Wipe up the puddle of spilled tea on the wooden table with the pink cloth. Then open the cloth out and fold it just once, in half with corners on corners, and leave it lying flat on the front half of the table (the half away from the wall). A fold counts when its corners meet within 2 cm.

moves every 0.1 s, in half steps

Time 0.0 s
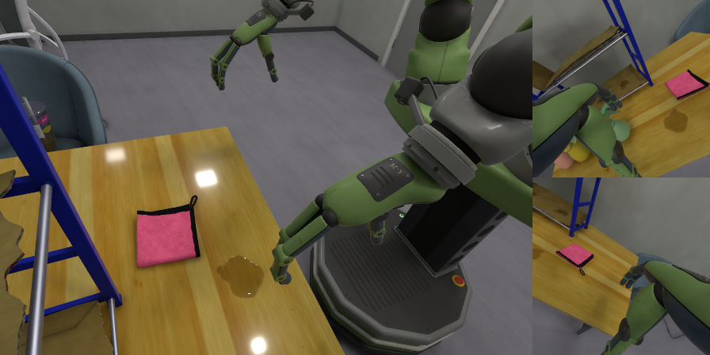C544 R498591422500600500408500461118t515472641i523610644m506610644e580466460 L530583301500600500592500539118t515527641i523390644m506390644e624470337

R503498501 L503498501
Ri499500500m500498500
Ri497500500m499475497
Ri495500500m498442479
Ri494500500m500433451
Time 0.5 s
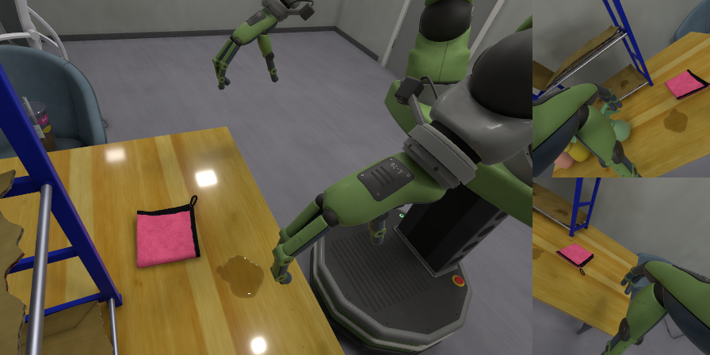C544 R498591422500600500408500461107t515472641i520610644m504578638e580466460 L530583301500600500592500539118t515527641i523390644m506390644e625470337

Ri495500500m502456450
Rm502484464
hold
Rm500499493
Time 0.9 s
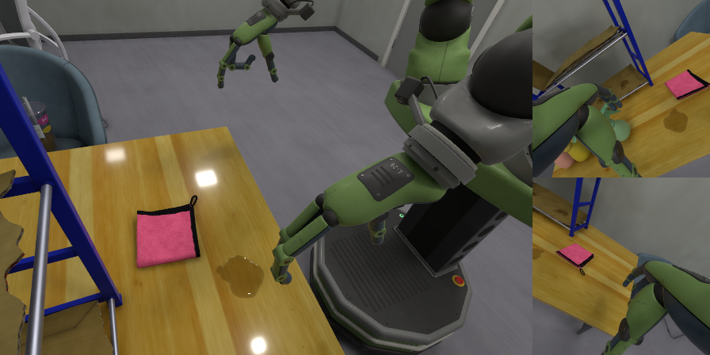C544 R498591422500600500408500461085t515472641i515610644m506534584e580466460 L530583301500600500592500539118t515527641i523390644m506390644e625470337

Rt500501500i500499500 Lm500501500
R497506499496502499500t500506502i500494500 L480504517500502500500t500495502i500506500m500506500
R493518498491504497500t500511502i500488500 L450512544500506500500t500489502i500512500m500512500
R487530498485508494500t500511504i500488500 L418522570500508500500t500489501i500512500m500512500
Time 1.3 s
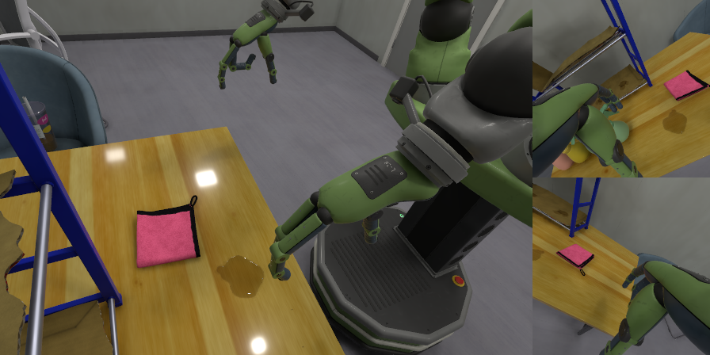C544 R498592422501600499408500461075t515479643i515603644m506534581e578467463 L527584303500600500592500538111t515522643i523397644m506396644e622470338

R480536498483510493500t500511501i500488500 L402528584499510498500t500492503i500512500m500512500
R480536496480510492500t500509499i500488500 L398532585500510500500t500489500i500512500m500512500
R482536496478510492500t500505498i500488500e439542563 L398538585502508499500t500486501i500512500m500512500
R482536496478510492500t500505500i500488500e441546564 L400546580502508499500i500505500m500505500
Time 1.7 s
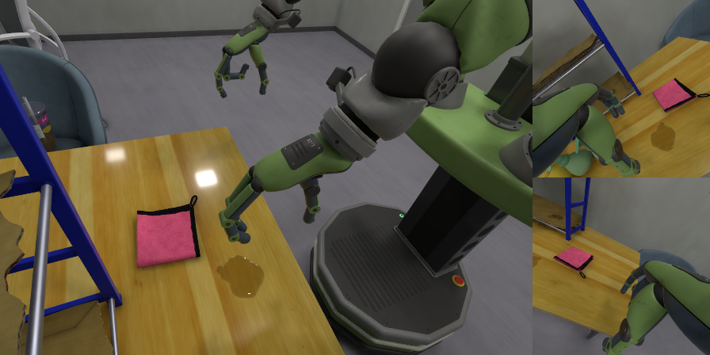C544 R494599421505599489406501466054t515491643i515587644m506534581e568473473 L511589316501600500594499533079t515506645i523413644m506413644e609477345

R482538496478512492500t500506501i500488500e441550564 L401554576500506500500t500497500i500504500m500504500
R481538494478512491500i500488500 L405560568500506500500t500497497
R481538494478512491500t500507499i500488500 L409566562t500503500i500504500
R482538496478510492500t500507501i500488500 L413572555t500506498i500501500
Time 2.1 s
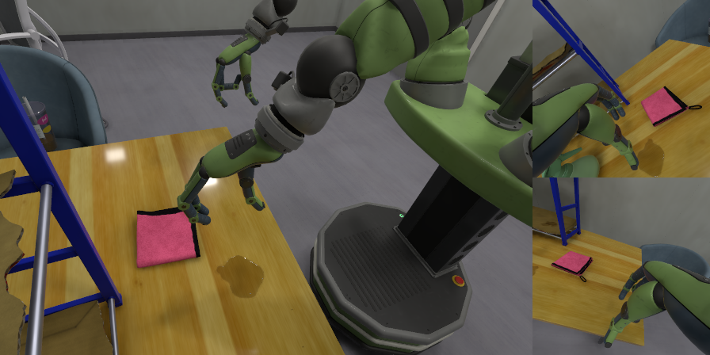C544 R491605419509597477404502472041t515497644i515571644m506534581e560481483 L495598328502600500595498530073t515504645i523417644m506416644e596489352

R482540496478510492500t500511502i500489500 L417580547501502502500t500503498
R484540495478510492500t500512502i500495500 L418586545t500495499i500499500
R483540493478512492500t499511501i500497500 L419588542t500492502i500506499m500504499
R481540494478512492500t499511501 L419590542t500499500i500499500m501500500
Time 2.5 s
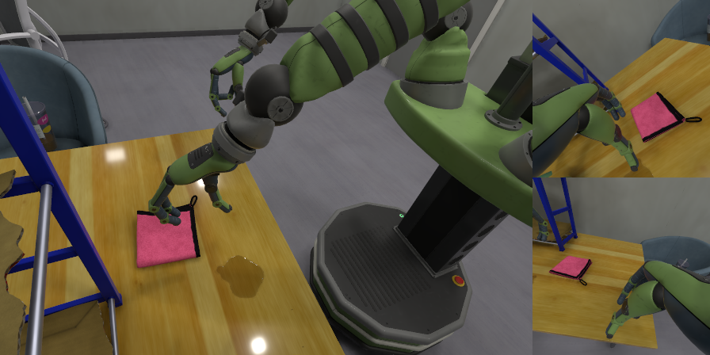C544 R488612418511593465403503478025t516509646i515562644m506534581e552491493 L481612336502600500596498529071t515504644i523419644m506418643e584504357

R481540494478512492500t499511500 L420590540t500499500i500499500m500499500
R483540493478510492500t499503500i500499500 L420590540t500499500i500496501
R483540493478512492500t499501500i500496499m500499498 L420588540i500499500
R485534494480510492500t499503500i500499500m500499500 L430578536
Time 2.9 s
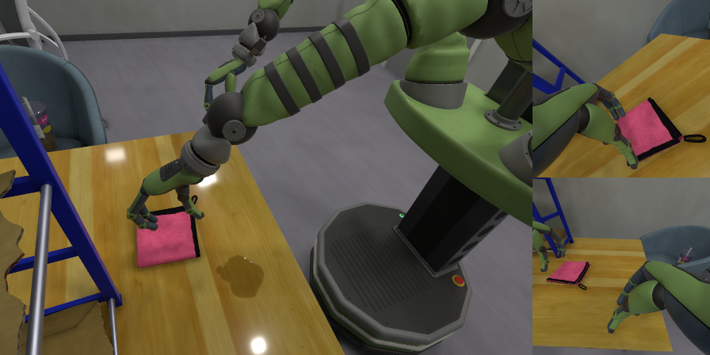C544 R485618416513588454402506483018t516514647i515560644m506535581e546503502 L467627342502600500596498529071t515503645i523417644m506417643e574525361

R491524497 L455552524
Rt499504500 L479524513
Rt499505500
hold
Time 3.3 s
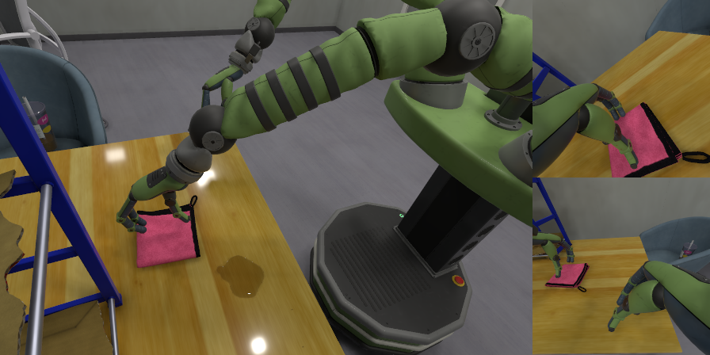C544 R483621416514585449401507486015t516517647i515560644m506535581e544509506 L461634345502600500596498529071t515502645i523417644m506417643e571536362

Rt499501500i500498499
Rt499503500i500496499m501499498
Ri500501500m501499500
R504496499i500498499m500499499 L504496499
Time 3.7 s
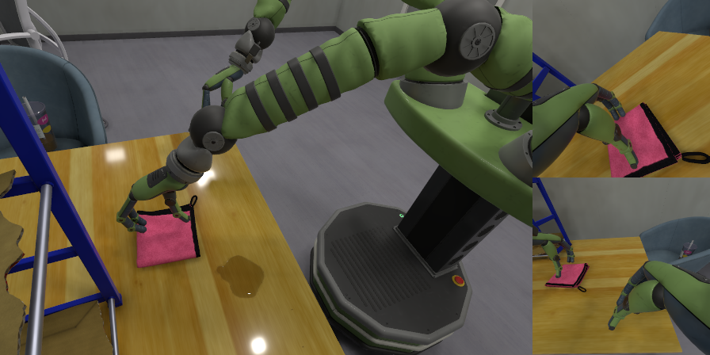C544 R483621416514585448401507486013t516519647i515558643m507535580e544510506 L461634345502600500596498529071t515502645i523417644m506417643e571536362

R506496498i500502501m500499501 L506496498
hold
hold
Ri500501500
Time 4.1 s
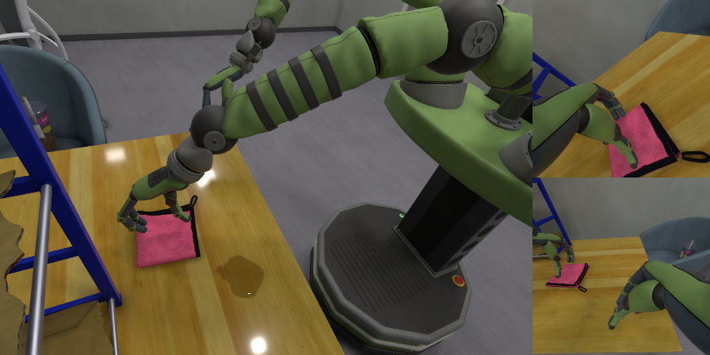C544 R484621416514585449401507486013t516520647i515560644m506535580e544509506 L462634345502600500596498529071t515502645i523417644m506417643e571536362

hold
Rt499502499
Rm500499501
Rt499501499 L502510499
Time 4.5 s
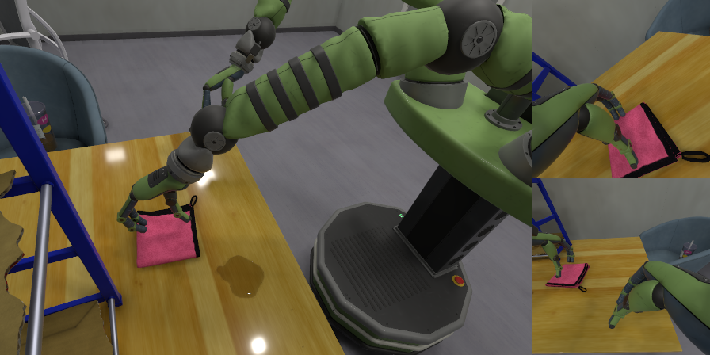C544 R484621415514585449401507486011t517522647i516561644m506535581e544509506 L462634345502600500596498529071t515502645i523417644m506417643e571536362

L503524501500502500500
L503536501
Rm500499501 L503538501
L503532501
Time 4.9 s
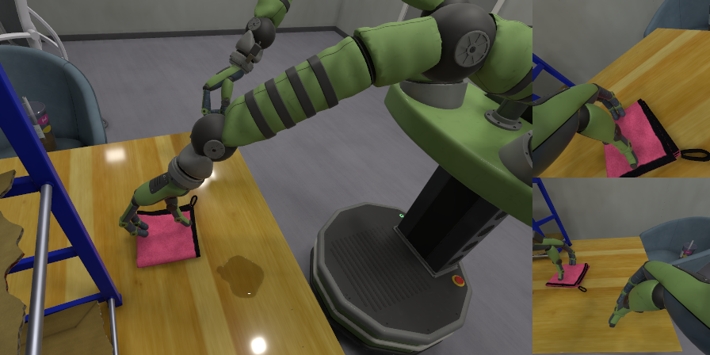C544 R484621415514585449401507486010t517523647i516561644m506535581e544509506 L461638346502600500596498528071t515502645i523417644m506417643e571539361

L504528501500502500500
L504522499
L503518497
L504514499
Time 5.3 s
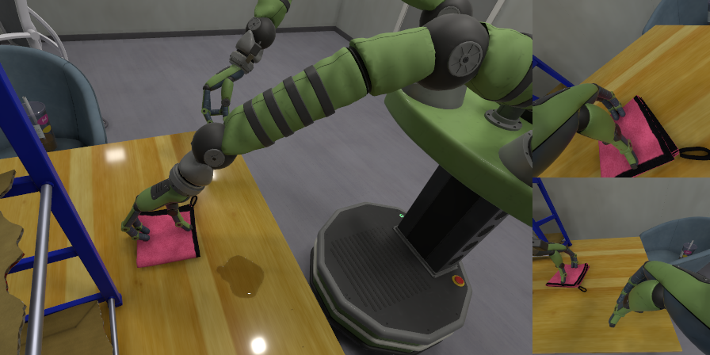C544 R484621416514585449401507486010t517523647i516561644m506535581e544509506 L461642346502600500596498528071t515503645i523417644m506417643e570542361

hold
R501498497m500499501 Li500499501m500499501
hold
Lt500498500m500498501
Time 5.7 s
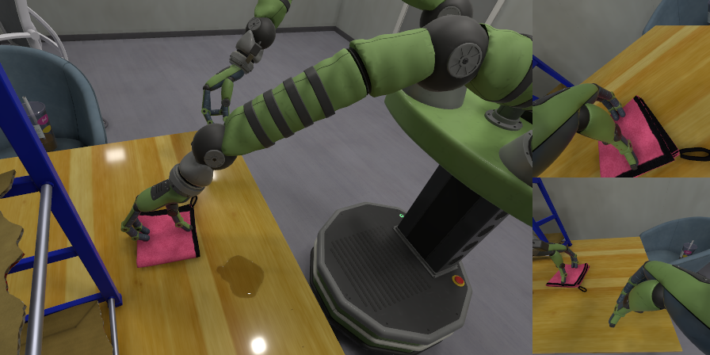C544 R484621415514585448401507486010t517523647i516561644m506534582e544509506 L461642346501600500596499528071t515503644i523418644m506418643e570542361

Li500498500
L516512490
L540510476i501497500
Rt499498498 L568510458499502498500t500499500m501498501
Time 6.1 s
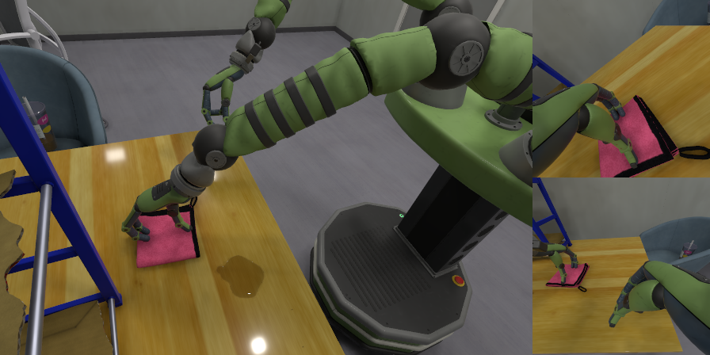C544 R484621415514585448401507486010t517523647i516561644m506534582e544509506 L462642345501600500596499527070t515501645i523416644m506416643e570540361

L589510445
L597510442501504497500
L598508441t499501500i500500501
L599508443501504497500i499501501m499500501
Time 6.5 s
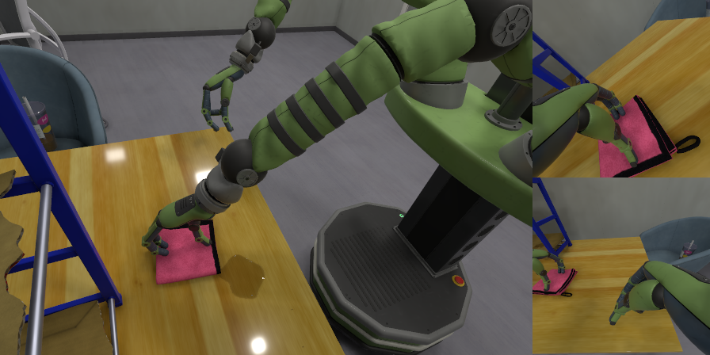C544 R484621415514585448401507486006t517526646i516561644m506534582e544509506 L475642337501600500597499526071t515501645i524415644m507415644e574527354

L599508443
L598508441499504498500t499501499m499501500
L598508441i500501500
L597508442501504497500t499501500
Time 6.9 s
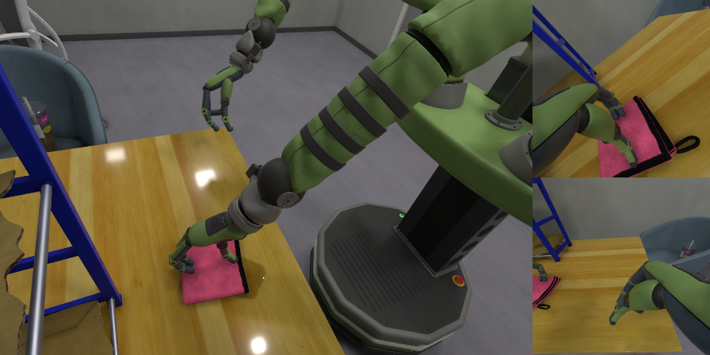C544 R484621415514585448401507486006t517526646i516561644m506534582e544509506 L490642328500600500597500524070t515500645i523416644m506416644e578516345

L594506447t499503499
L589506457
L581506477
L568506500499502496500i500501499
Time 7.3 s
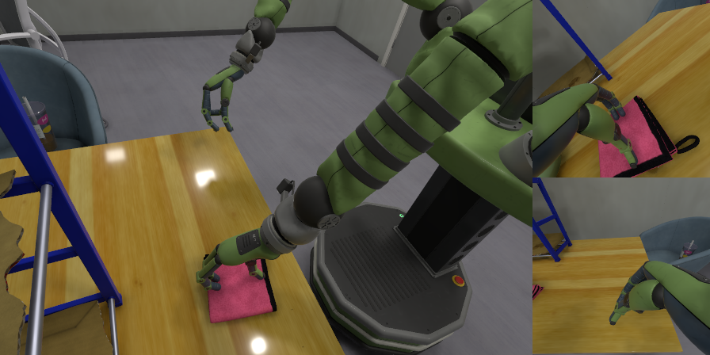C544 R484621415514585448401507486006t517526646i516561644m506534582e544509506 L503642321500600501597500523070t515501645i523416644m506416644e584509335

L550506523
L526506540m500501500
L499506547
L475506540t501502499
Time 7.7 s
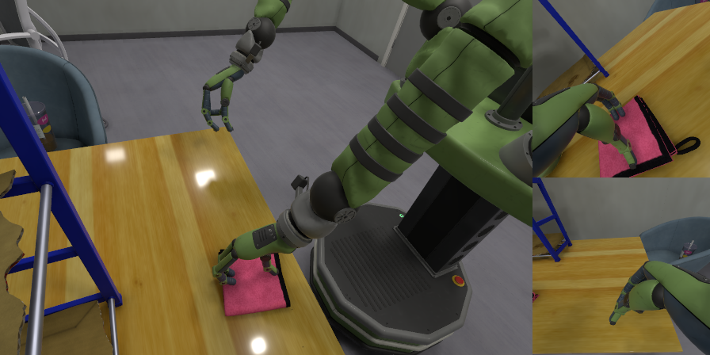C544 R484621415514585449401507486006t517526646i516561644m506534582e544509506 L508642325501600500597499523070t513502644i523417643m506417643e584507339

L458506519t502502500i500500501
L455504492
L466504463m500498501
L489506449t501499500i500497501
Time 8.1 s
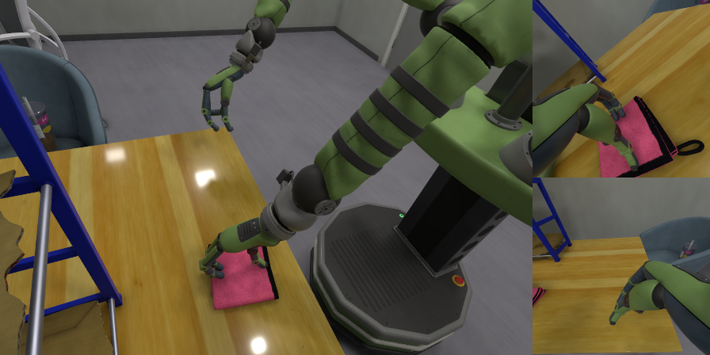C544 R484621415514585448401507486006t517526646i516561644m506534582e544509506 L501642326502600500597498522071t515505644i523419644m506419643e582510341

L519506445t501498500m501497501
L543506460t500498500
L561506486i500498500m500497501
L560506514t499500500i500499500
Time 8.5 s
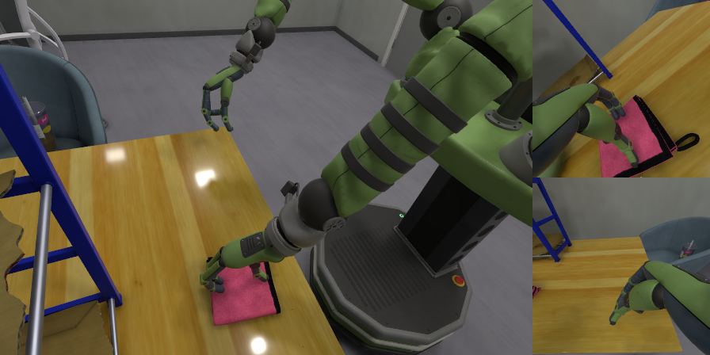C544 R484621415514585448401507486006t517526646i516561644m506534582e544509506 L505642320501600500597499522071t516501645i523416644m507415644e584509334

Rm500500501 L544506542t499501500
L517506557m500501500
L483506556
L458506539i500501500
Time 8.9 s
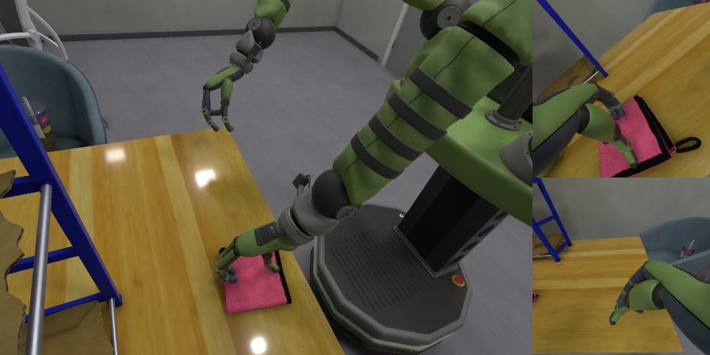C544 R484621415514585448401507486006t517526646i516561644m506535582e544509506 L509642326501600500597499523071t515502645i523416644m506416644e584506340

L441506507t500501500
L447506474
L467506446
L501506434t501498500i501498500
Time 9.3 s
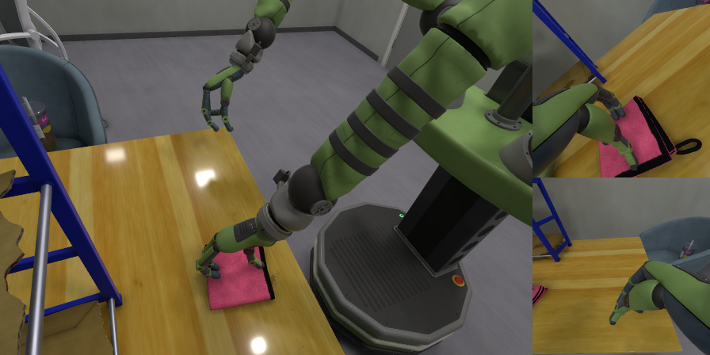C544 R484621415514585448401507486006t517526646i516561644m506535582e544509506 L500642326501600500597499522071t515504644i523418644m506418644e582511340

L536506439
L563506462t500498500i500498500m500498500
L575506498
L567506535
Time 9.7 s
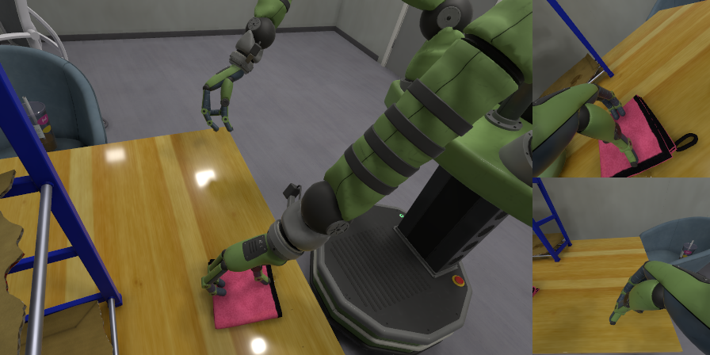C544 R484621415514585449401507486006t517526646i516561644m506535582e544509506 L506642319501600500597499522070t516500645i523415644m506415643e585508333

L538506561t499502499
L501506571
L463506559m499501501
L441506531t501503499i500501501
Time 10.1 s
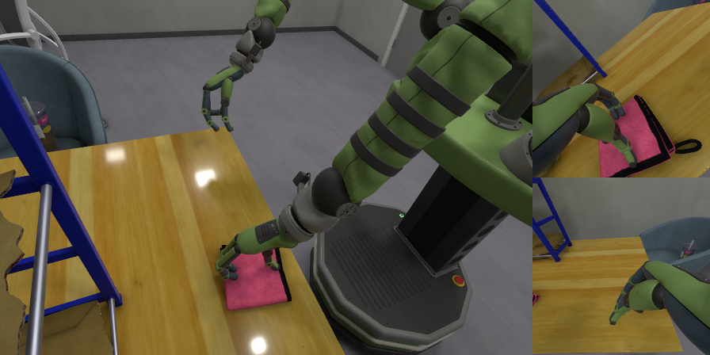C544 R484621415514585448401507486006t517526646i516561644m506535582e544509506 L509642328501600500597499522070t514501645i523416643m506416643e584506341

L434506491
L449506456
L481506432
L517506427m500498501
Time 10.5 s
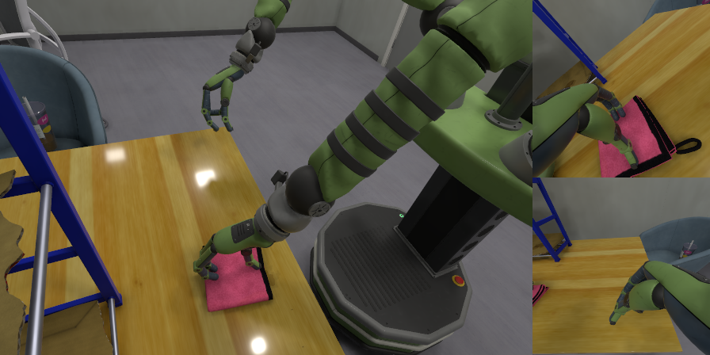C544 R484621415514585448401507486006t517526646i516561644m506535582e544509506 L499642325502600500597499522070t516502644i523418644m506418644e582511340

L553506444i500498500
L572506476
L575506517i500499500m500499500
L557506550
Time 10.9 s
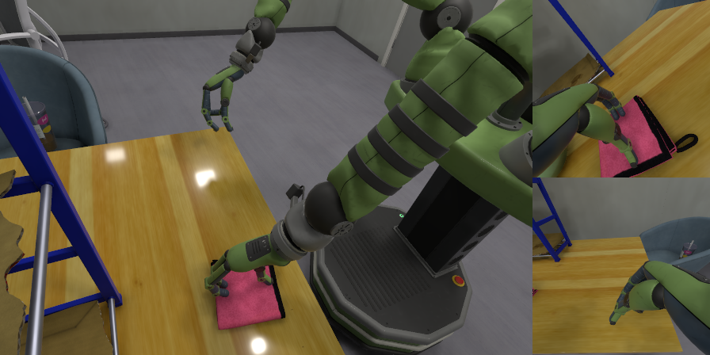C544 R484621415514585449401507486006t517526646i516561644m506535582e544509506 L507642319501600500597499523071t515501645i523416644m506416644e585508333

L525506574
L491506585t500503499
L462506589
L448506589i501500500m501500500
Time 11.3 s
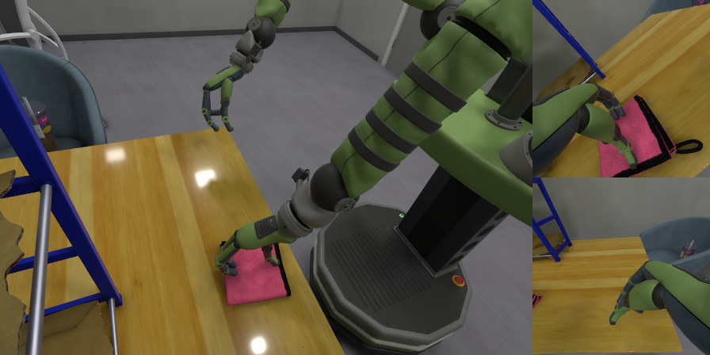C544 R484621415514585449401507486006t517526646i516561644m506535582e544509506 L508642331501600500597499523071t514502644i523416644m506416644e584506344

L441506588m501500500
L439506588
L436506587t501501500
L436504587
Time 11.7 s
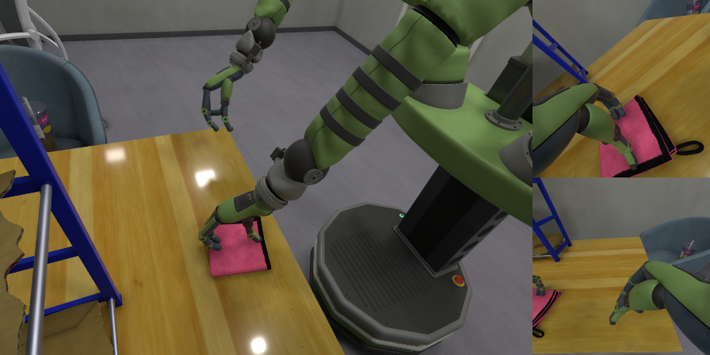C544 R484621415514585449401507486006t517526646i516561644m506535582e544509506 L498642344502600500597499522071t514503644i523417644m507417643e580511358

L436506587t502500500m500499501
L436506587
L438506586t502499500i500498501
L446506577
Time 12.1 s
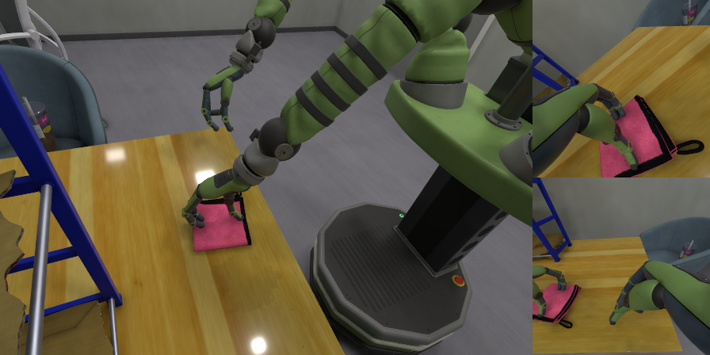C544 R484621415514585449401507486006t517526646i516561644m506535582e544509506 L487642358502600500597499523071t515503644i523417644m506417644e578518371

L465506554t501499500m500498501
Li500498500
hold
hold
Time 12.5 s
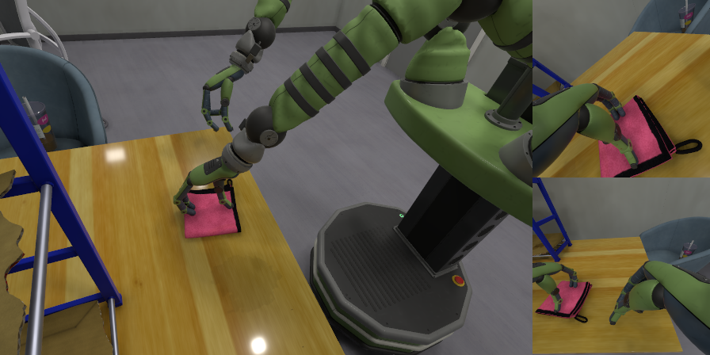C544 R484621415514585449401507486006t517526646i516561644m506535582e544509506 L482642364501600500597499523071t515502645i523417644m506417644e577522377

hold
L503490501t500495501i500504500m500504500
L503476501t500490501i500510500m500510500
L497464503t500488502i500512500m500512500
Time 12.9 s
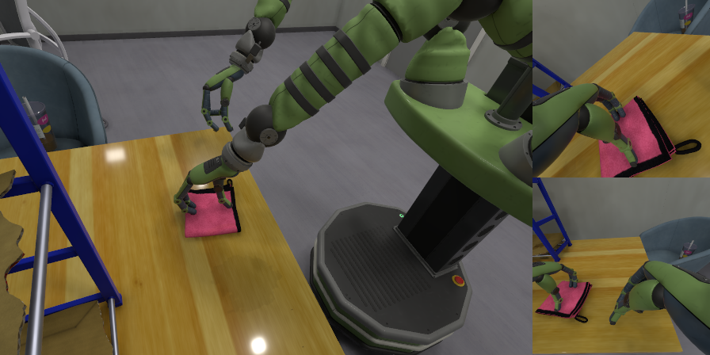C544 R484621415514585448401507486006t517526646i516561644m506535582e544509506 L482641364502600500597498522062t515498645i523421644m506421644e577521377

L491460505502500499500t500488501i500512500m500512500
L477464512501500497500t499488501i500512500m500512500
L464472518t499500500i500501500m500501500
R502498499 L451482525501500496500t500488501i499508498m500504498
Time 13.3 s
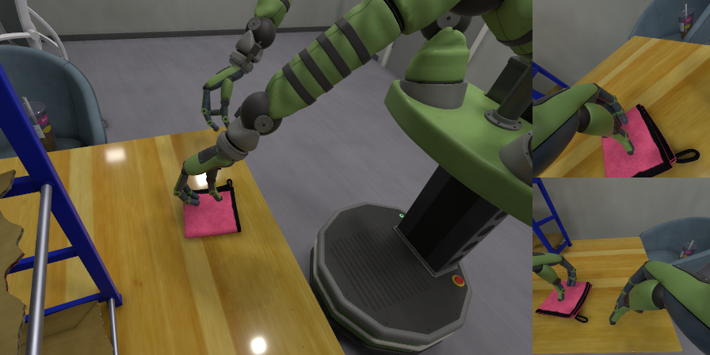C544 R484621415514585449401507486006t517526646i516561644m506535582e544509506 L479636366503600501597497522035t515485647i523434644m506435644e578520378

Rm500499500 L446488529501500496500t500498500i500503500m500503500
L446492529503500495500t500497499i500504500
L450494527t500496500i500502500m500501500
L459500522501498497500t501482500i499509497m500505498
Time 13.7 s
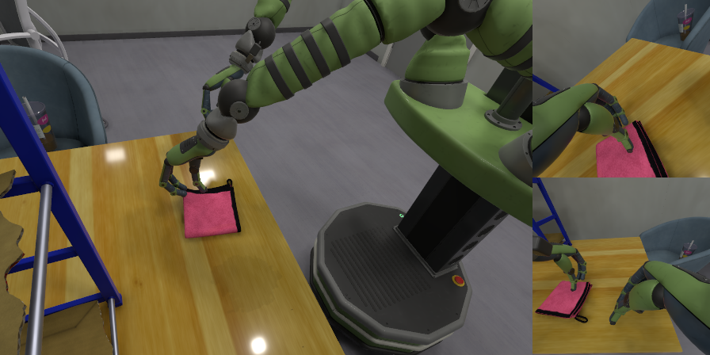C544 R484621415514585449401507486006t517526646i516561644m506534582e544509506 L470634371506600501597494522027t515480647i523439643m506437644e575529379

L472506516t500499500i500500501m500501500
L484512510t500506500
L495516504500500500500
L500518500i500499500
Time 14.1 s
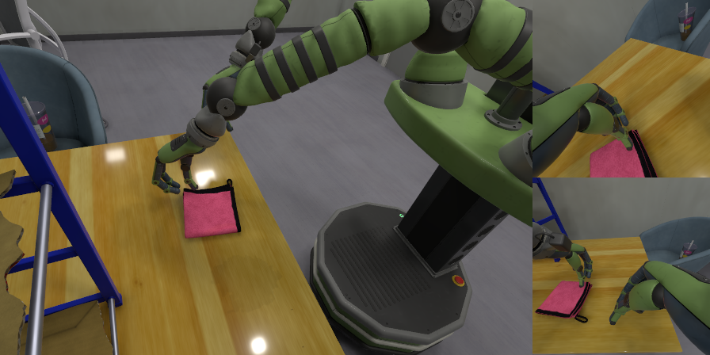C544 R484621415514585449401507486006t517526646i516561644m506534582e544509506 L466636373507600501597493523025t515479647i523439644m506439644e574536380

L502520499
L502520499
L502518499
L504512499
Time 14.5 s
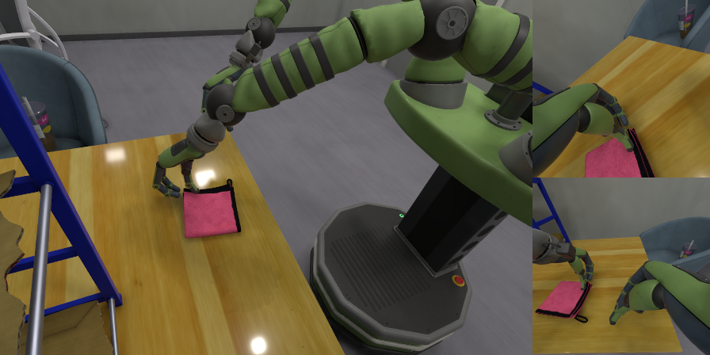C544 R484621415514585449401507486006t517526646i516561644m506534582e544509506 L466639373507600501597493523026t515480647i523439644m506439644e573538380

L504506499
hold
hold
Lt500499499i500503500m500503500
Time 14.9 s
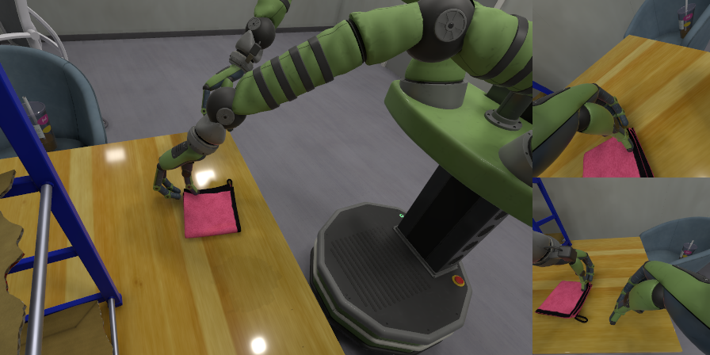C544 R484621415514585448401507486006t517526646i516561644m506534582e544509506 L466640373507600501597493523026t515480647i523439644m506439644e573539380

Lt500497499i500505500m500505500
Lt500496500i500505500m500505500
Lt500495500i500505500m500505500
Lt500495500i500505500m500505500
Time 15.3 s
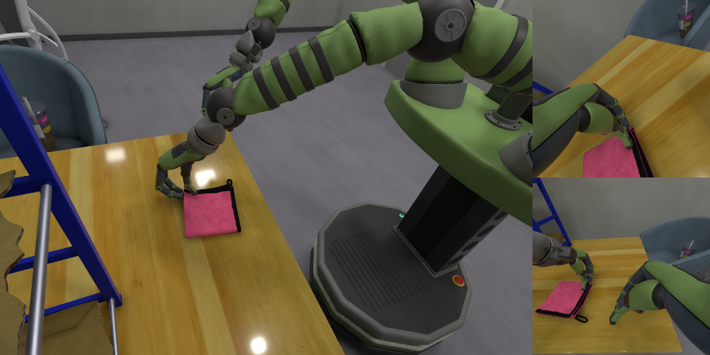C544 R484621415514585448401507486006t517526646i516561644m506534582e544509506 L466640373507600501597493523016t515476647i523445644m506444644e573539380

Li500505500m500505500
Lt500496500i500505500m500505500
Lt500496500i500505500m500505500
Lt500496500i500505500m500505500
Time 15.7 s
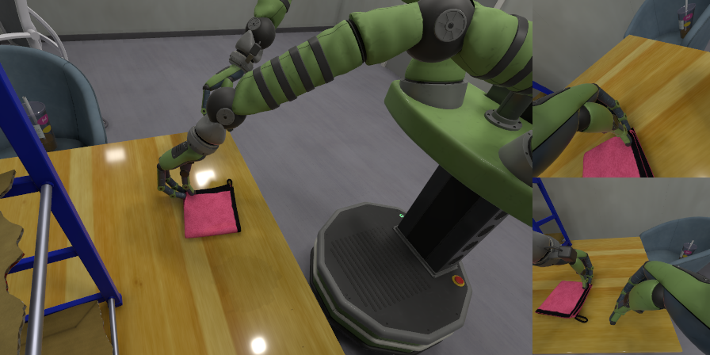C544 R484621415514585448401507486006t517526646i516561644m506534582e544509506 L466640373507600501597493523004t515470647i523451644m506451644e573539380

Lt500496499i500506500m500505500
Li500506500m500505500
Lt500496499i500506499m500506499
Lt500494500i499506497m500503498
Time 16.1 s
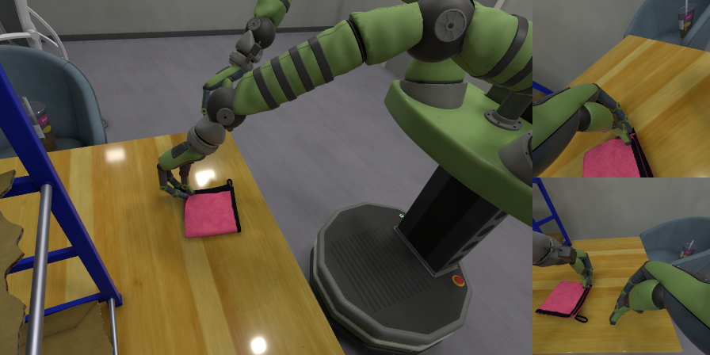C544 R484621415514585448401507486006t517526646i516561644m506534582e544509506 L466640373507600501597493523000t515469646i524455645m506456645e573539380

Lt501481498i496512493m499506496
Lt502469496i494517490m499510494
Rt498495499 Lt503466495i493518490m499511494
hold
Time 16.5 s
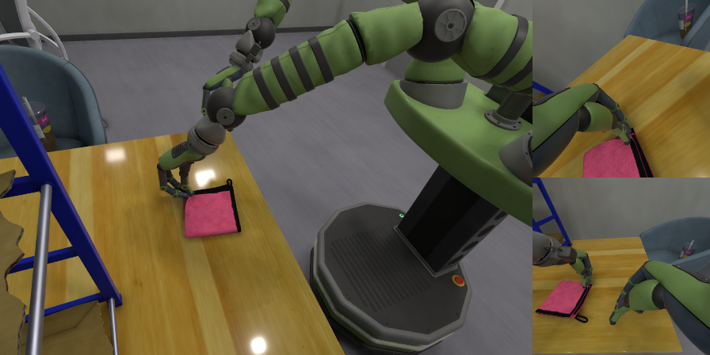C544 R484621415514585448401507486007t517526646i516561644m506534582e544509506 L466640373507600501597493523000t514468646i523457644m506455644e573539380

hold
Rt499496499 Lt503467494i492514491
Li492513492
hold
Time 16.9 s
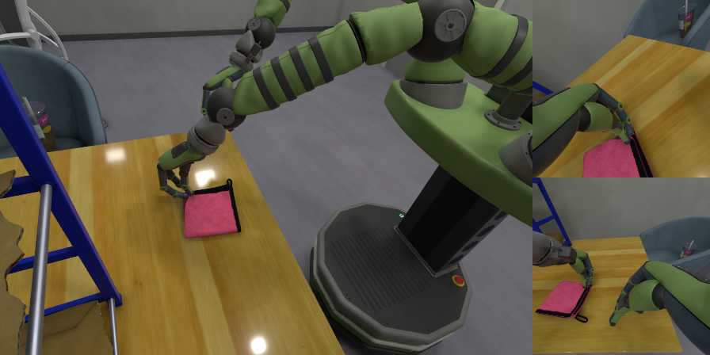C544 R484621415514585449401507486008t517525647i516561644m506534582e544509506 L466640373507600501597493523000t514468646i526461643m506455644e573539380

hold
Li493514492
Lm500512494
Li494515491
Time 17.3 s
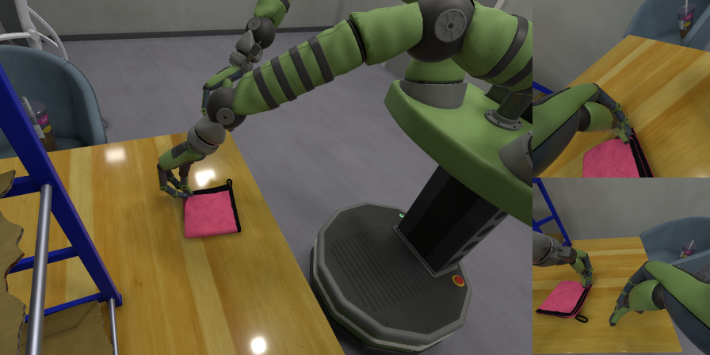C544 R484621415514585449401507486008t517525647i516561644m506534582e544509506 L466640373507600501597493523000t512467646i522459643m506455644e573539380

L503494497i495516491
L503488495
Rt499496498 L506472492
L508458487t504466494
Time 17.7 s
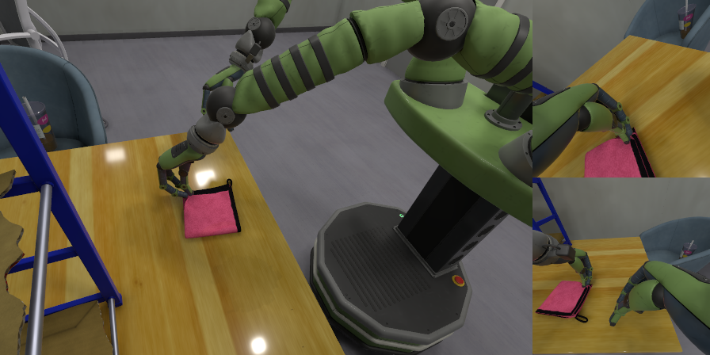C544 R484621415514585448401507486008t517525647i516561644m506534582e544509506 L466639372507600501597493523000t514467646i524460643m507455644e573538379

L511444482
L511442482
L510456486
hold
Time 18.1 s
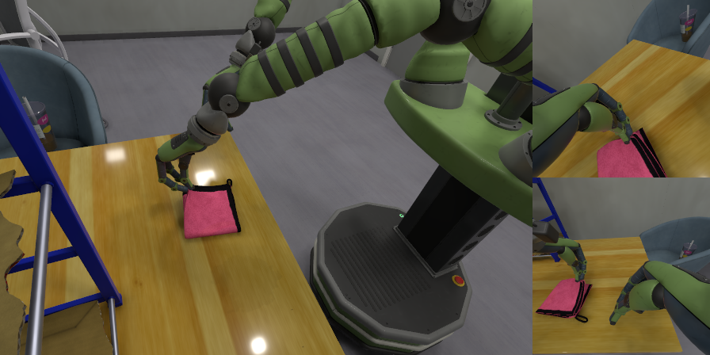C544 R484621415514585448401507486006t517526646i516561644m506534582e544509506 L468631370507600501597493523000t514467646i524460643m507455644e575530378

hold
hold
hold
hold
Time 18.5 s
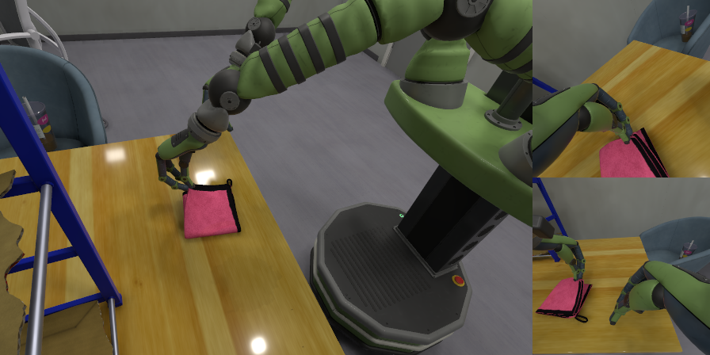C544 R484621415514585448401507486006t517526646i516561644m506534582e544509506 L468630370507600501597493523000t514467646i524460643m507455644e575529378

hold
hold
hold
hold
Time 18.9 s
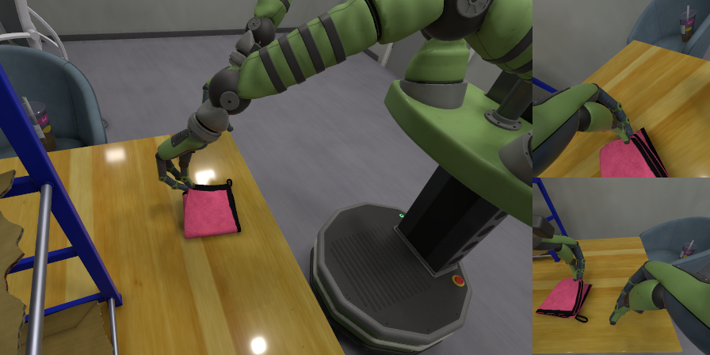C544 R484621415514585449401507486006t517526646i516561644m506534582e544509506 L468630370507600501597493523000t514467646i524460643m507455644e575529378

hold
L510470473
L517444446
R503500497 L526428420
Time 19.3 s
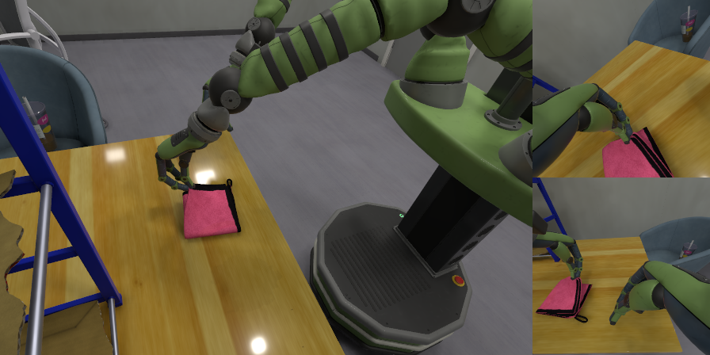C544 R484621415514585448401507486006t517526646i516561644m506534582e544509506 L469627367507600501597493523000t514467646i524460643m507455644e576526376

R504502494 L531434409
R504508488 L532452402
R505512484500502500500 L532470396
R504518475 L532490396
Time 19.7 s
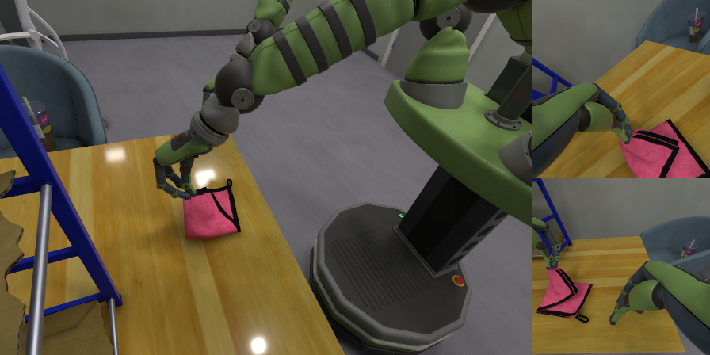C544 R484622414514585448401507486006t517526646i516561644m506534582e543511505 L473618352507600501597493523000t514467646i524460643m507455644e578515366

R505524471 L531508397
R505530465500502500500 L531528403
R506532462501504502500e473546490 L529542410
R507534459m500500501e473548488 L526554420
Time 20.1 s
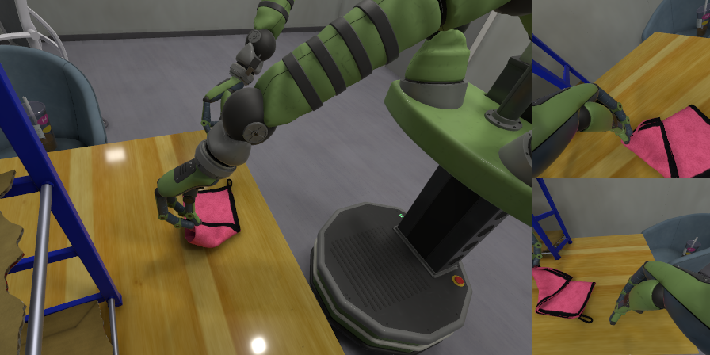C544 R484627409513585448401507487006t517526646i516561644m506534582e539515503 L478622336507600501597493523000t514467646i524460643m507455644e579513355

R507534458501504502500 L522560429
R507536459500504500500 L519566443
R506534460 L516566453
R506524473 L511548469
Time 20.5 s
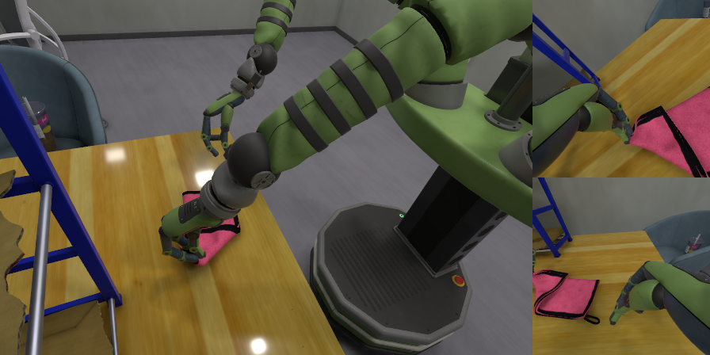C544 R485633402512585448401507489006t517527646i516561644m506534583e535523500 L481632325507600501597493523000t514467646i524460643m507455644e578518346

L507526483
R504502494
hold
hold
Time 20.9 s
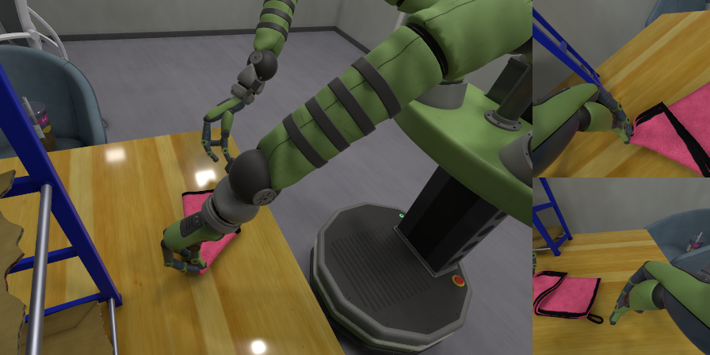C544 R485635401512585448401507490006t517527646i516561644m506534583e534525499 L482636323507600501597493523000t514467646i524460643m507455644e577520344

R509506482 Lt504467495
R518512465500498500500 Lt503478498i496507495m498505496
R523520448 L502496499t501499501i499492499m499491499
R524520446501496502500 L504494499t501513500i499480500m499483499
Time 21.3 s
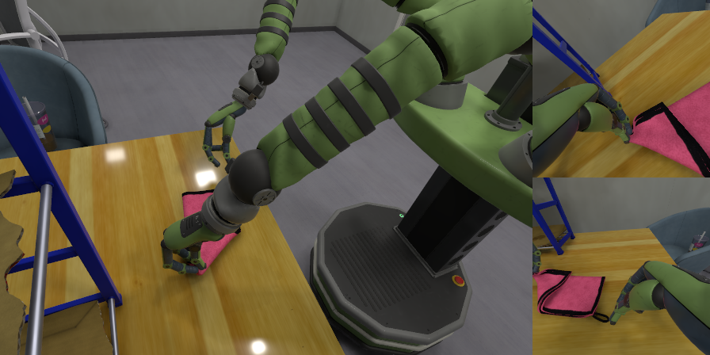C544 R487637396512585448401507489006t517527646i516561644m506534583e533527497 L482636323507600501597493523000t513465646i524456643m506451644e577520344

R522522452 L504484499t502518500i499481500m500485499
R519520462 L503474497i499484501m500490500
R513520477500498500500 L503460495t500505500i499494501
R508518485 L504454494i500499501m500500501
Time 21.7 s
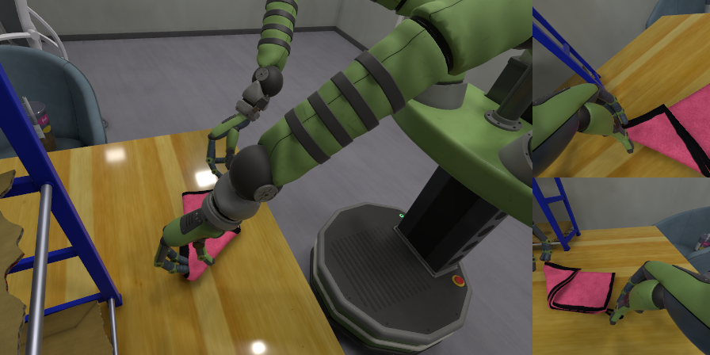C544 R490640390512585448401507488006t517527646i516561644m506534583e530531493 L482633323507600501597493523031t515482647i523435644m506436643e578518344

R506518492 L504448494i500501500
R504518494 L506452494e510476505
L504464494e506484506
L503480497
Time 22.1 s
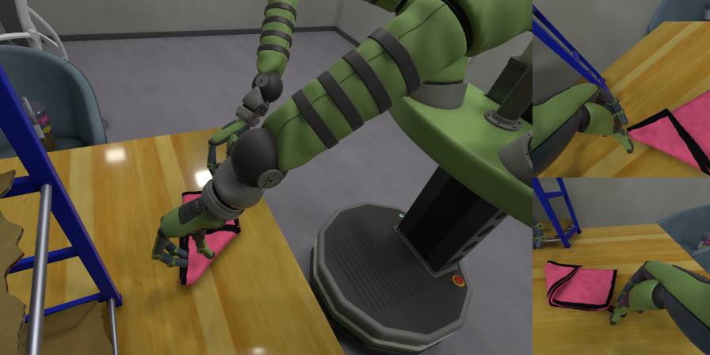C544 R490643389513585448401507487006t517527646i516561644m506534583e529534492 L482625322507600501597493523030t515482647i523436644m506437644e580513344

R504502499 L503492501
Ri499500500
hold
hold
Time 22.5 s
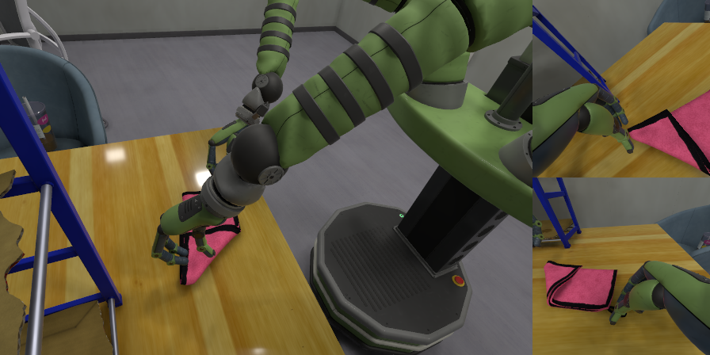C544 R490643388512585448401507487006t517527646i515560644m506534583e529534492 L482624322507600501597493523030t515482647i523436644m506437644e580513345

Rt499505498i500495500 L506490542
L507482584
Rt499505498m500499500 L509478621501498502500
Rt498505498i500496500m500499499 L512480629501494502500
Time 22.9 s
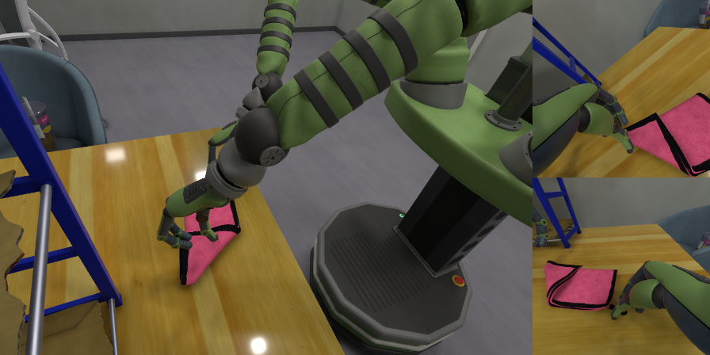C544 R490643388512585448401507487000t517535646i515556644m506534583e529534492 L483622332507600502597493523030t515482647i523436644m506437644e581510352

Rt498505498i500495500 L514490622503488503500
Rt498500499i500498500 L515502613506482504500
Rt499508499i501492497m500500498 L517514600507474508500
Rt499516498i501484494m501500496 L516526592510466509500
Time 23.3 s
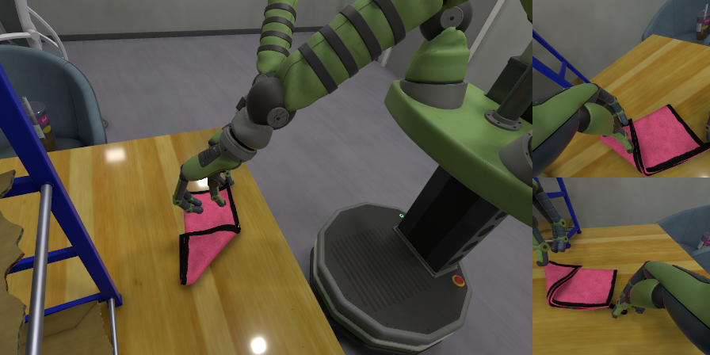C544 R490643389512585448401507487000t517538645i516556644m506534582e529534492 L484622352504600505595495531030t515482647i523436644m506437644e582508370

Rt500523496i502478490 L518536585510460511500
Rm500500496 L519542582511454513500
Ri503480491m500500496 L520544578511452515500
Rm500500496 L521544573511454515500
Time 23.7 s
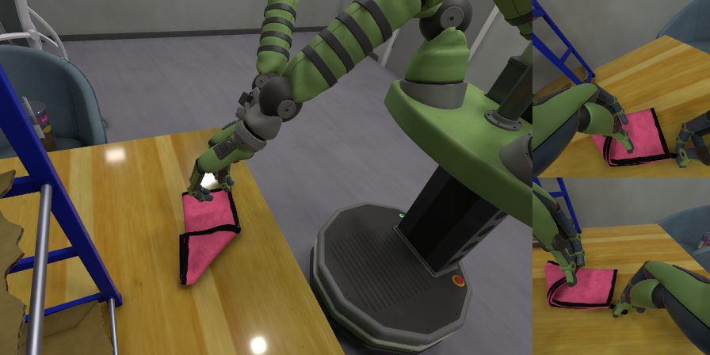C544 R490643388513585448401507487000t516539645i515554643m506534580e529534492 L487629366495599511585498553030t515482647i523436644m506437644e585514390

Rm500500496 L515530550508466512500
Rm500500496
Rm500500496 L504504507
Rm500500496
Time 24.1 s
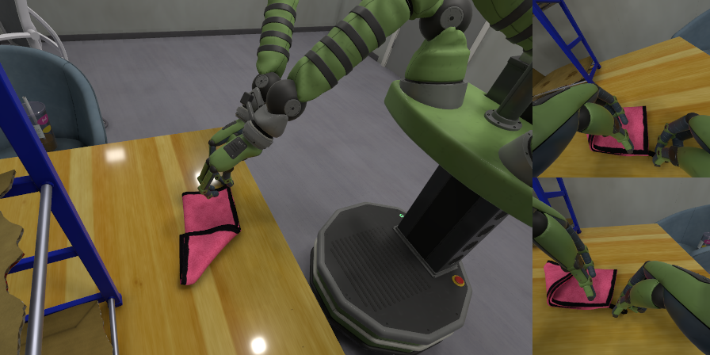C544 R490644389513585448401507487000t517539645i515554644m506534578e529534492 L488633372488598513576500565030t515482647i523436644m506437644e587519402

Rm500500496
Rm500500496
Rm501500496 L499504504
Rm501500496 L492518513
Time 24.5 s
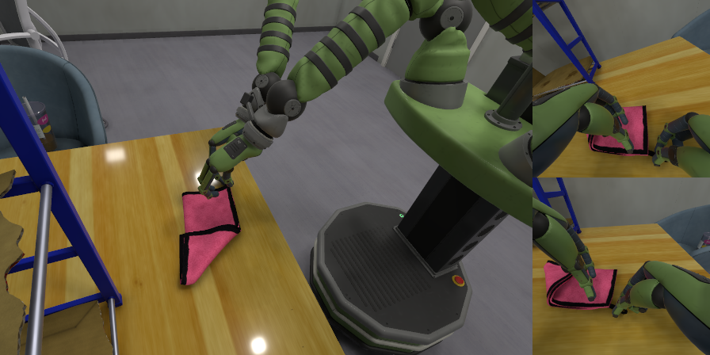C544 R490644389513585448401507487000t517539645i515554644m506534576e529534492 L488633373488598513576500565030t515482647i523436644m506437644e587520402

L487532519
Rm500500496 L486538520
L489536516
Rm500500496 L494528508
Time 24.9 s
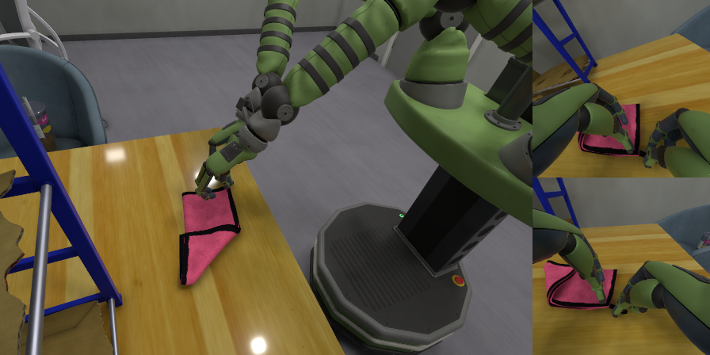C544 R490644389513585448401507487000t517539645i515554644m507533574e529534492 L485639376489598513576500565030t515482647i523436644m506437644e586526404

Rm500500496 L497522505
L502518499
Rm501500496 L502516499
hold
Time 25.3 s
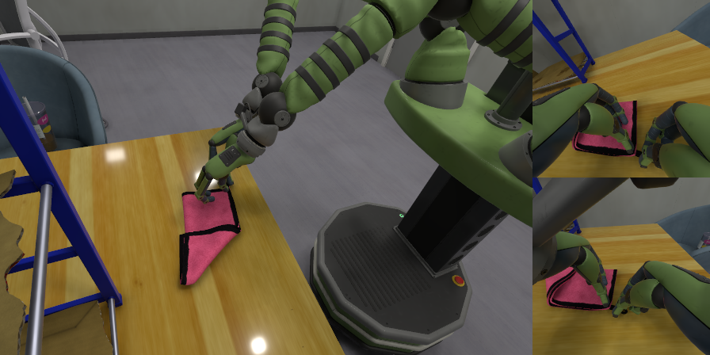C544 R490644389513585448401507487000t517539645i515554644m506533573e529534492 L485642376489598513576500565031t515482647i523436644m506437644e585529405

Rm500500496
Lt500499500
hold
Rm501501496
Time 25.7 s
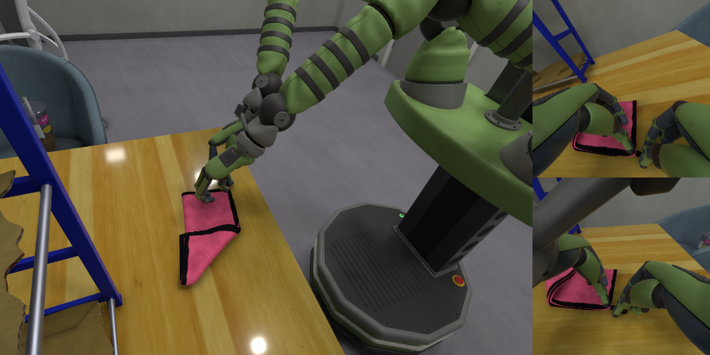C544 R490644389513585448401507487000t517539645i515554644m506533571e529534492 L485642376489598513576500565031t515482647i523436644m506437644e585529404

Lm500499499
Lt500497500i500502500m500503499
R507500502 L501502497t500495500i500505500m500505500
R508500504m500501497 L499502496t500495500
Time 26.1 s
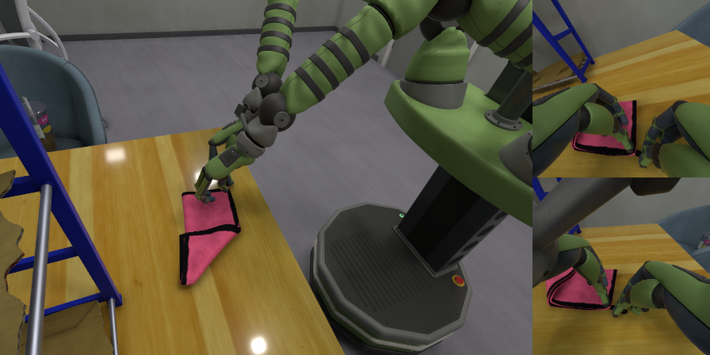C544 R490644389513585448401507487000t517539645i515554644m507533570e529534492 L485642376489598513576500565027t515481647i523439644m506439643e585529404

R510500505 L498502494t500495500i500505500m500505500
R510500505 L497502492t500495500i500505500m500505500
R511500507 L497502492t500495500i500505500m500505500
R511500507m500501497e502508512 L496502493t499495500i500505500m500505500
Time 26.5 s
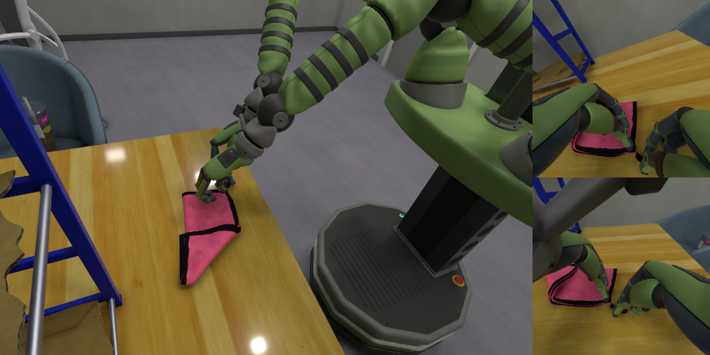C544 R491644389513585448401507487000t517539645i515554644m506534569e529534493 L484642376489598513576500565017t516478647i523445644m506445644e584530404

R511500507 L496500493t499495500i500505500m500505500
R511500507 L497500492t499500500i500505500m500505500
Rm501502498 L497500492i500505500m500505500
R508500504 L497502492i500505500m500506500
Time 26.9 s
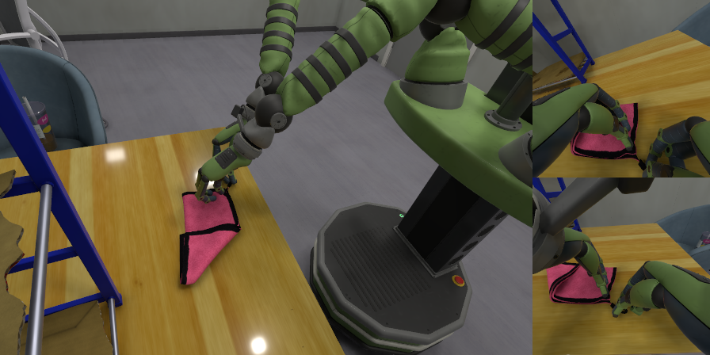C544 R492644390513585448401507487000t517539645i515554644m506534568e529535494 L483642375489598513576500565012t515478647i523452644m506451644e584530403

L498502494i500505500m500506500
L498502494t500499500i500505500m500506500
Li500501499m500501499
Lt500490500i499504497m500502498
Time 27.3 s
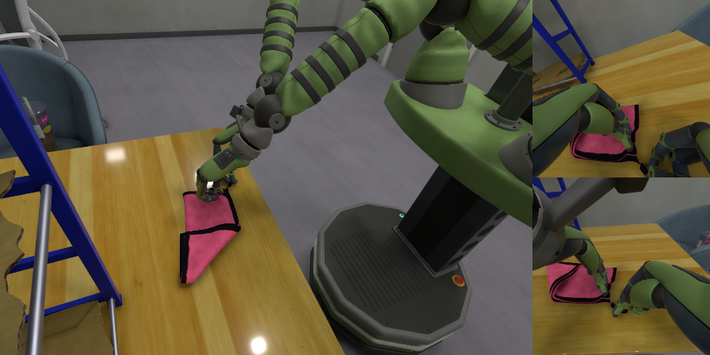C544 R493644390512585448401507487000t517539645i516555644m507535568e529535495 L482642374489598513576500565007t515479647i523457644m506457644e583531403

L503498497t501481500i497508496m499504497
L503494495t501476499i497510495m499506497
L505482490t501478499i498508496m500506497
L506470485t501480499i498508497m500506498
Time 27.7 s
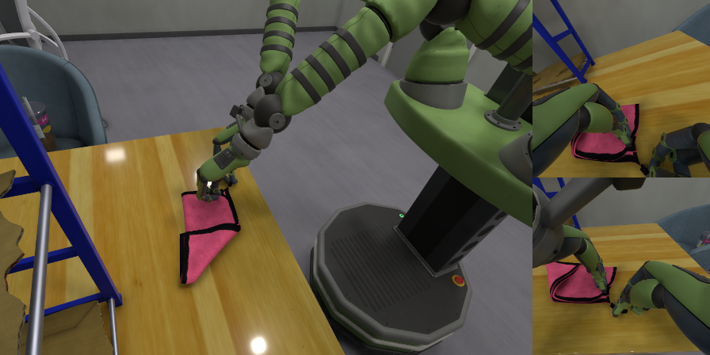C544 R493644390513585448401507487000t517539645i516554644m507535568e529535495 L482642374489598513576500565000t515471647i522461641m506459642e583530402

L508458485i497509496m500507497
L508454485
L507466489t501481498
hold
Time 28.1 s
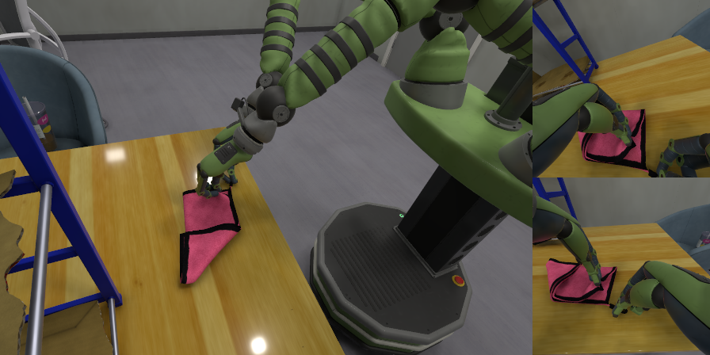C544 R493644390513585448401507487000t517539645i515554644m507535568e529535495 L483635372488598513576500565000t515471647i522461642m507459643e585524401

hold
Lt501480498
hold
Li497510495
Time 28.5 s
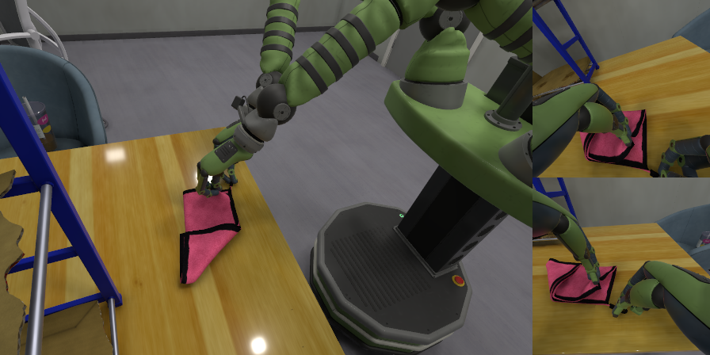C544 R493644390513585448401507487000t517539645i516554644m507535568e529535495 L483635371489598513576500565000t515471647i522461642m507459643e585524401

R502486506 L510486492501508497500
R499462515504500501500 L523466480503522497500
R493436523507498502500 L533446468506534494500m499507497
R490418527510498505500t499515498i501486494 L542434463507542496500
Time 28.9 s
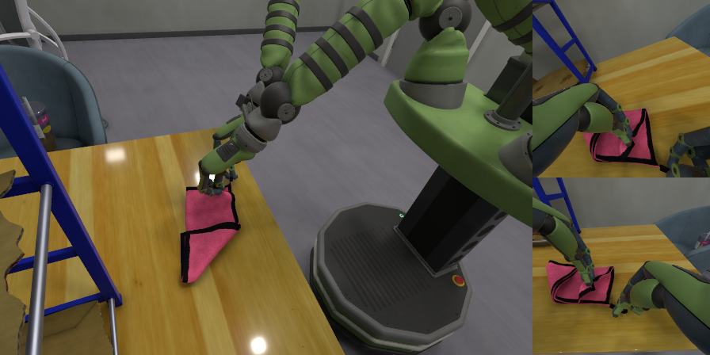C544 R492639392513585450401507487000t517539645i515554644m507535568e531529495 L486631369492599515581498558000t515471647i523462642m507459643e585516392

R491414528509498503500t499509499i501491497m500501498 L543428464507546496500
R493414530509498503500 L545426466507546496500
R498410530509496503500e547394484 L547420469506544494500
R501404529511494502500e555390481 L550416473504542494500
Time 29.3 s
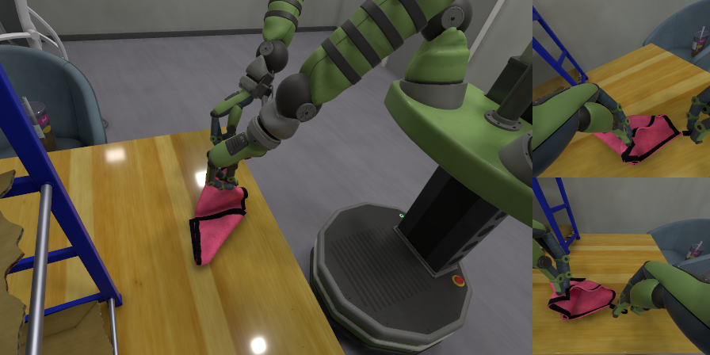C544 R491626397511588454401506486000t516539645i515555644m506535568e537512493 L493620364499598519593494536000t515471647i523462642m506460643e588499366

R510398528511492502500t499510499e564386476 L554412480501540496500
R514392529509490503500e576380468 L560408484497538497500
R522390526509488501500e586378460 L563406492495534497500
R525390525509488501500e597380448 L564406497494532500500
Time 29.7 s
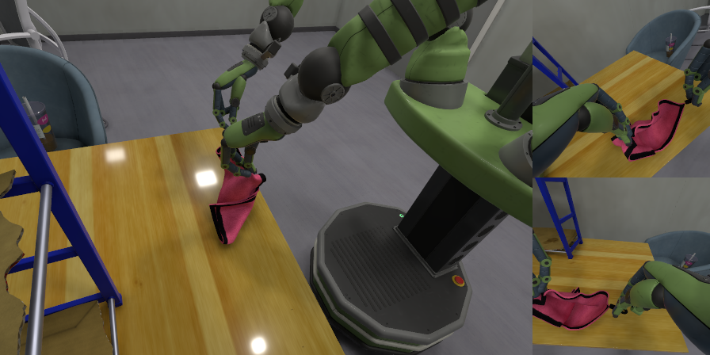C544 R492610403512591460402505481000t517539645i515555644m506535568e549493489 L502606361505598518599493515000t515471647i523462642m506460643e598487351

R525396523509488501500i501490496 L561412500494528500500i496509495
R523412520507490502500t499511499i501489496 L551426502494522500500
R520430514505492503500t499510499i501490497 L542442500496516499500
R516444511503494501500 L535452503496514499500
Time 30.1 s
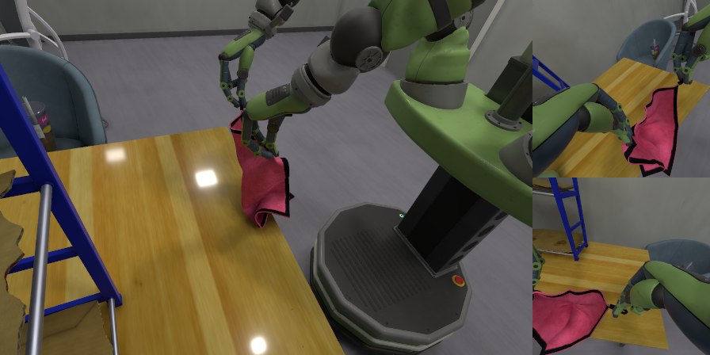C544 R496595406514592464403505476000t516539645i515555644m506535568e564477479 L511593361506599514600493502000t515471647i524462642m506460643e608478347

R515450512503494501500 L532456502496512499500t501480498
R522444516504492501500i501490496e563456455 L539454504496514499500
R532436521504492501500e572456469 L551446508496516499500
R545434527506492500500 L565444512496516499500t501479498
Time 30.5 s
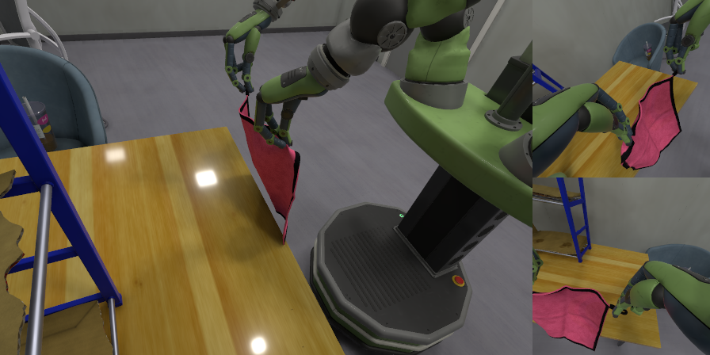C544 R499586408515593466404505472000t516539645i514555644m506535568e575469472 L517586361507599511600493495000t516471647i524462642m506460643e615473345

R555442530504494501500 L573448517496514499500
R563458531504494501500 L575462521496510499500
R568478532 L576478525
R559492524 L563492525
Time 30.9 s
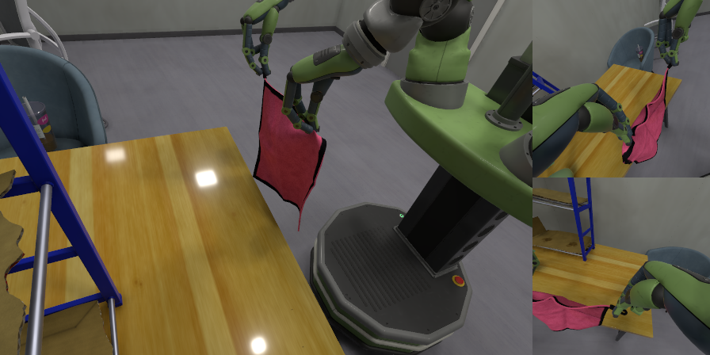C544 R508578414515594469405505469000t516539645i514555644m506535568e587464475 L528579365508599508599493488000t516470647i524462642m506460643e626467345

R539498516 L541498516
hold
hold
hold
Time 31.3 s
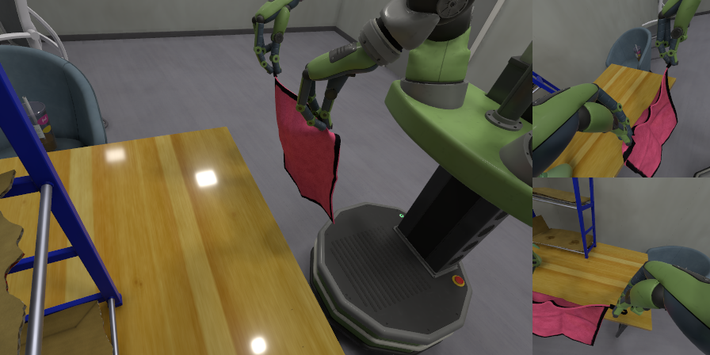C544 R513578416515594469405505469000t516539645i514555644m506535568e590463478 L533579367508599508599493488000t516470647i524462642m506460643e630465346

hold
hold
hold
hold
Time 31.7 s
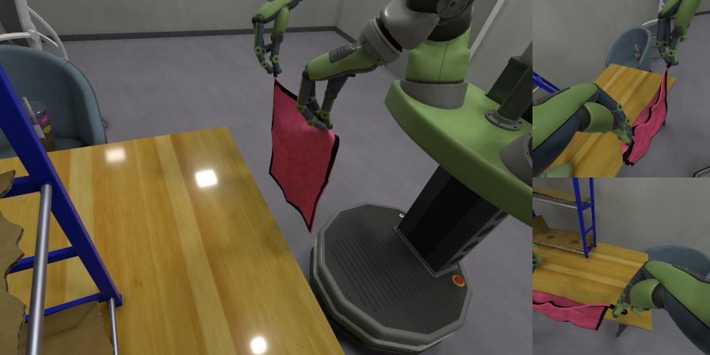C544 R513578416515594469405505469000t516539645i514555644m506535568e590463478 L533579367508599508599493488000t516470647i524462642m506460643e630465346

hold
R503496501
hold
hold
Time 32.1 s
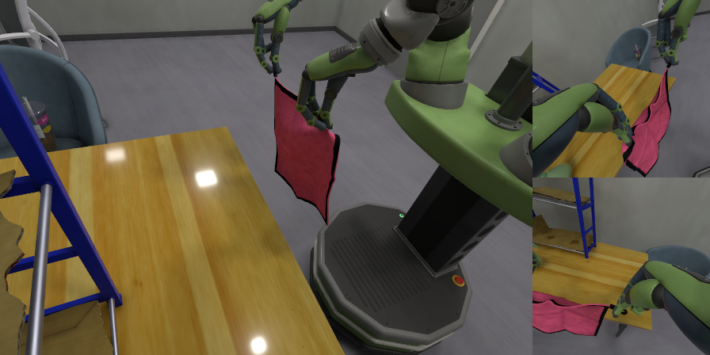C544 R513578416516594469405505469000t516539645i514555644m506535568e590463478 L533579367508599508599493488000t516470647i524462642m506460643e630465346

hold
hold
hold
hold
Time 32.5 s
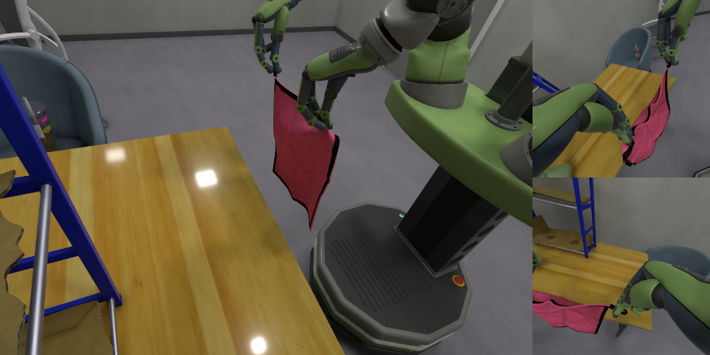C544 R513578416516594469405505469000t516539645i514555644m506535568e590463478 L533579367508599508599493488000t516470647i524462642m506460643e630465346

hold
hold
hold
hold
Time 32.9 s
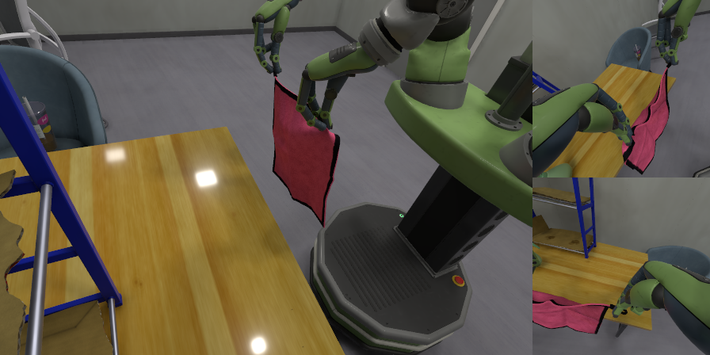C544 R513578416515594469405505469000t516539645i514555644m506535568e590463478 L533579367508599508599493488000t516470647i524462642m506460643e630465346

hold
hold
hold
hold
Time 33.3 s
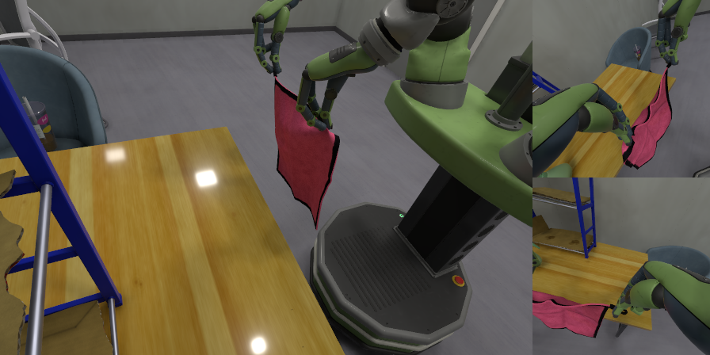C544 R513578416515594469405505469000t516539645i514555644m506535568e590463478 L533579367508599508599493488000t516470647i524462642m506460643e630465346

hold
hold
hold
hold
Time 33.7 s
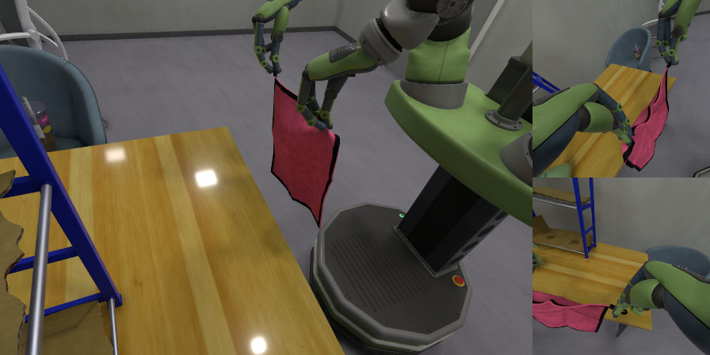C544 R513578416515594469405505469000t516539645i514555644m506535568e590463478 L533579367508599508599493488000t516470647i524462642m506460643e630465346

hold
hold
hold
hold
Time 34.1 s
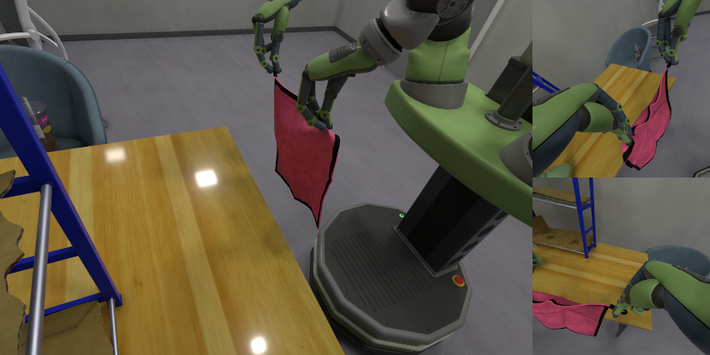C544 R513578416515594469405505469000t516539645i514555644m506535568e590463478 L533579367508599508599493488000t516470647i524462642m506460643e630465346

hold
hold
hold
hold
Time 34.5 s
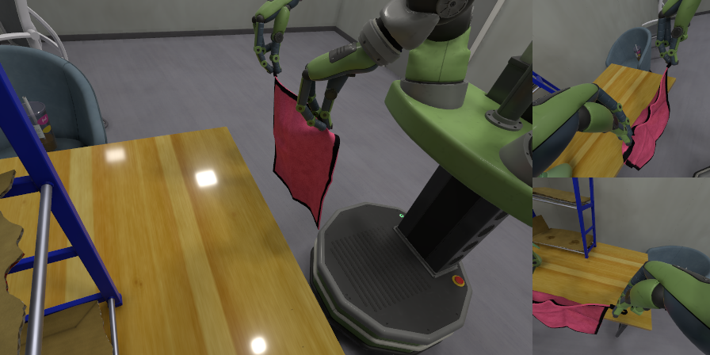C544 R513578416515594469405505469000t516539645i514555644m506535568e590463478 L533579367508599508599493488000t516470647i524462642m506460643e630465346

hold
hold
hold
R502508499 L503506501
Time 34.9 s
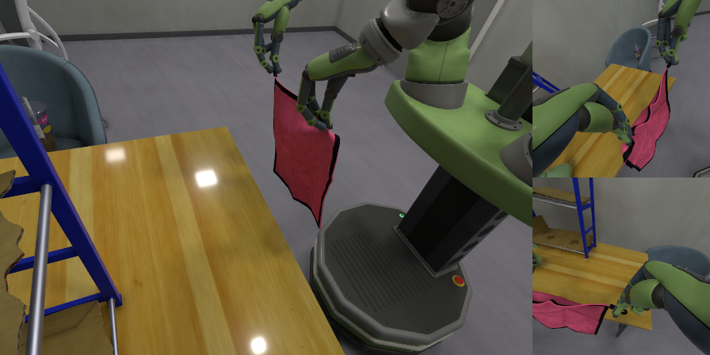C544 R513578416515594469405505469000t516539645i514555644m506535568e590463478 L533579367508599508599493488000t516470647i524462642m506460643e630465346

R502516499 L503516501
R502524499 L503524501
R502526499 L502526499
R502526499 L502526499
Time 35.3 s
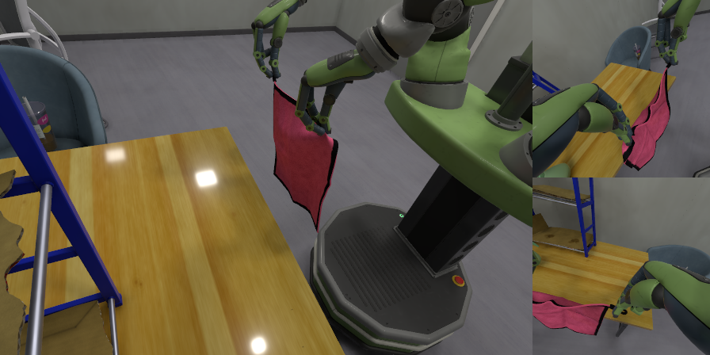C544 R512582416516594469405505469000t516539645i514555644m506535568e587464479 L533582367508599508599492488000t516470647i524462642m506460643e628466346

R502528499 L502526499
R502528499 L502526499
R502528499 L502526499
R502526499 L502526499
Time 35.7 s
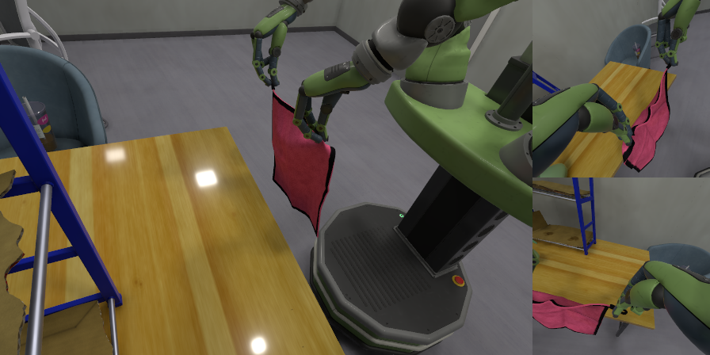C544 R512586416515594469405505469000t516539645i514555644m506535568e582466482 L533587367508599508599493488000t516470647i524462642m506460643e625468346

R503526501 L502528499
R503528501 L502526499
R502526499e461532547 L502526499
R502524499e462532544 L502526499
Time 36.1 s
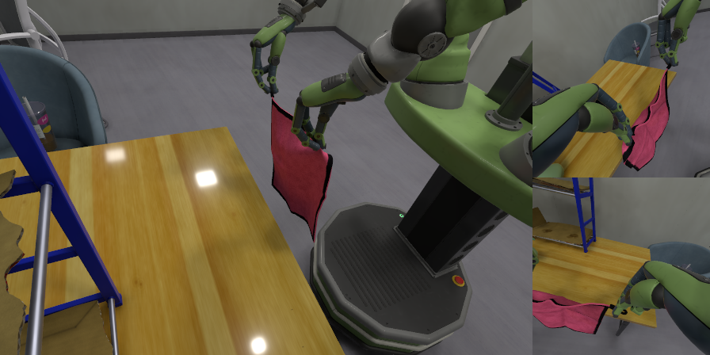C544 R512591416516594469405506469000t516539645i514555644m506535568e577471488 L533591367508599508599493488000t516470647i524462642m506460643e622469346

R502522499e467530539 L502526499
R502524499 L502526499
R502524499 L502526499501500502500
R501526497 L502526499
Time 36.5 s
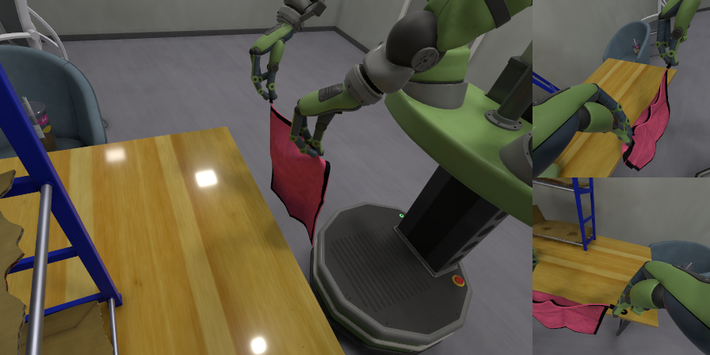C544 R512596416515594469405505469000t516539645i514555644m506535568e572475493 L533596367508599508599493488000t516470647i524462642m506460643e619471345

R502526499 L502526499
R501526497 L502526499
R502540499 L502538499
R501572497 L501570497
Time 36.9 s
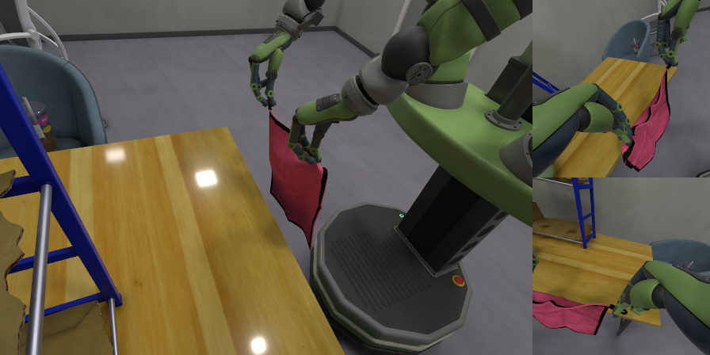C544 R512600416515594469405505469000t516539645i514555644m506535568e567479497 L533601367508599508599493488000t516470647i524462642m506460643e616473344

R497604499 L499602496
R492622496 L492622496
R482620491 L485620492
R472608486 L473608488
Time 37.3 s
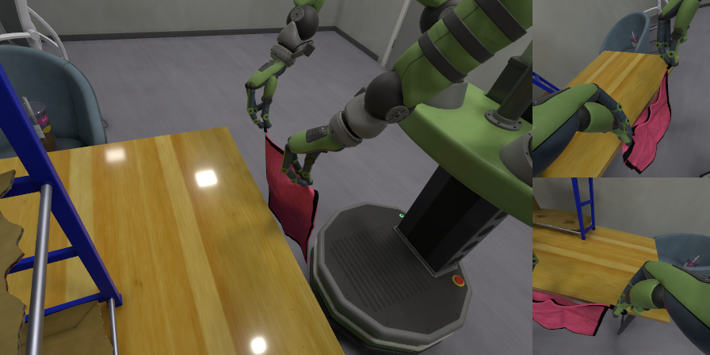C544 R511618415516594469405506469000t516539645i514555644m506535568e552496503 L532618366508599508599493488000t516470647i524462642m506460643e604483342

R457592479 L459592480
R440574472e437588483 L440574474
R423558465 L425556466
R408542459 L413540462501500502500
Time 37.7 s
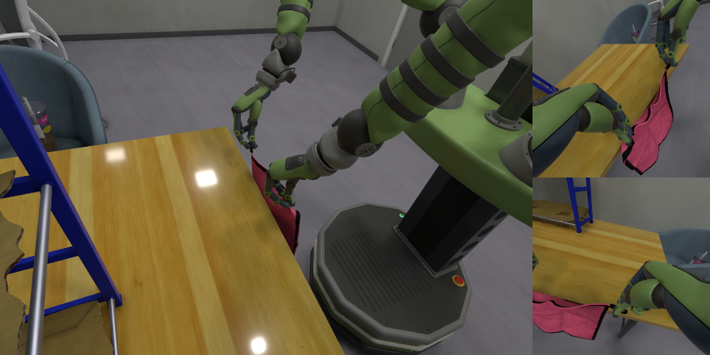C544 R502632411516594469405506469000t516539645i514555644m506535568e541511501 L523632363508599508599493488000t516470647i524462642m506460643e593495339

R399528456 L406528458
R391518452t500512499i502488496 L401518455501500504500
R388512451t500514498i502486495 L399512456
R386510450t500517498i502484494 L398508454500500506500
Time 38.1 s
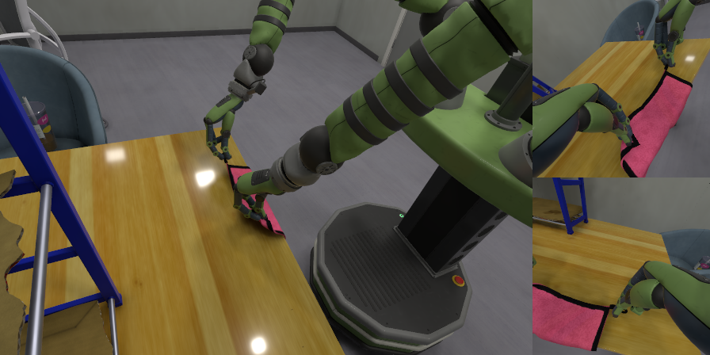C544 R485637404516594469405506469000t516539645i515555644m506535568e534515488 L507636356508599508599493488000t516470647i524462642m506460643e587505334

R386508450t500519497i502483493 L399506456
R384508451t500514498i502487495 L398506454500500506500
R384506451 L398504454
R384504451t500516498i503485494 L398506454502500506500
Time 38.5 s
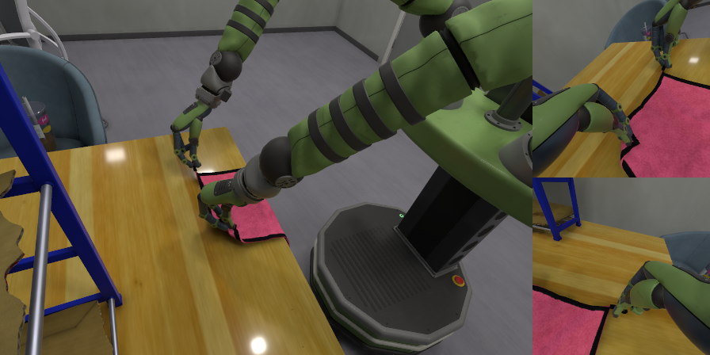C544 R466639396516594469405506469000t516539645i514554644m506535568e531517466 L490638349505600508599496488000t516470647i524462642m506460643e582517330

R383502449t500519497i503483493 L399504456
R383502449t500518497 L399506456500500506500
R386504450t500518497 L399504458
R391504452 L404506459500500506500
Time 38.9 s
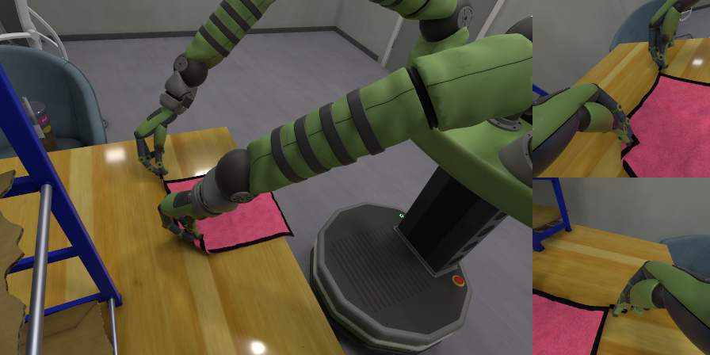C544 R447640388516594469405506469000t517540645i516554644m506535568e531527442 L473639341503600509599498487000t516470647i524462642m506460643e577532328

R402504455 L411504462
R434502467t499516497i501485493 L440502474
R466500480t499509499i501491497m501502498 L468500487
Rt499510498i501490496
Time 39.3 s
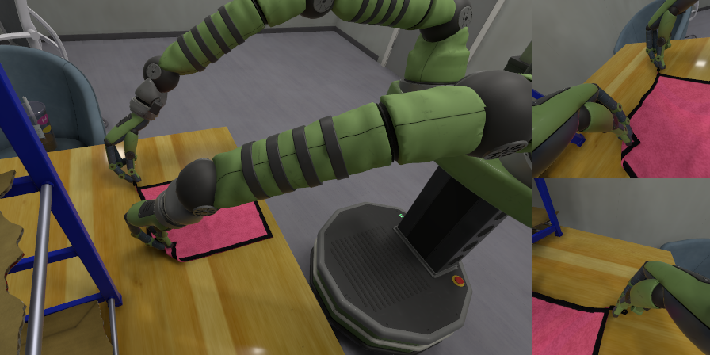C544 R434641382516594469405506468000t516539645i515554644m506535567e530543433 L461640337502600509599499487000t516470647i524462642m506460643e573548330

R498496501499502503500t499510499i501491497
Rt499510499 L502498499
R503498501m500501499
hold
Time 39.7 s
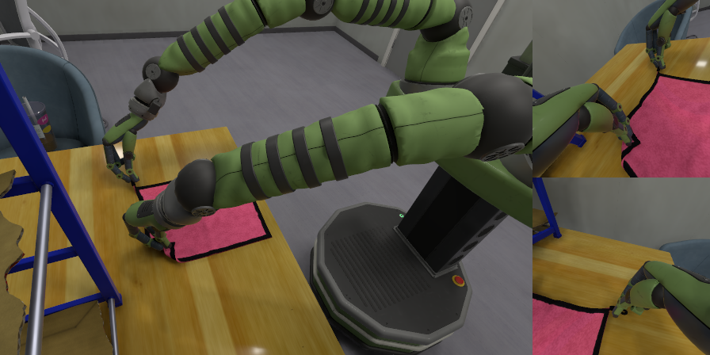C544 R433641382515594469405505469000t516539645i514554644m507535567e529544433 L461640336502600509599500488000t516470647i524462642m506460643e573548330

hold
Lt500482499i496506496m499503498
L504496501t500494500i499495499m500493500
L504494501t499507500i501483501m500483501
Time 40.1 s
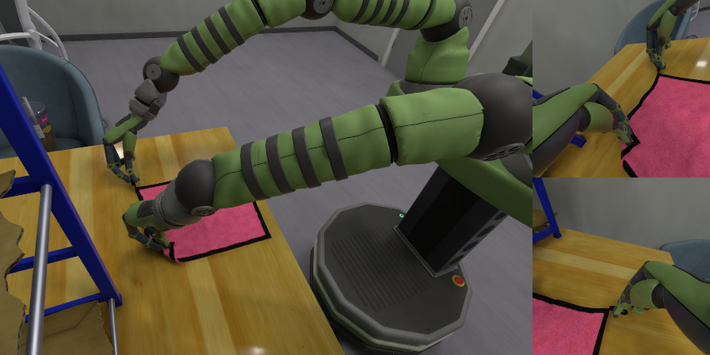C544 R433641382515594469405505469000t516539645i514554644m506535567e529543433 L461640336501600509599500487000t515469647i523459643m506458643e573548330

Lt499513500i501482502m500485500
L502492499500496500500i500483502m500484501
L502490499497494499500i499490500
L502484499497484497500m500495501
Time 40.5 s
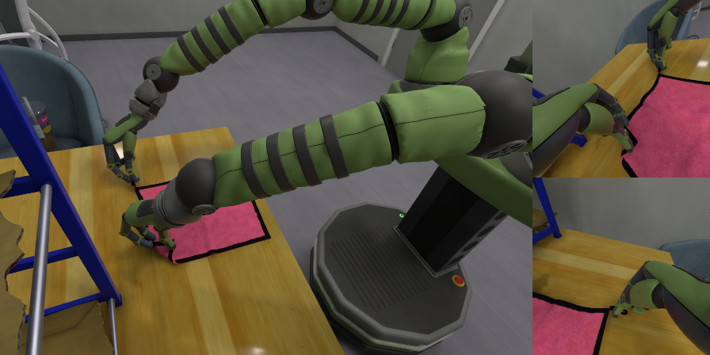C544 R433641382515594469405505469000t516539645i514554644m506535567e529543433 L461639336501600509599500489029t514481647i523438644m506437644e573547331

L501476502494476496500m500499500
L500470500492468494500
L497464499489464493500
L499464498489460491500
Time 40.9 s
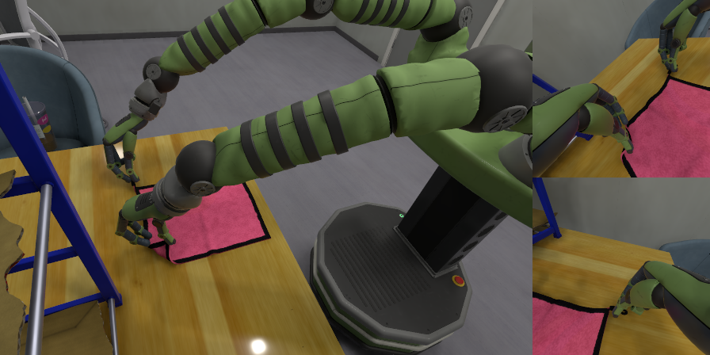C544 R433641382515594469405505469000t516539645i514554644m506535567e530543433 L460635336503600505600496504031t514482647i523436644m506437644e572542338

L497464499490462491500
L500474500492472494500
L500484500495484497500
hold
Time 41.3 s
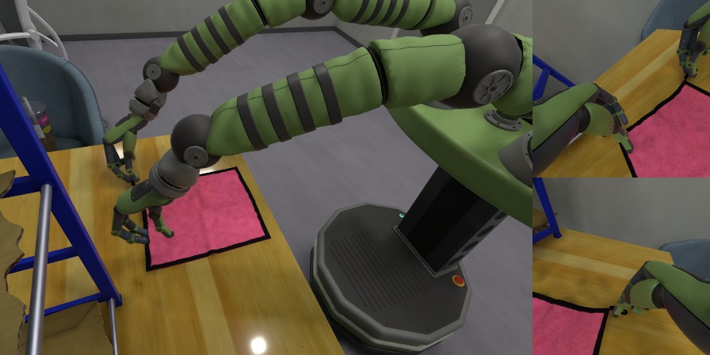C544 R433641382515594469405505469000t516539645i514554644m506535567e530543433 L460631336507600502597493522031t514482647i523436644m506437644e571540347

hold
hold
L506512487500490500500
L507528477500482500500
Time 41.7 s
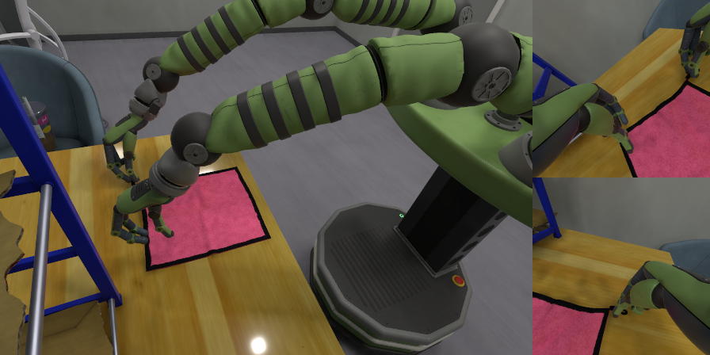C544 R433641382515594469405505469000t516539645i514554644m506535567e530543433 L460631335507600502597493523031t514482647i523436644m506437644e571540347

L510542467500474500500
L509544470500474500500
L509540476500480500500
L506534485500488500500
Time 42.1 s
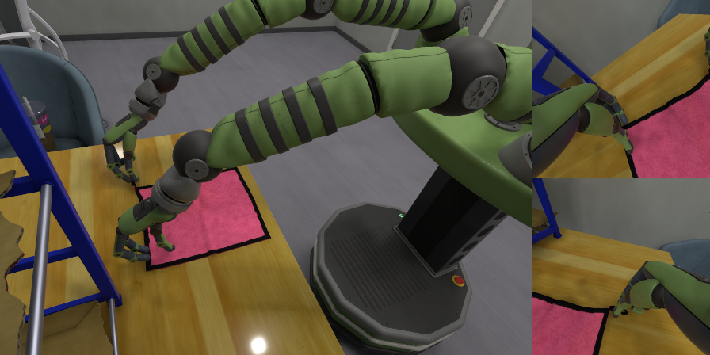C544 R433641382515594469405505469000t516539645i514554644m506535567e529543433 L461638331507600503593493536031t514482647i523436644m506437644e570545348

L506532494500494500500
L503528497
L504520499
hold
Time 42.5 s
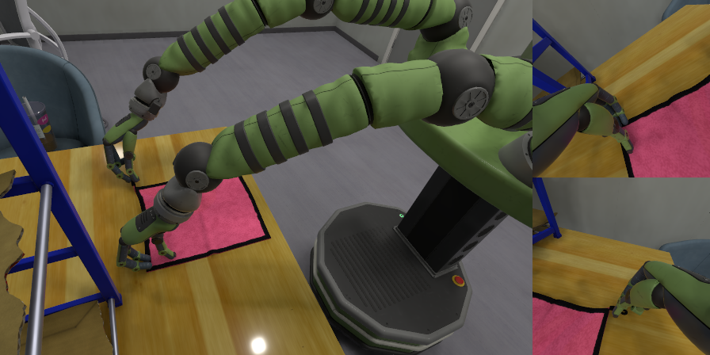C544 R433641382515594469405505469000t516539645i514554644m506535567e529543433 L461643330507600503592493539031t514482647i523437643m506437644e570549348

hold
Lt501499500
hold
hold
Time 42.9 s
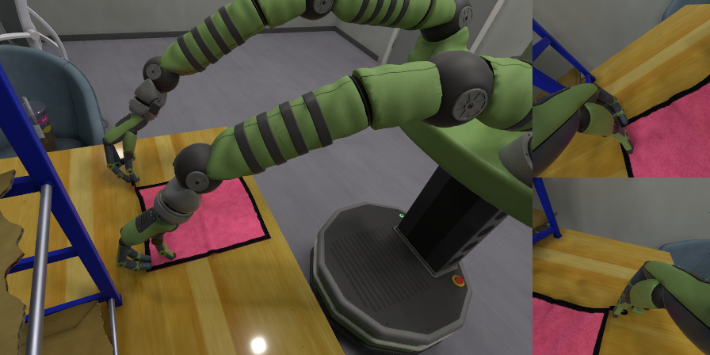C544 R433641382515594469405505469000t516539645i514554644m506535567e530543433 L461643330507600503592493539031t515482647i523437643m506437643e570549348

Lt500495500i500504500m500505500
hold
Lt500495500i500504500m500505500
Lt500495500i500504500m500505500
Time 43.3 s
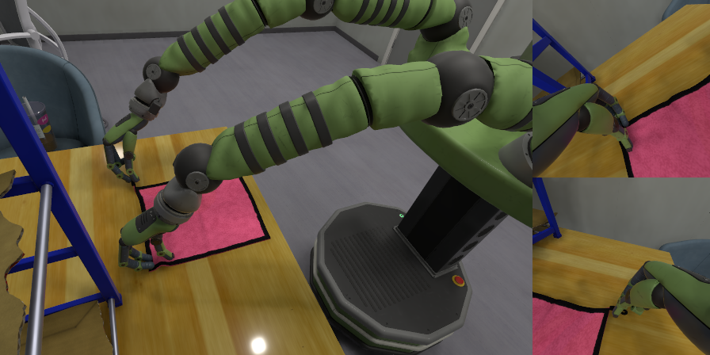C544 R433641382515594469405505469000t516539645i514554644m506535567e530543433 L461643330507600503592493539023t515479647i523441643m506442643e570549348

Lt500495500
Lt500495500i500504501m500505501
Lt500495500i500504501m500505501
Lt501495500i500504500m500505500
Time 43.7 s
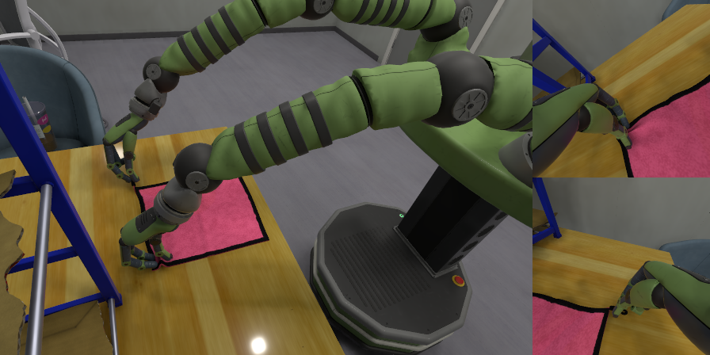C544 R433641382515594469405505469000t516539645i514554644m506535567e530543433 L461643330507600503592493539013t514475646i523446644m506448644e570549348

Lt501495500i500505500m500506500
Lt500495500i500505500m500506500
Lt500495500i500505500m500506500
Lt500495500i500505500m500506500
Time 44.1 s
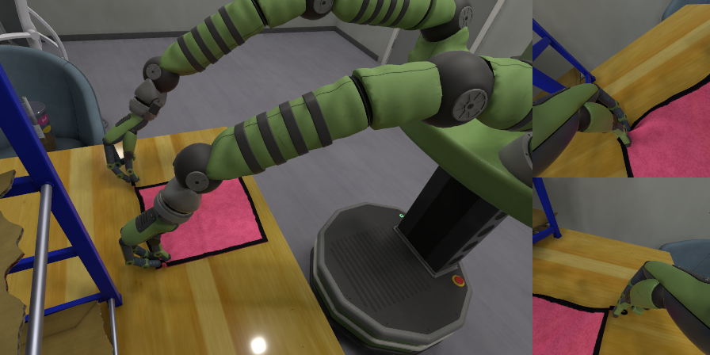C544 R433641382515594469405505469000t516539645i514554644m506535567e530543433 L461643330507600503592493539004t514472646i523452644m506455645e570549348

Li500505500m500505499
Lt501500500i500506500m500502499
Lt501495500i499503498m500504498
Lt501486500i498506496m499506497
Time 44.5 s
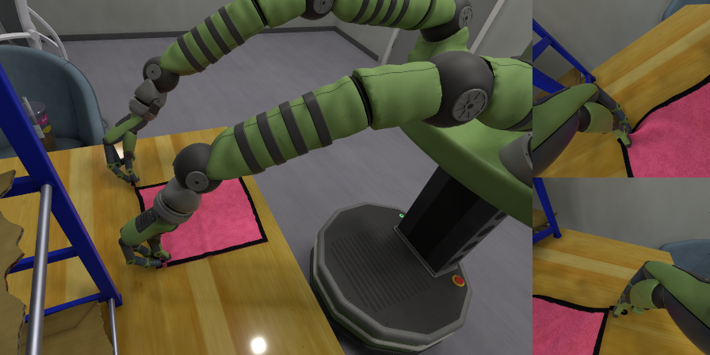C544 R433641382515594469405505469000t516539645i514554644m506535567e529543433 L461643330507600503592493539002t515473646i523456645m506457645e570549348

Lt501478499i497510494m499508496
Lt502476498i497512494m499509495
hold
L506502500
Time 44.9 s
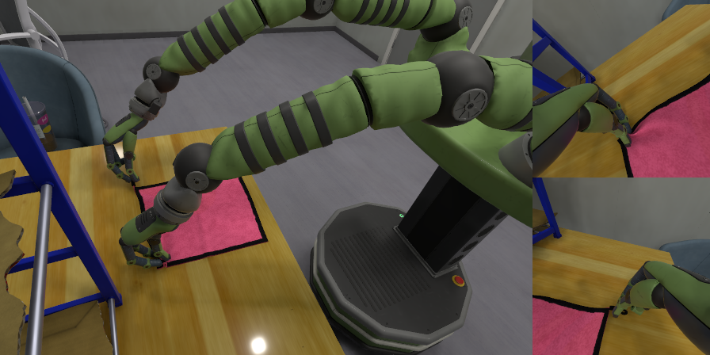C544 R433641382515594469405505469000t516539645i514554644m506535567e530543433 L461643330507600503592493539000t514472646i523457643m506457645e570549348

hold
L508502499
hold
hold
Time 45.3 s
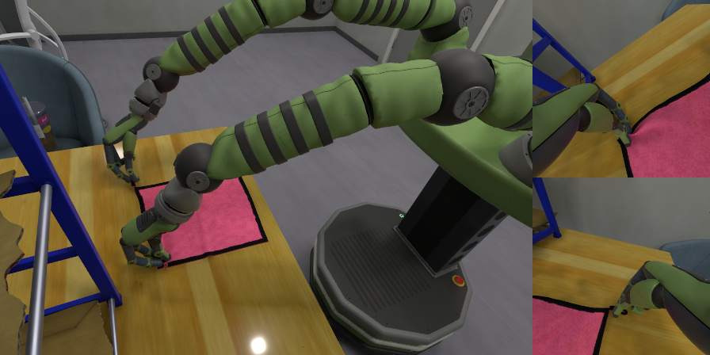C544 R433641382515594469405505469000t516539645i514554644m506535567e530543433 L461643330507600503592493539000t514472646i524457643m506457645e570548348

L507502502
hold
hold
hold
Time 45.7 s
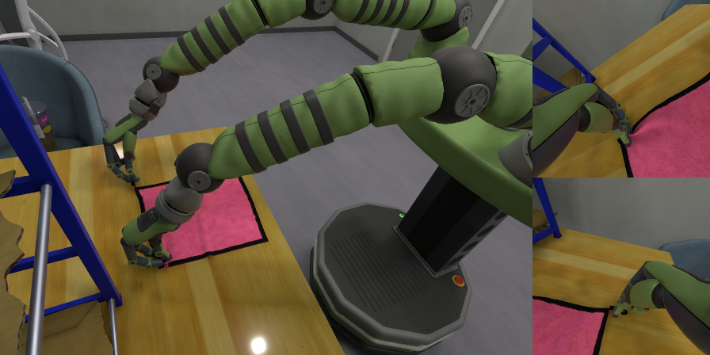C544 R433641382515594469405505469000t516539645i514554644m506535567e530543433 L462643330507600503592493539000t514472646i524457643m506457645e570548349

L506502500
R503496501 L507500502
R504488501 L509492501e501494510
R507476502e506488492 L511478502e502476512
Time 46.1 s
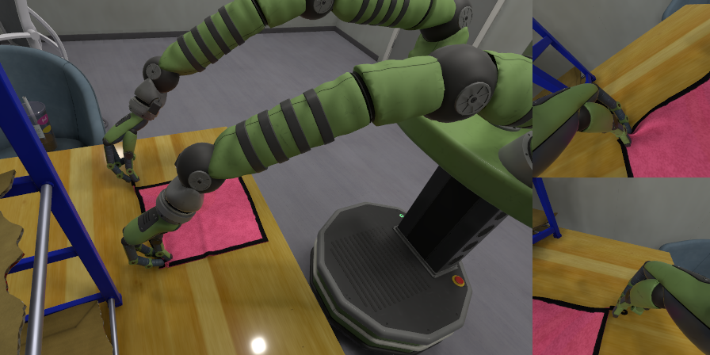C544 R433641382515594469405505469000t516539645i514554644m506535567e530543433 L462643330507600503592493539000t514472646i524457643m506457645e570547349

R509464501 L514462504e504462511
R510458505 L515450506
R510462505 L512454504
R507476502 L509470503
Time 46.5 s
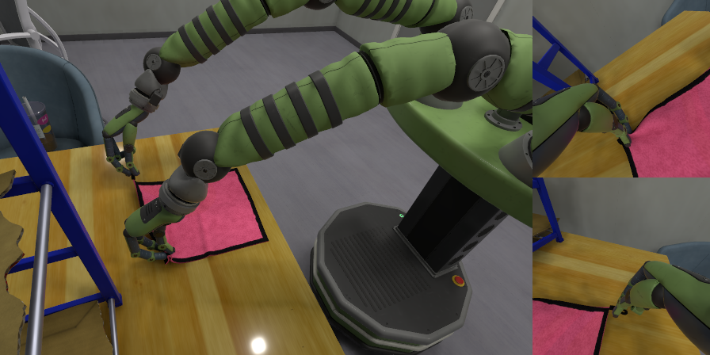C544 R434635383515594469405505469000t516539645i514554644m506535567e531537433 L464637331507600503592493539000t514472646i524457643m506457645e571539351

hold
hold
hold
hold
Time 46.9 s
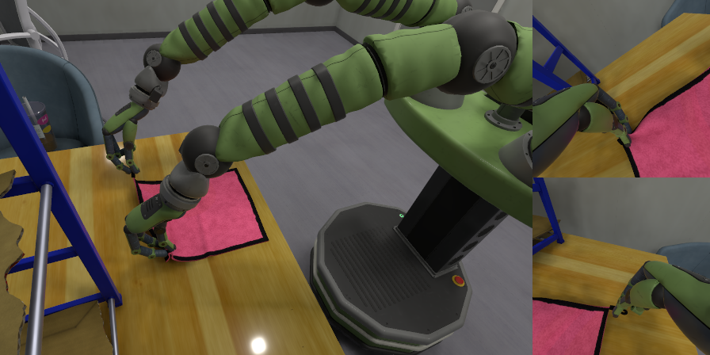C544 R435634382515594469405505469000t516539645i514554644m506535567e531536433 L464635331507600503592493539000t514472646i524457643m506457645e571538351

hold
hold
hold
hold
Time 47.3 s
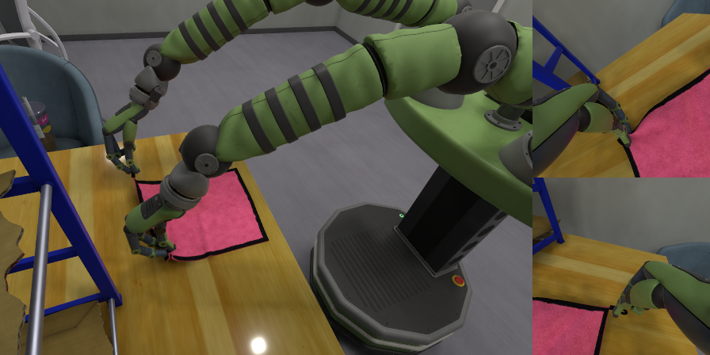C544 R435634382515594469405505469000t516539645i514554644m506535567e531536433 L464635331507600503592493539000t514472646i524457643m506457645e571538351

hold
hold
hold
R522460509 L513474506
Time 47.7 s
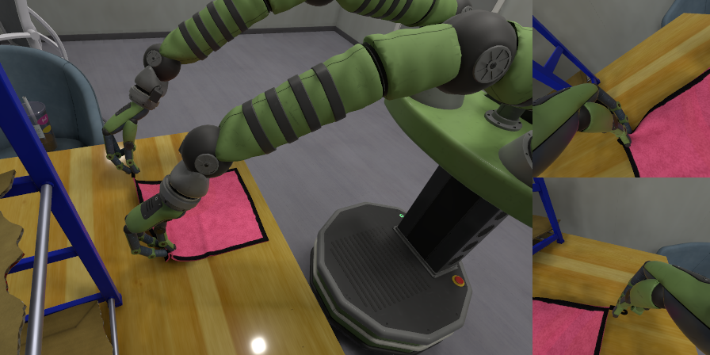C544 R435634383515594469405505469000t516539645i514554644m506535567e531536433 L464635331507600503592493539000t514472646i524457643m506457645e571538351

R542426519 L525450511
R565400529 L539432516
R575402534t500513498i502488495 L549432519
R582420536t500515498i502486495 L556444521
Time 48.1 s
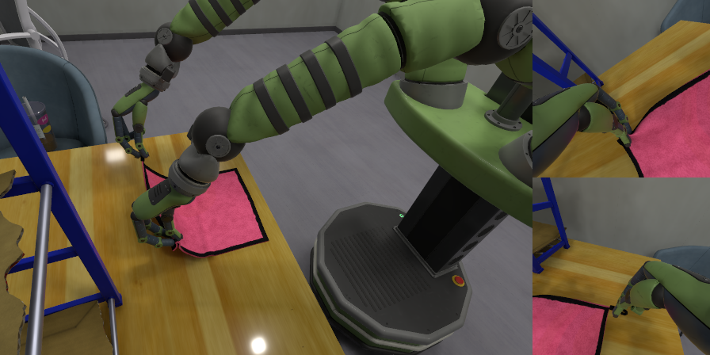C544 R442622386515594468405505469000t516539645i515554644m506535567e535518437 L469627333506600503592493539000t514472646i524457643m506457645e574526354

R587436538t500517498i502484494 L559454524
R594452540t500519497i502483493 L566464526
R599466545t500521496i503481491 L568474528
R600484546t501519497i504482493 L573486528
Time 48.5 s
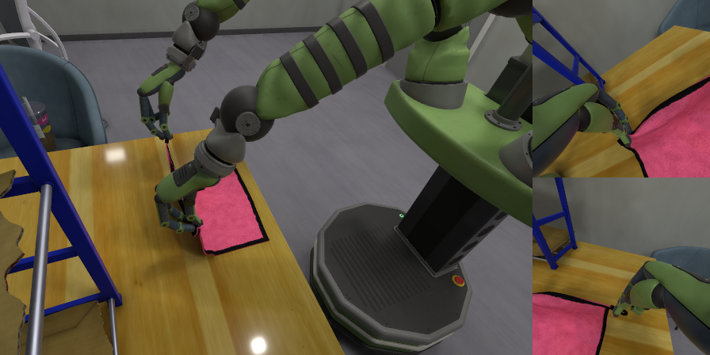C544 R456613393514594468405504470000t516541645i514553643m506535567e542501447 L479621337506600503592493539000t514472646i524457643m506457645e579512358

R602500546t501516497i503485494 L573498528
R600516546t500513498i502487495 L571510529
R598530545t499509499i501491497 L568520528
R590542541i501491497 L561530526
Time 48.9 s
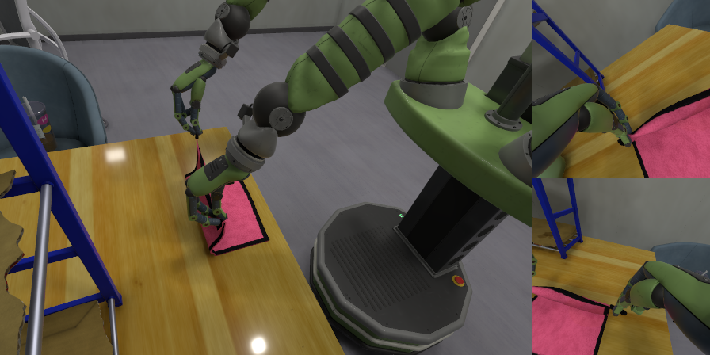C544 R472614400515594469405505469000t517541645i516553644m506536567e544495465 L490622342506600503592493539000t514472646i524457643m506457645e584504363

R582550536 L556538523
R574560532t499512498i501489495 L551546521
R568570528t499513498i501488495 L550554517
R551558521t499510499i501491497 L539544514
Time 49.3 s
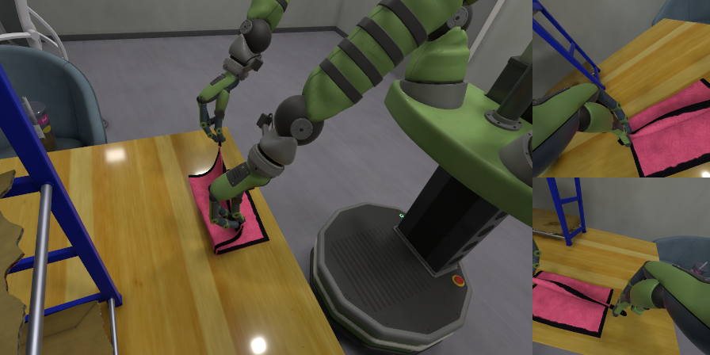C544 R484624406515594469405505469000t517540645i515553643m506536567e541503486 L498629345507600503592493539000t514472646i524457643m506457645e585504368

L524528509
R514510504
R506502500
hold
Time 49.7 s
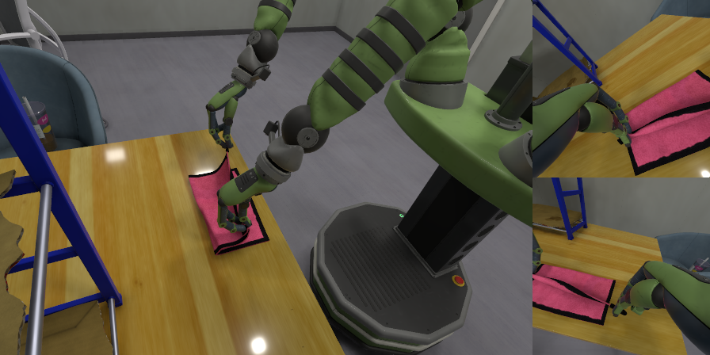C544 R488629408515594469405505469000t517540645i515553644m506536567e539508492 L501632347507600503592493539000t514472646i524457643m506457645e584505369

hold
R511522502 L506508498
R520544504 L509520497
R525560506 L512530498
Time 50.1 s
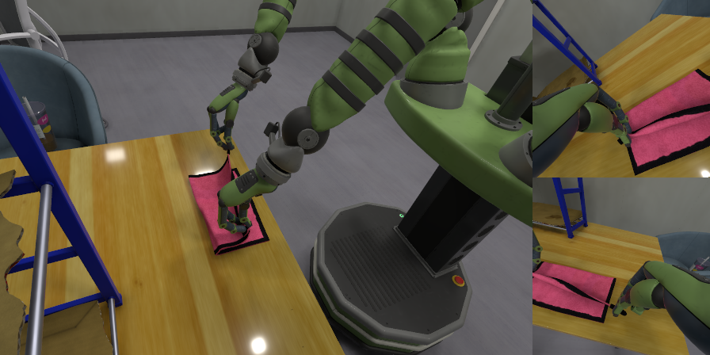C544 R489632408515594469405505469000t517540645i515553644m506536567e538511493 L501633347507600503592493539000t514472646i524457643m506457645e584505369

R523558505 L512532498
R518550502 L514532497
R515540501 L514530497
R508526499 L512522498
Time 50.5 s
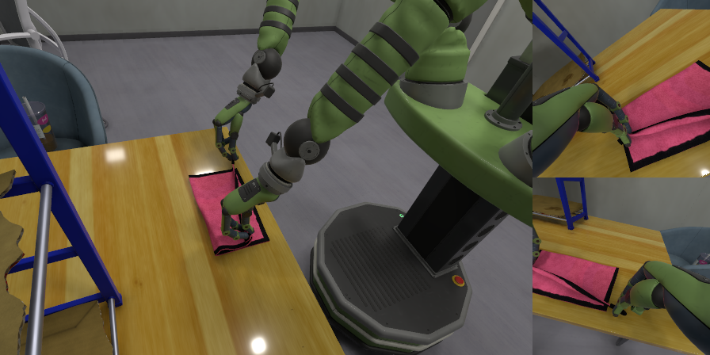C544 R492641409515594469405505469000t517540645i515553644m506536567e535520497 L503639346507600503592493539000t514472646i524457643m506457645e582508370

hold
hold
L502498499
hold
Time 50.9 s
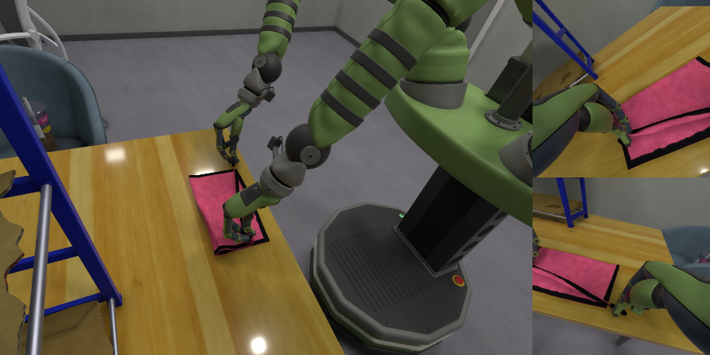C544 R492642409515594469405505469000t517540645i515553644m506536567e534522498 L504641346507600503592493539000t514472646i524457643m506457645e582509370

hold
hold
Rt499509499 Li496510494
Rt499502500i501496498m500499502 Lt501486500i498503497m500501497
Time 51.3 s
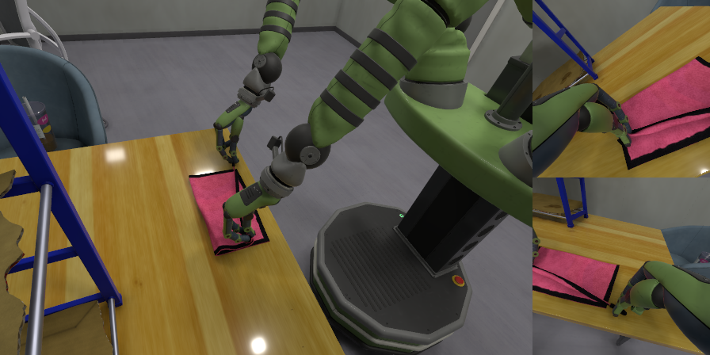C544 R492642409515594469405505469000t517540645i515553644m506536567e534522498 L504641346507600503592493539000t514472646i523457643m506457645e582509370

Rt498487501i500506499m500499506 L502496499t501501501i500488500m500487499
Rt498478501i500512500m500500508 Lt501513500i501480500m500485498
Rt498478501i499512501m500499506 Lt501517499i500480500m500481499
Rt499486500i500507501 Lt500512499i500488500
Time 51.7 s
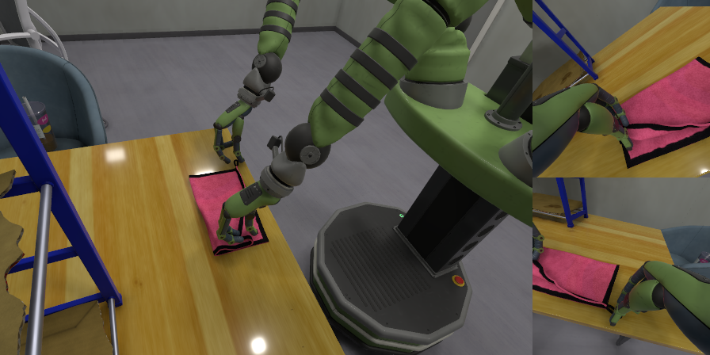C544 R492642409515594469405505469012t516522647i515563644m506533574e534522498 L504640346507600503592493539028t515481647i523437643m506440643e582509370

Rt499495500m501500503 Lt500504500m500493501
Rm501500503 Li500500501
hold
Rm500500503 Li500501500
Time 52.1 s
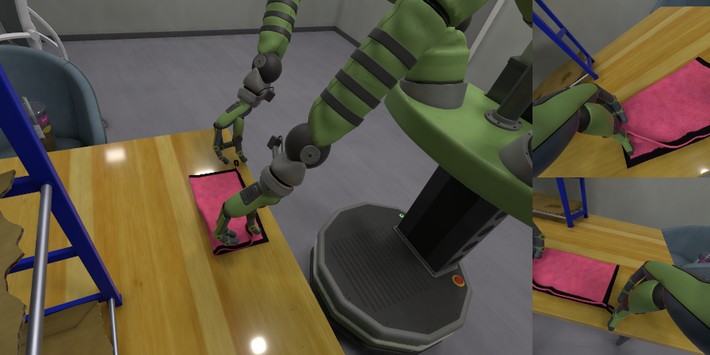C544 R492642409515594469405505469017t517517647i515566644m506532576e534522498 L504640346507600503592493539037t515485647i523433644m506433644e582509370

R504496499m500500503 L502496499
R503494501 L502494499
R503490501t499499499m500501503 L502490499
R503482501m500501503 L503482497
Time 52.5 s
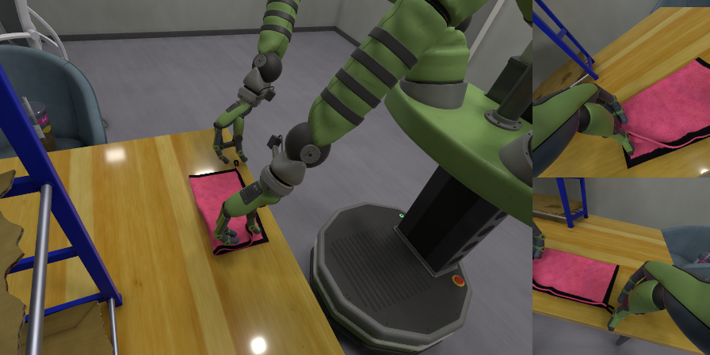C544 R492642409515594469405505469017t517517647i515566644m506532577e535521498 L503640346507600503592493539037t515485647i523434644m506433644e582509370

R503474503m500501503 L503470497
R502462506m500501503e514468497 L503458497
R503454508m500501503e518458498 L503448497
R502440512e526444495 L505440496
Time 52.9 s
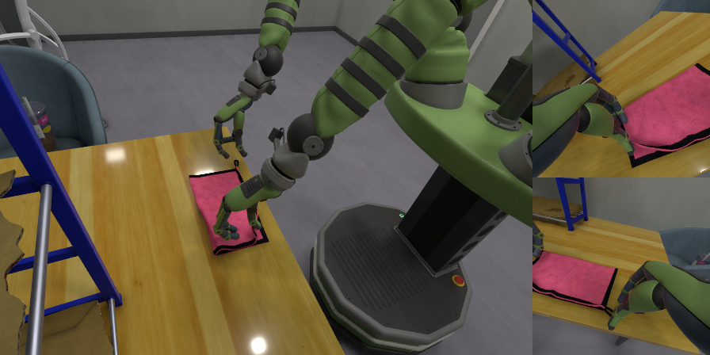C544 R492637410515594469405505469016t517519647i515566644m506533580e537517498 L503634346507600503592493539037t515485647i523434644m506433644e584505369

R504430513e533430491 L506434494
R508416516e544416487 L506426492
R508408518e553408482 L506422492
R511402520e560402478 L505418490
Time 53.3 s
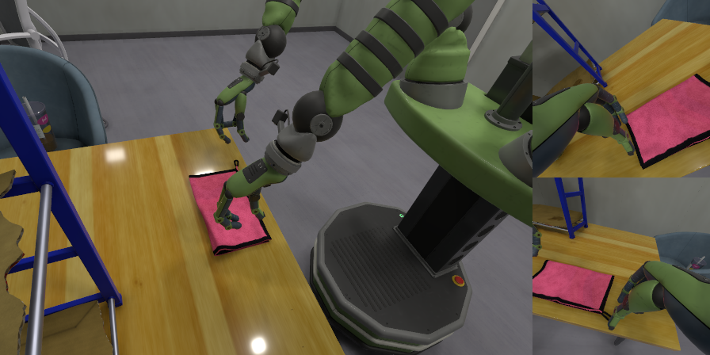C544 R493625412515594469405505469016t517519647i515566644m506534580e543504497 L504623345507600503592493539037t515485647i523434644m506433644e589497368

R508404518e563406473 L505422490
R506430513e547432476 L504442492
R504460507e526462483
Re508486491
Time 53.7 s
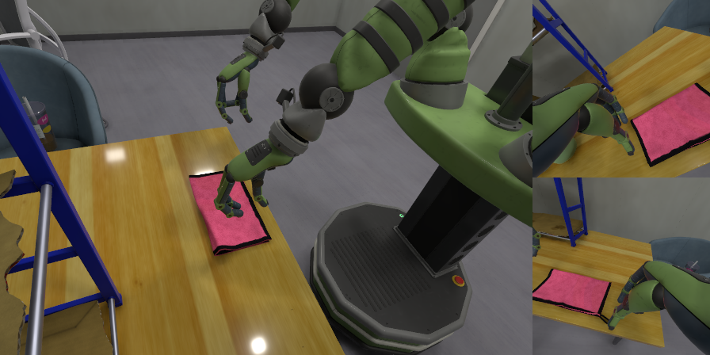C544 R494613415515594469405505469016t517519647i515566644m506534580e552492494 L505613344507600503592493539037t515485647i523434644m506433644e594491366

hold
hold
hold
hold
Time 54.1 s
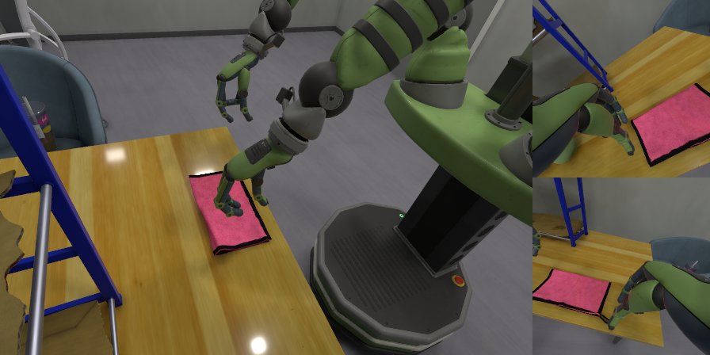C544 R494612415515594469405505469016t517519647i515566644m506534580e552491493 L504613344507600503592493539037t515485647i523434644m506433644e594491366

hold
Rm500500502
hold
hold
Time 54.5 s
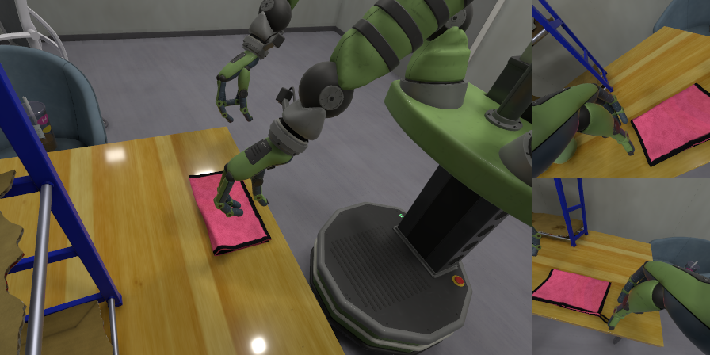C544 R494612415515594469405505469016t517519647i515566644m506533581e552491493 L504613344507600503592493539037t515485647i523434644m506433644e594491366

done
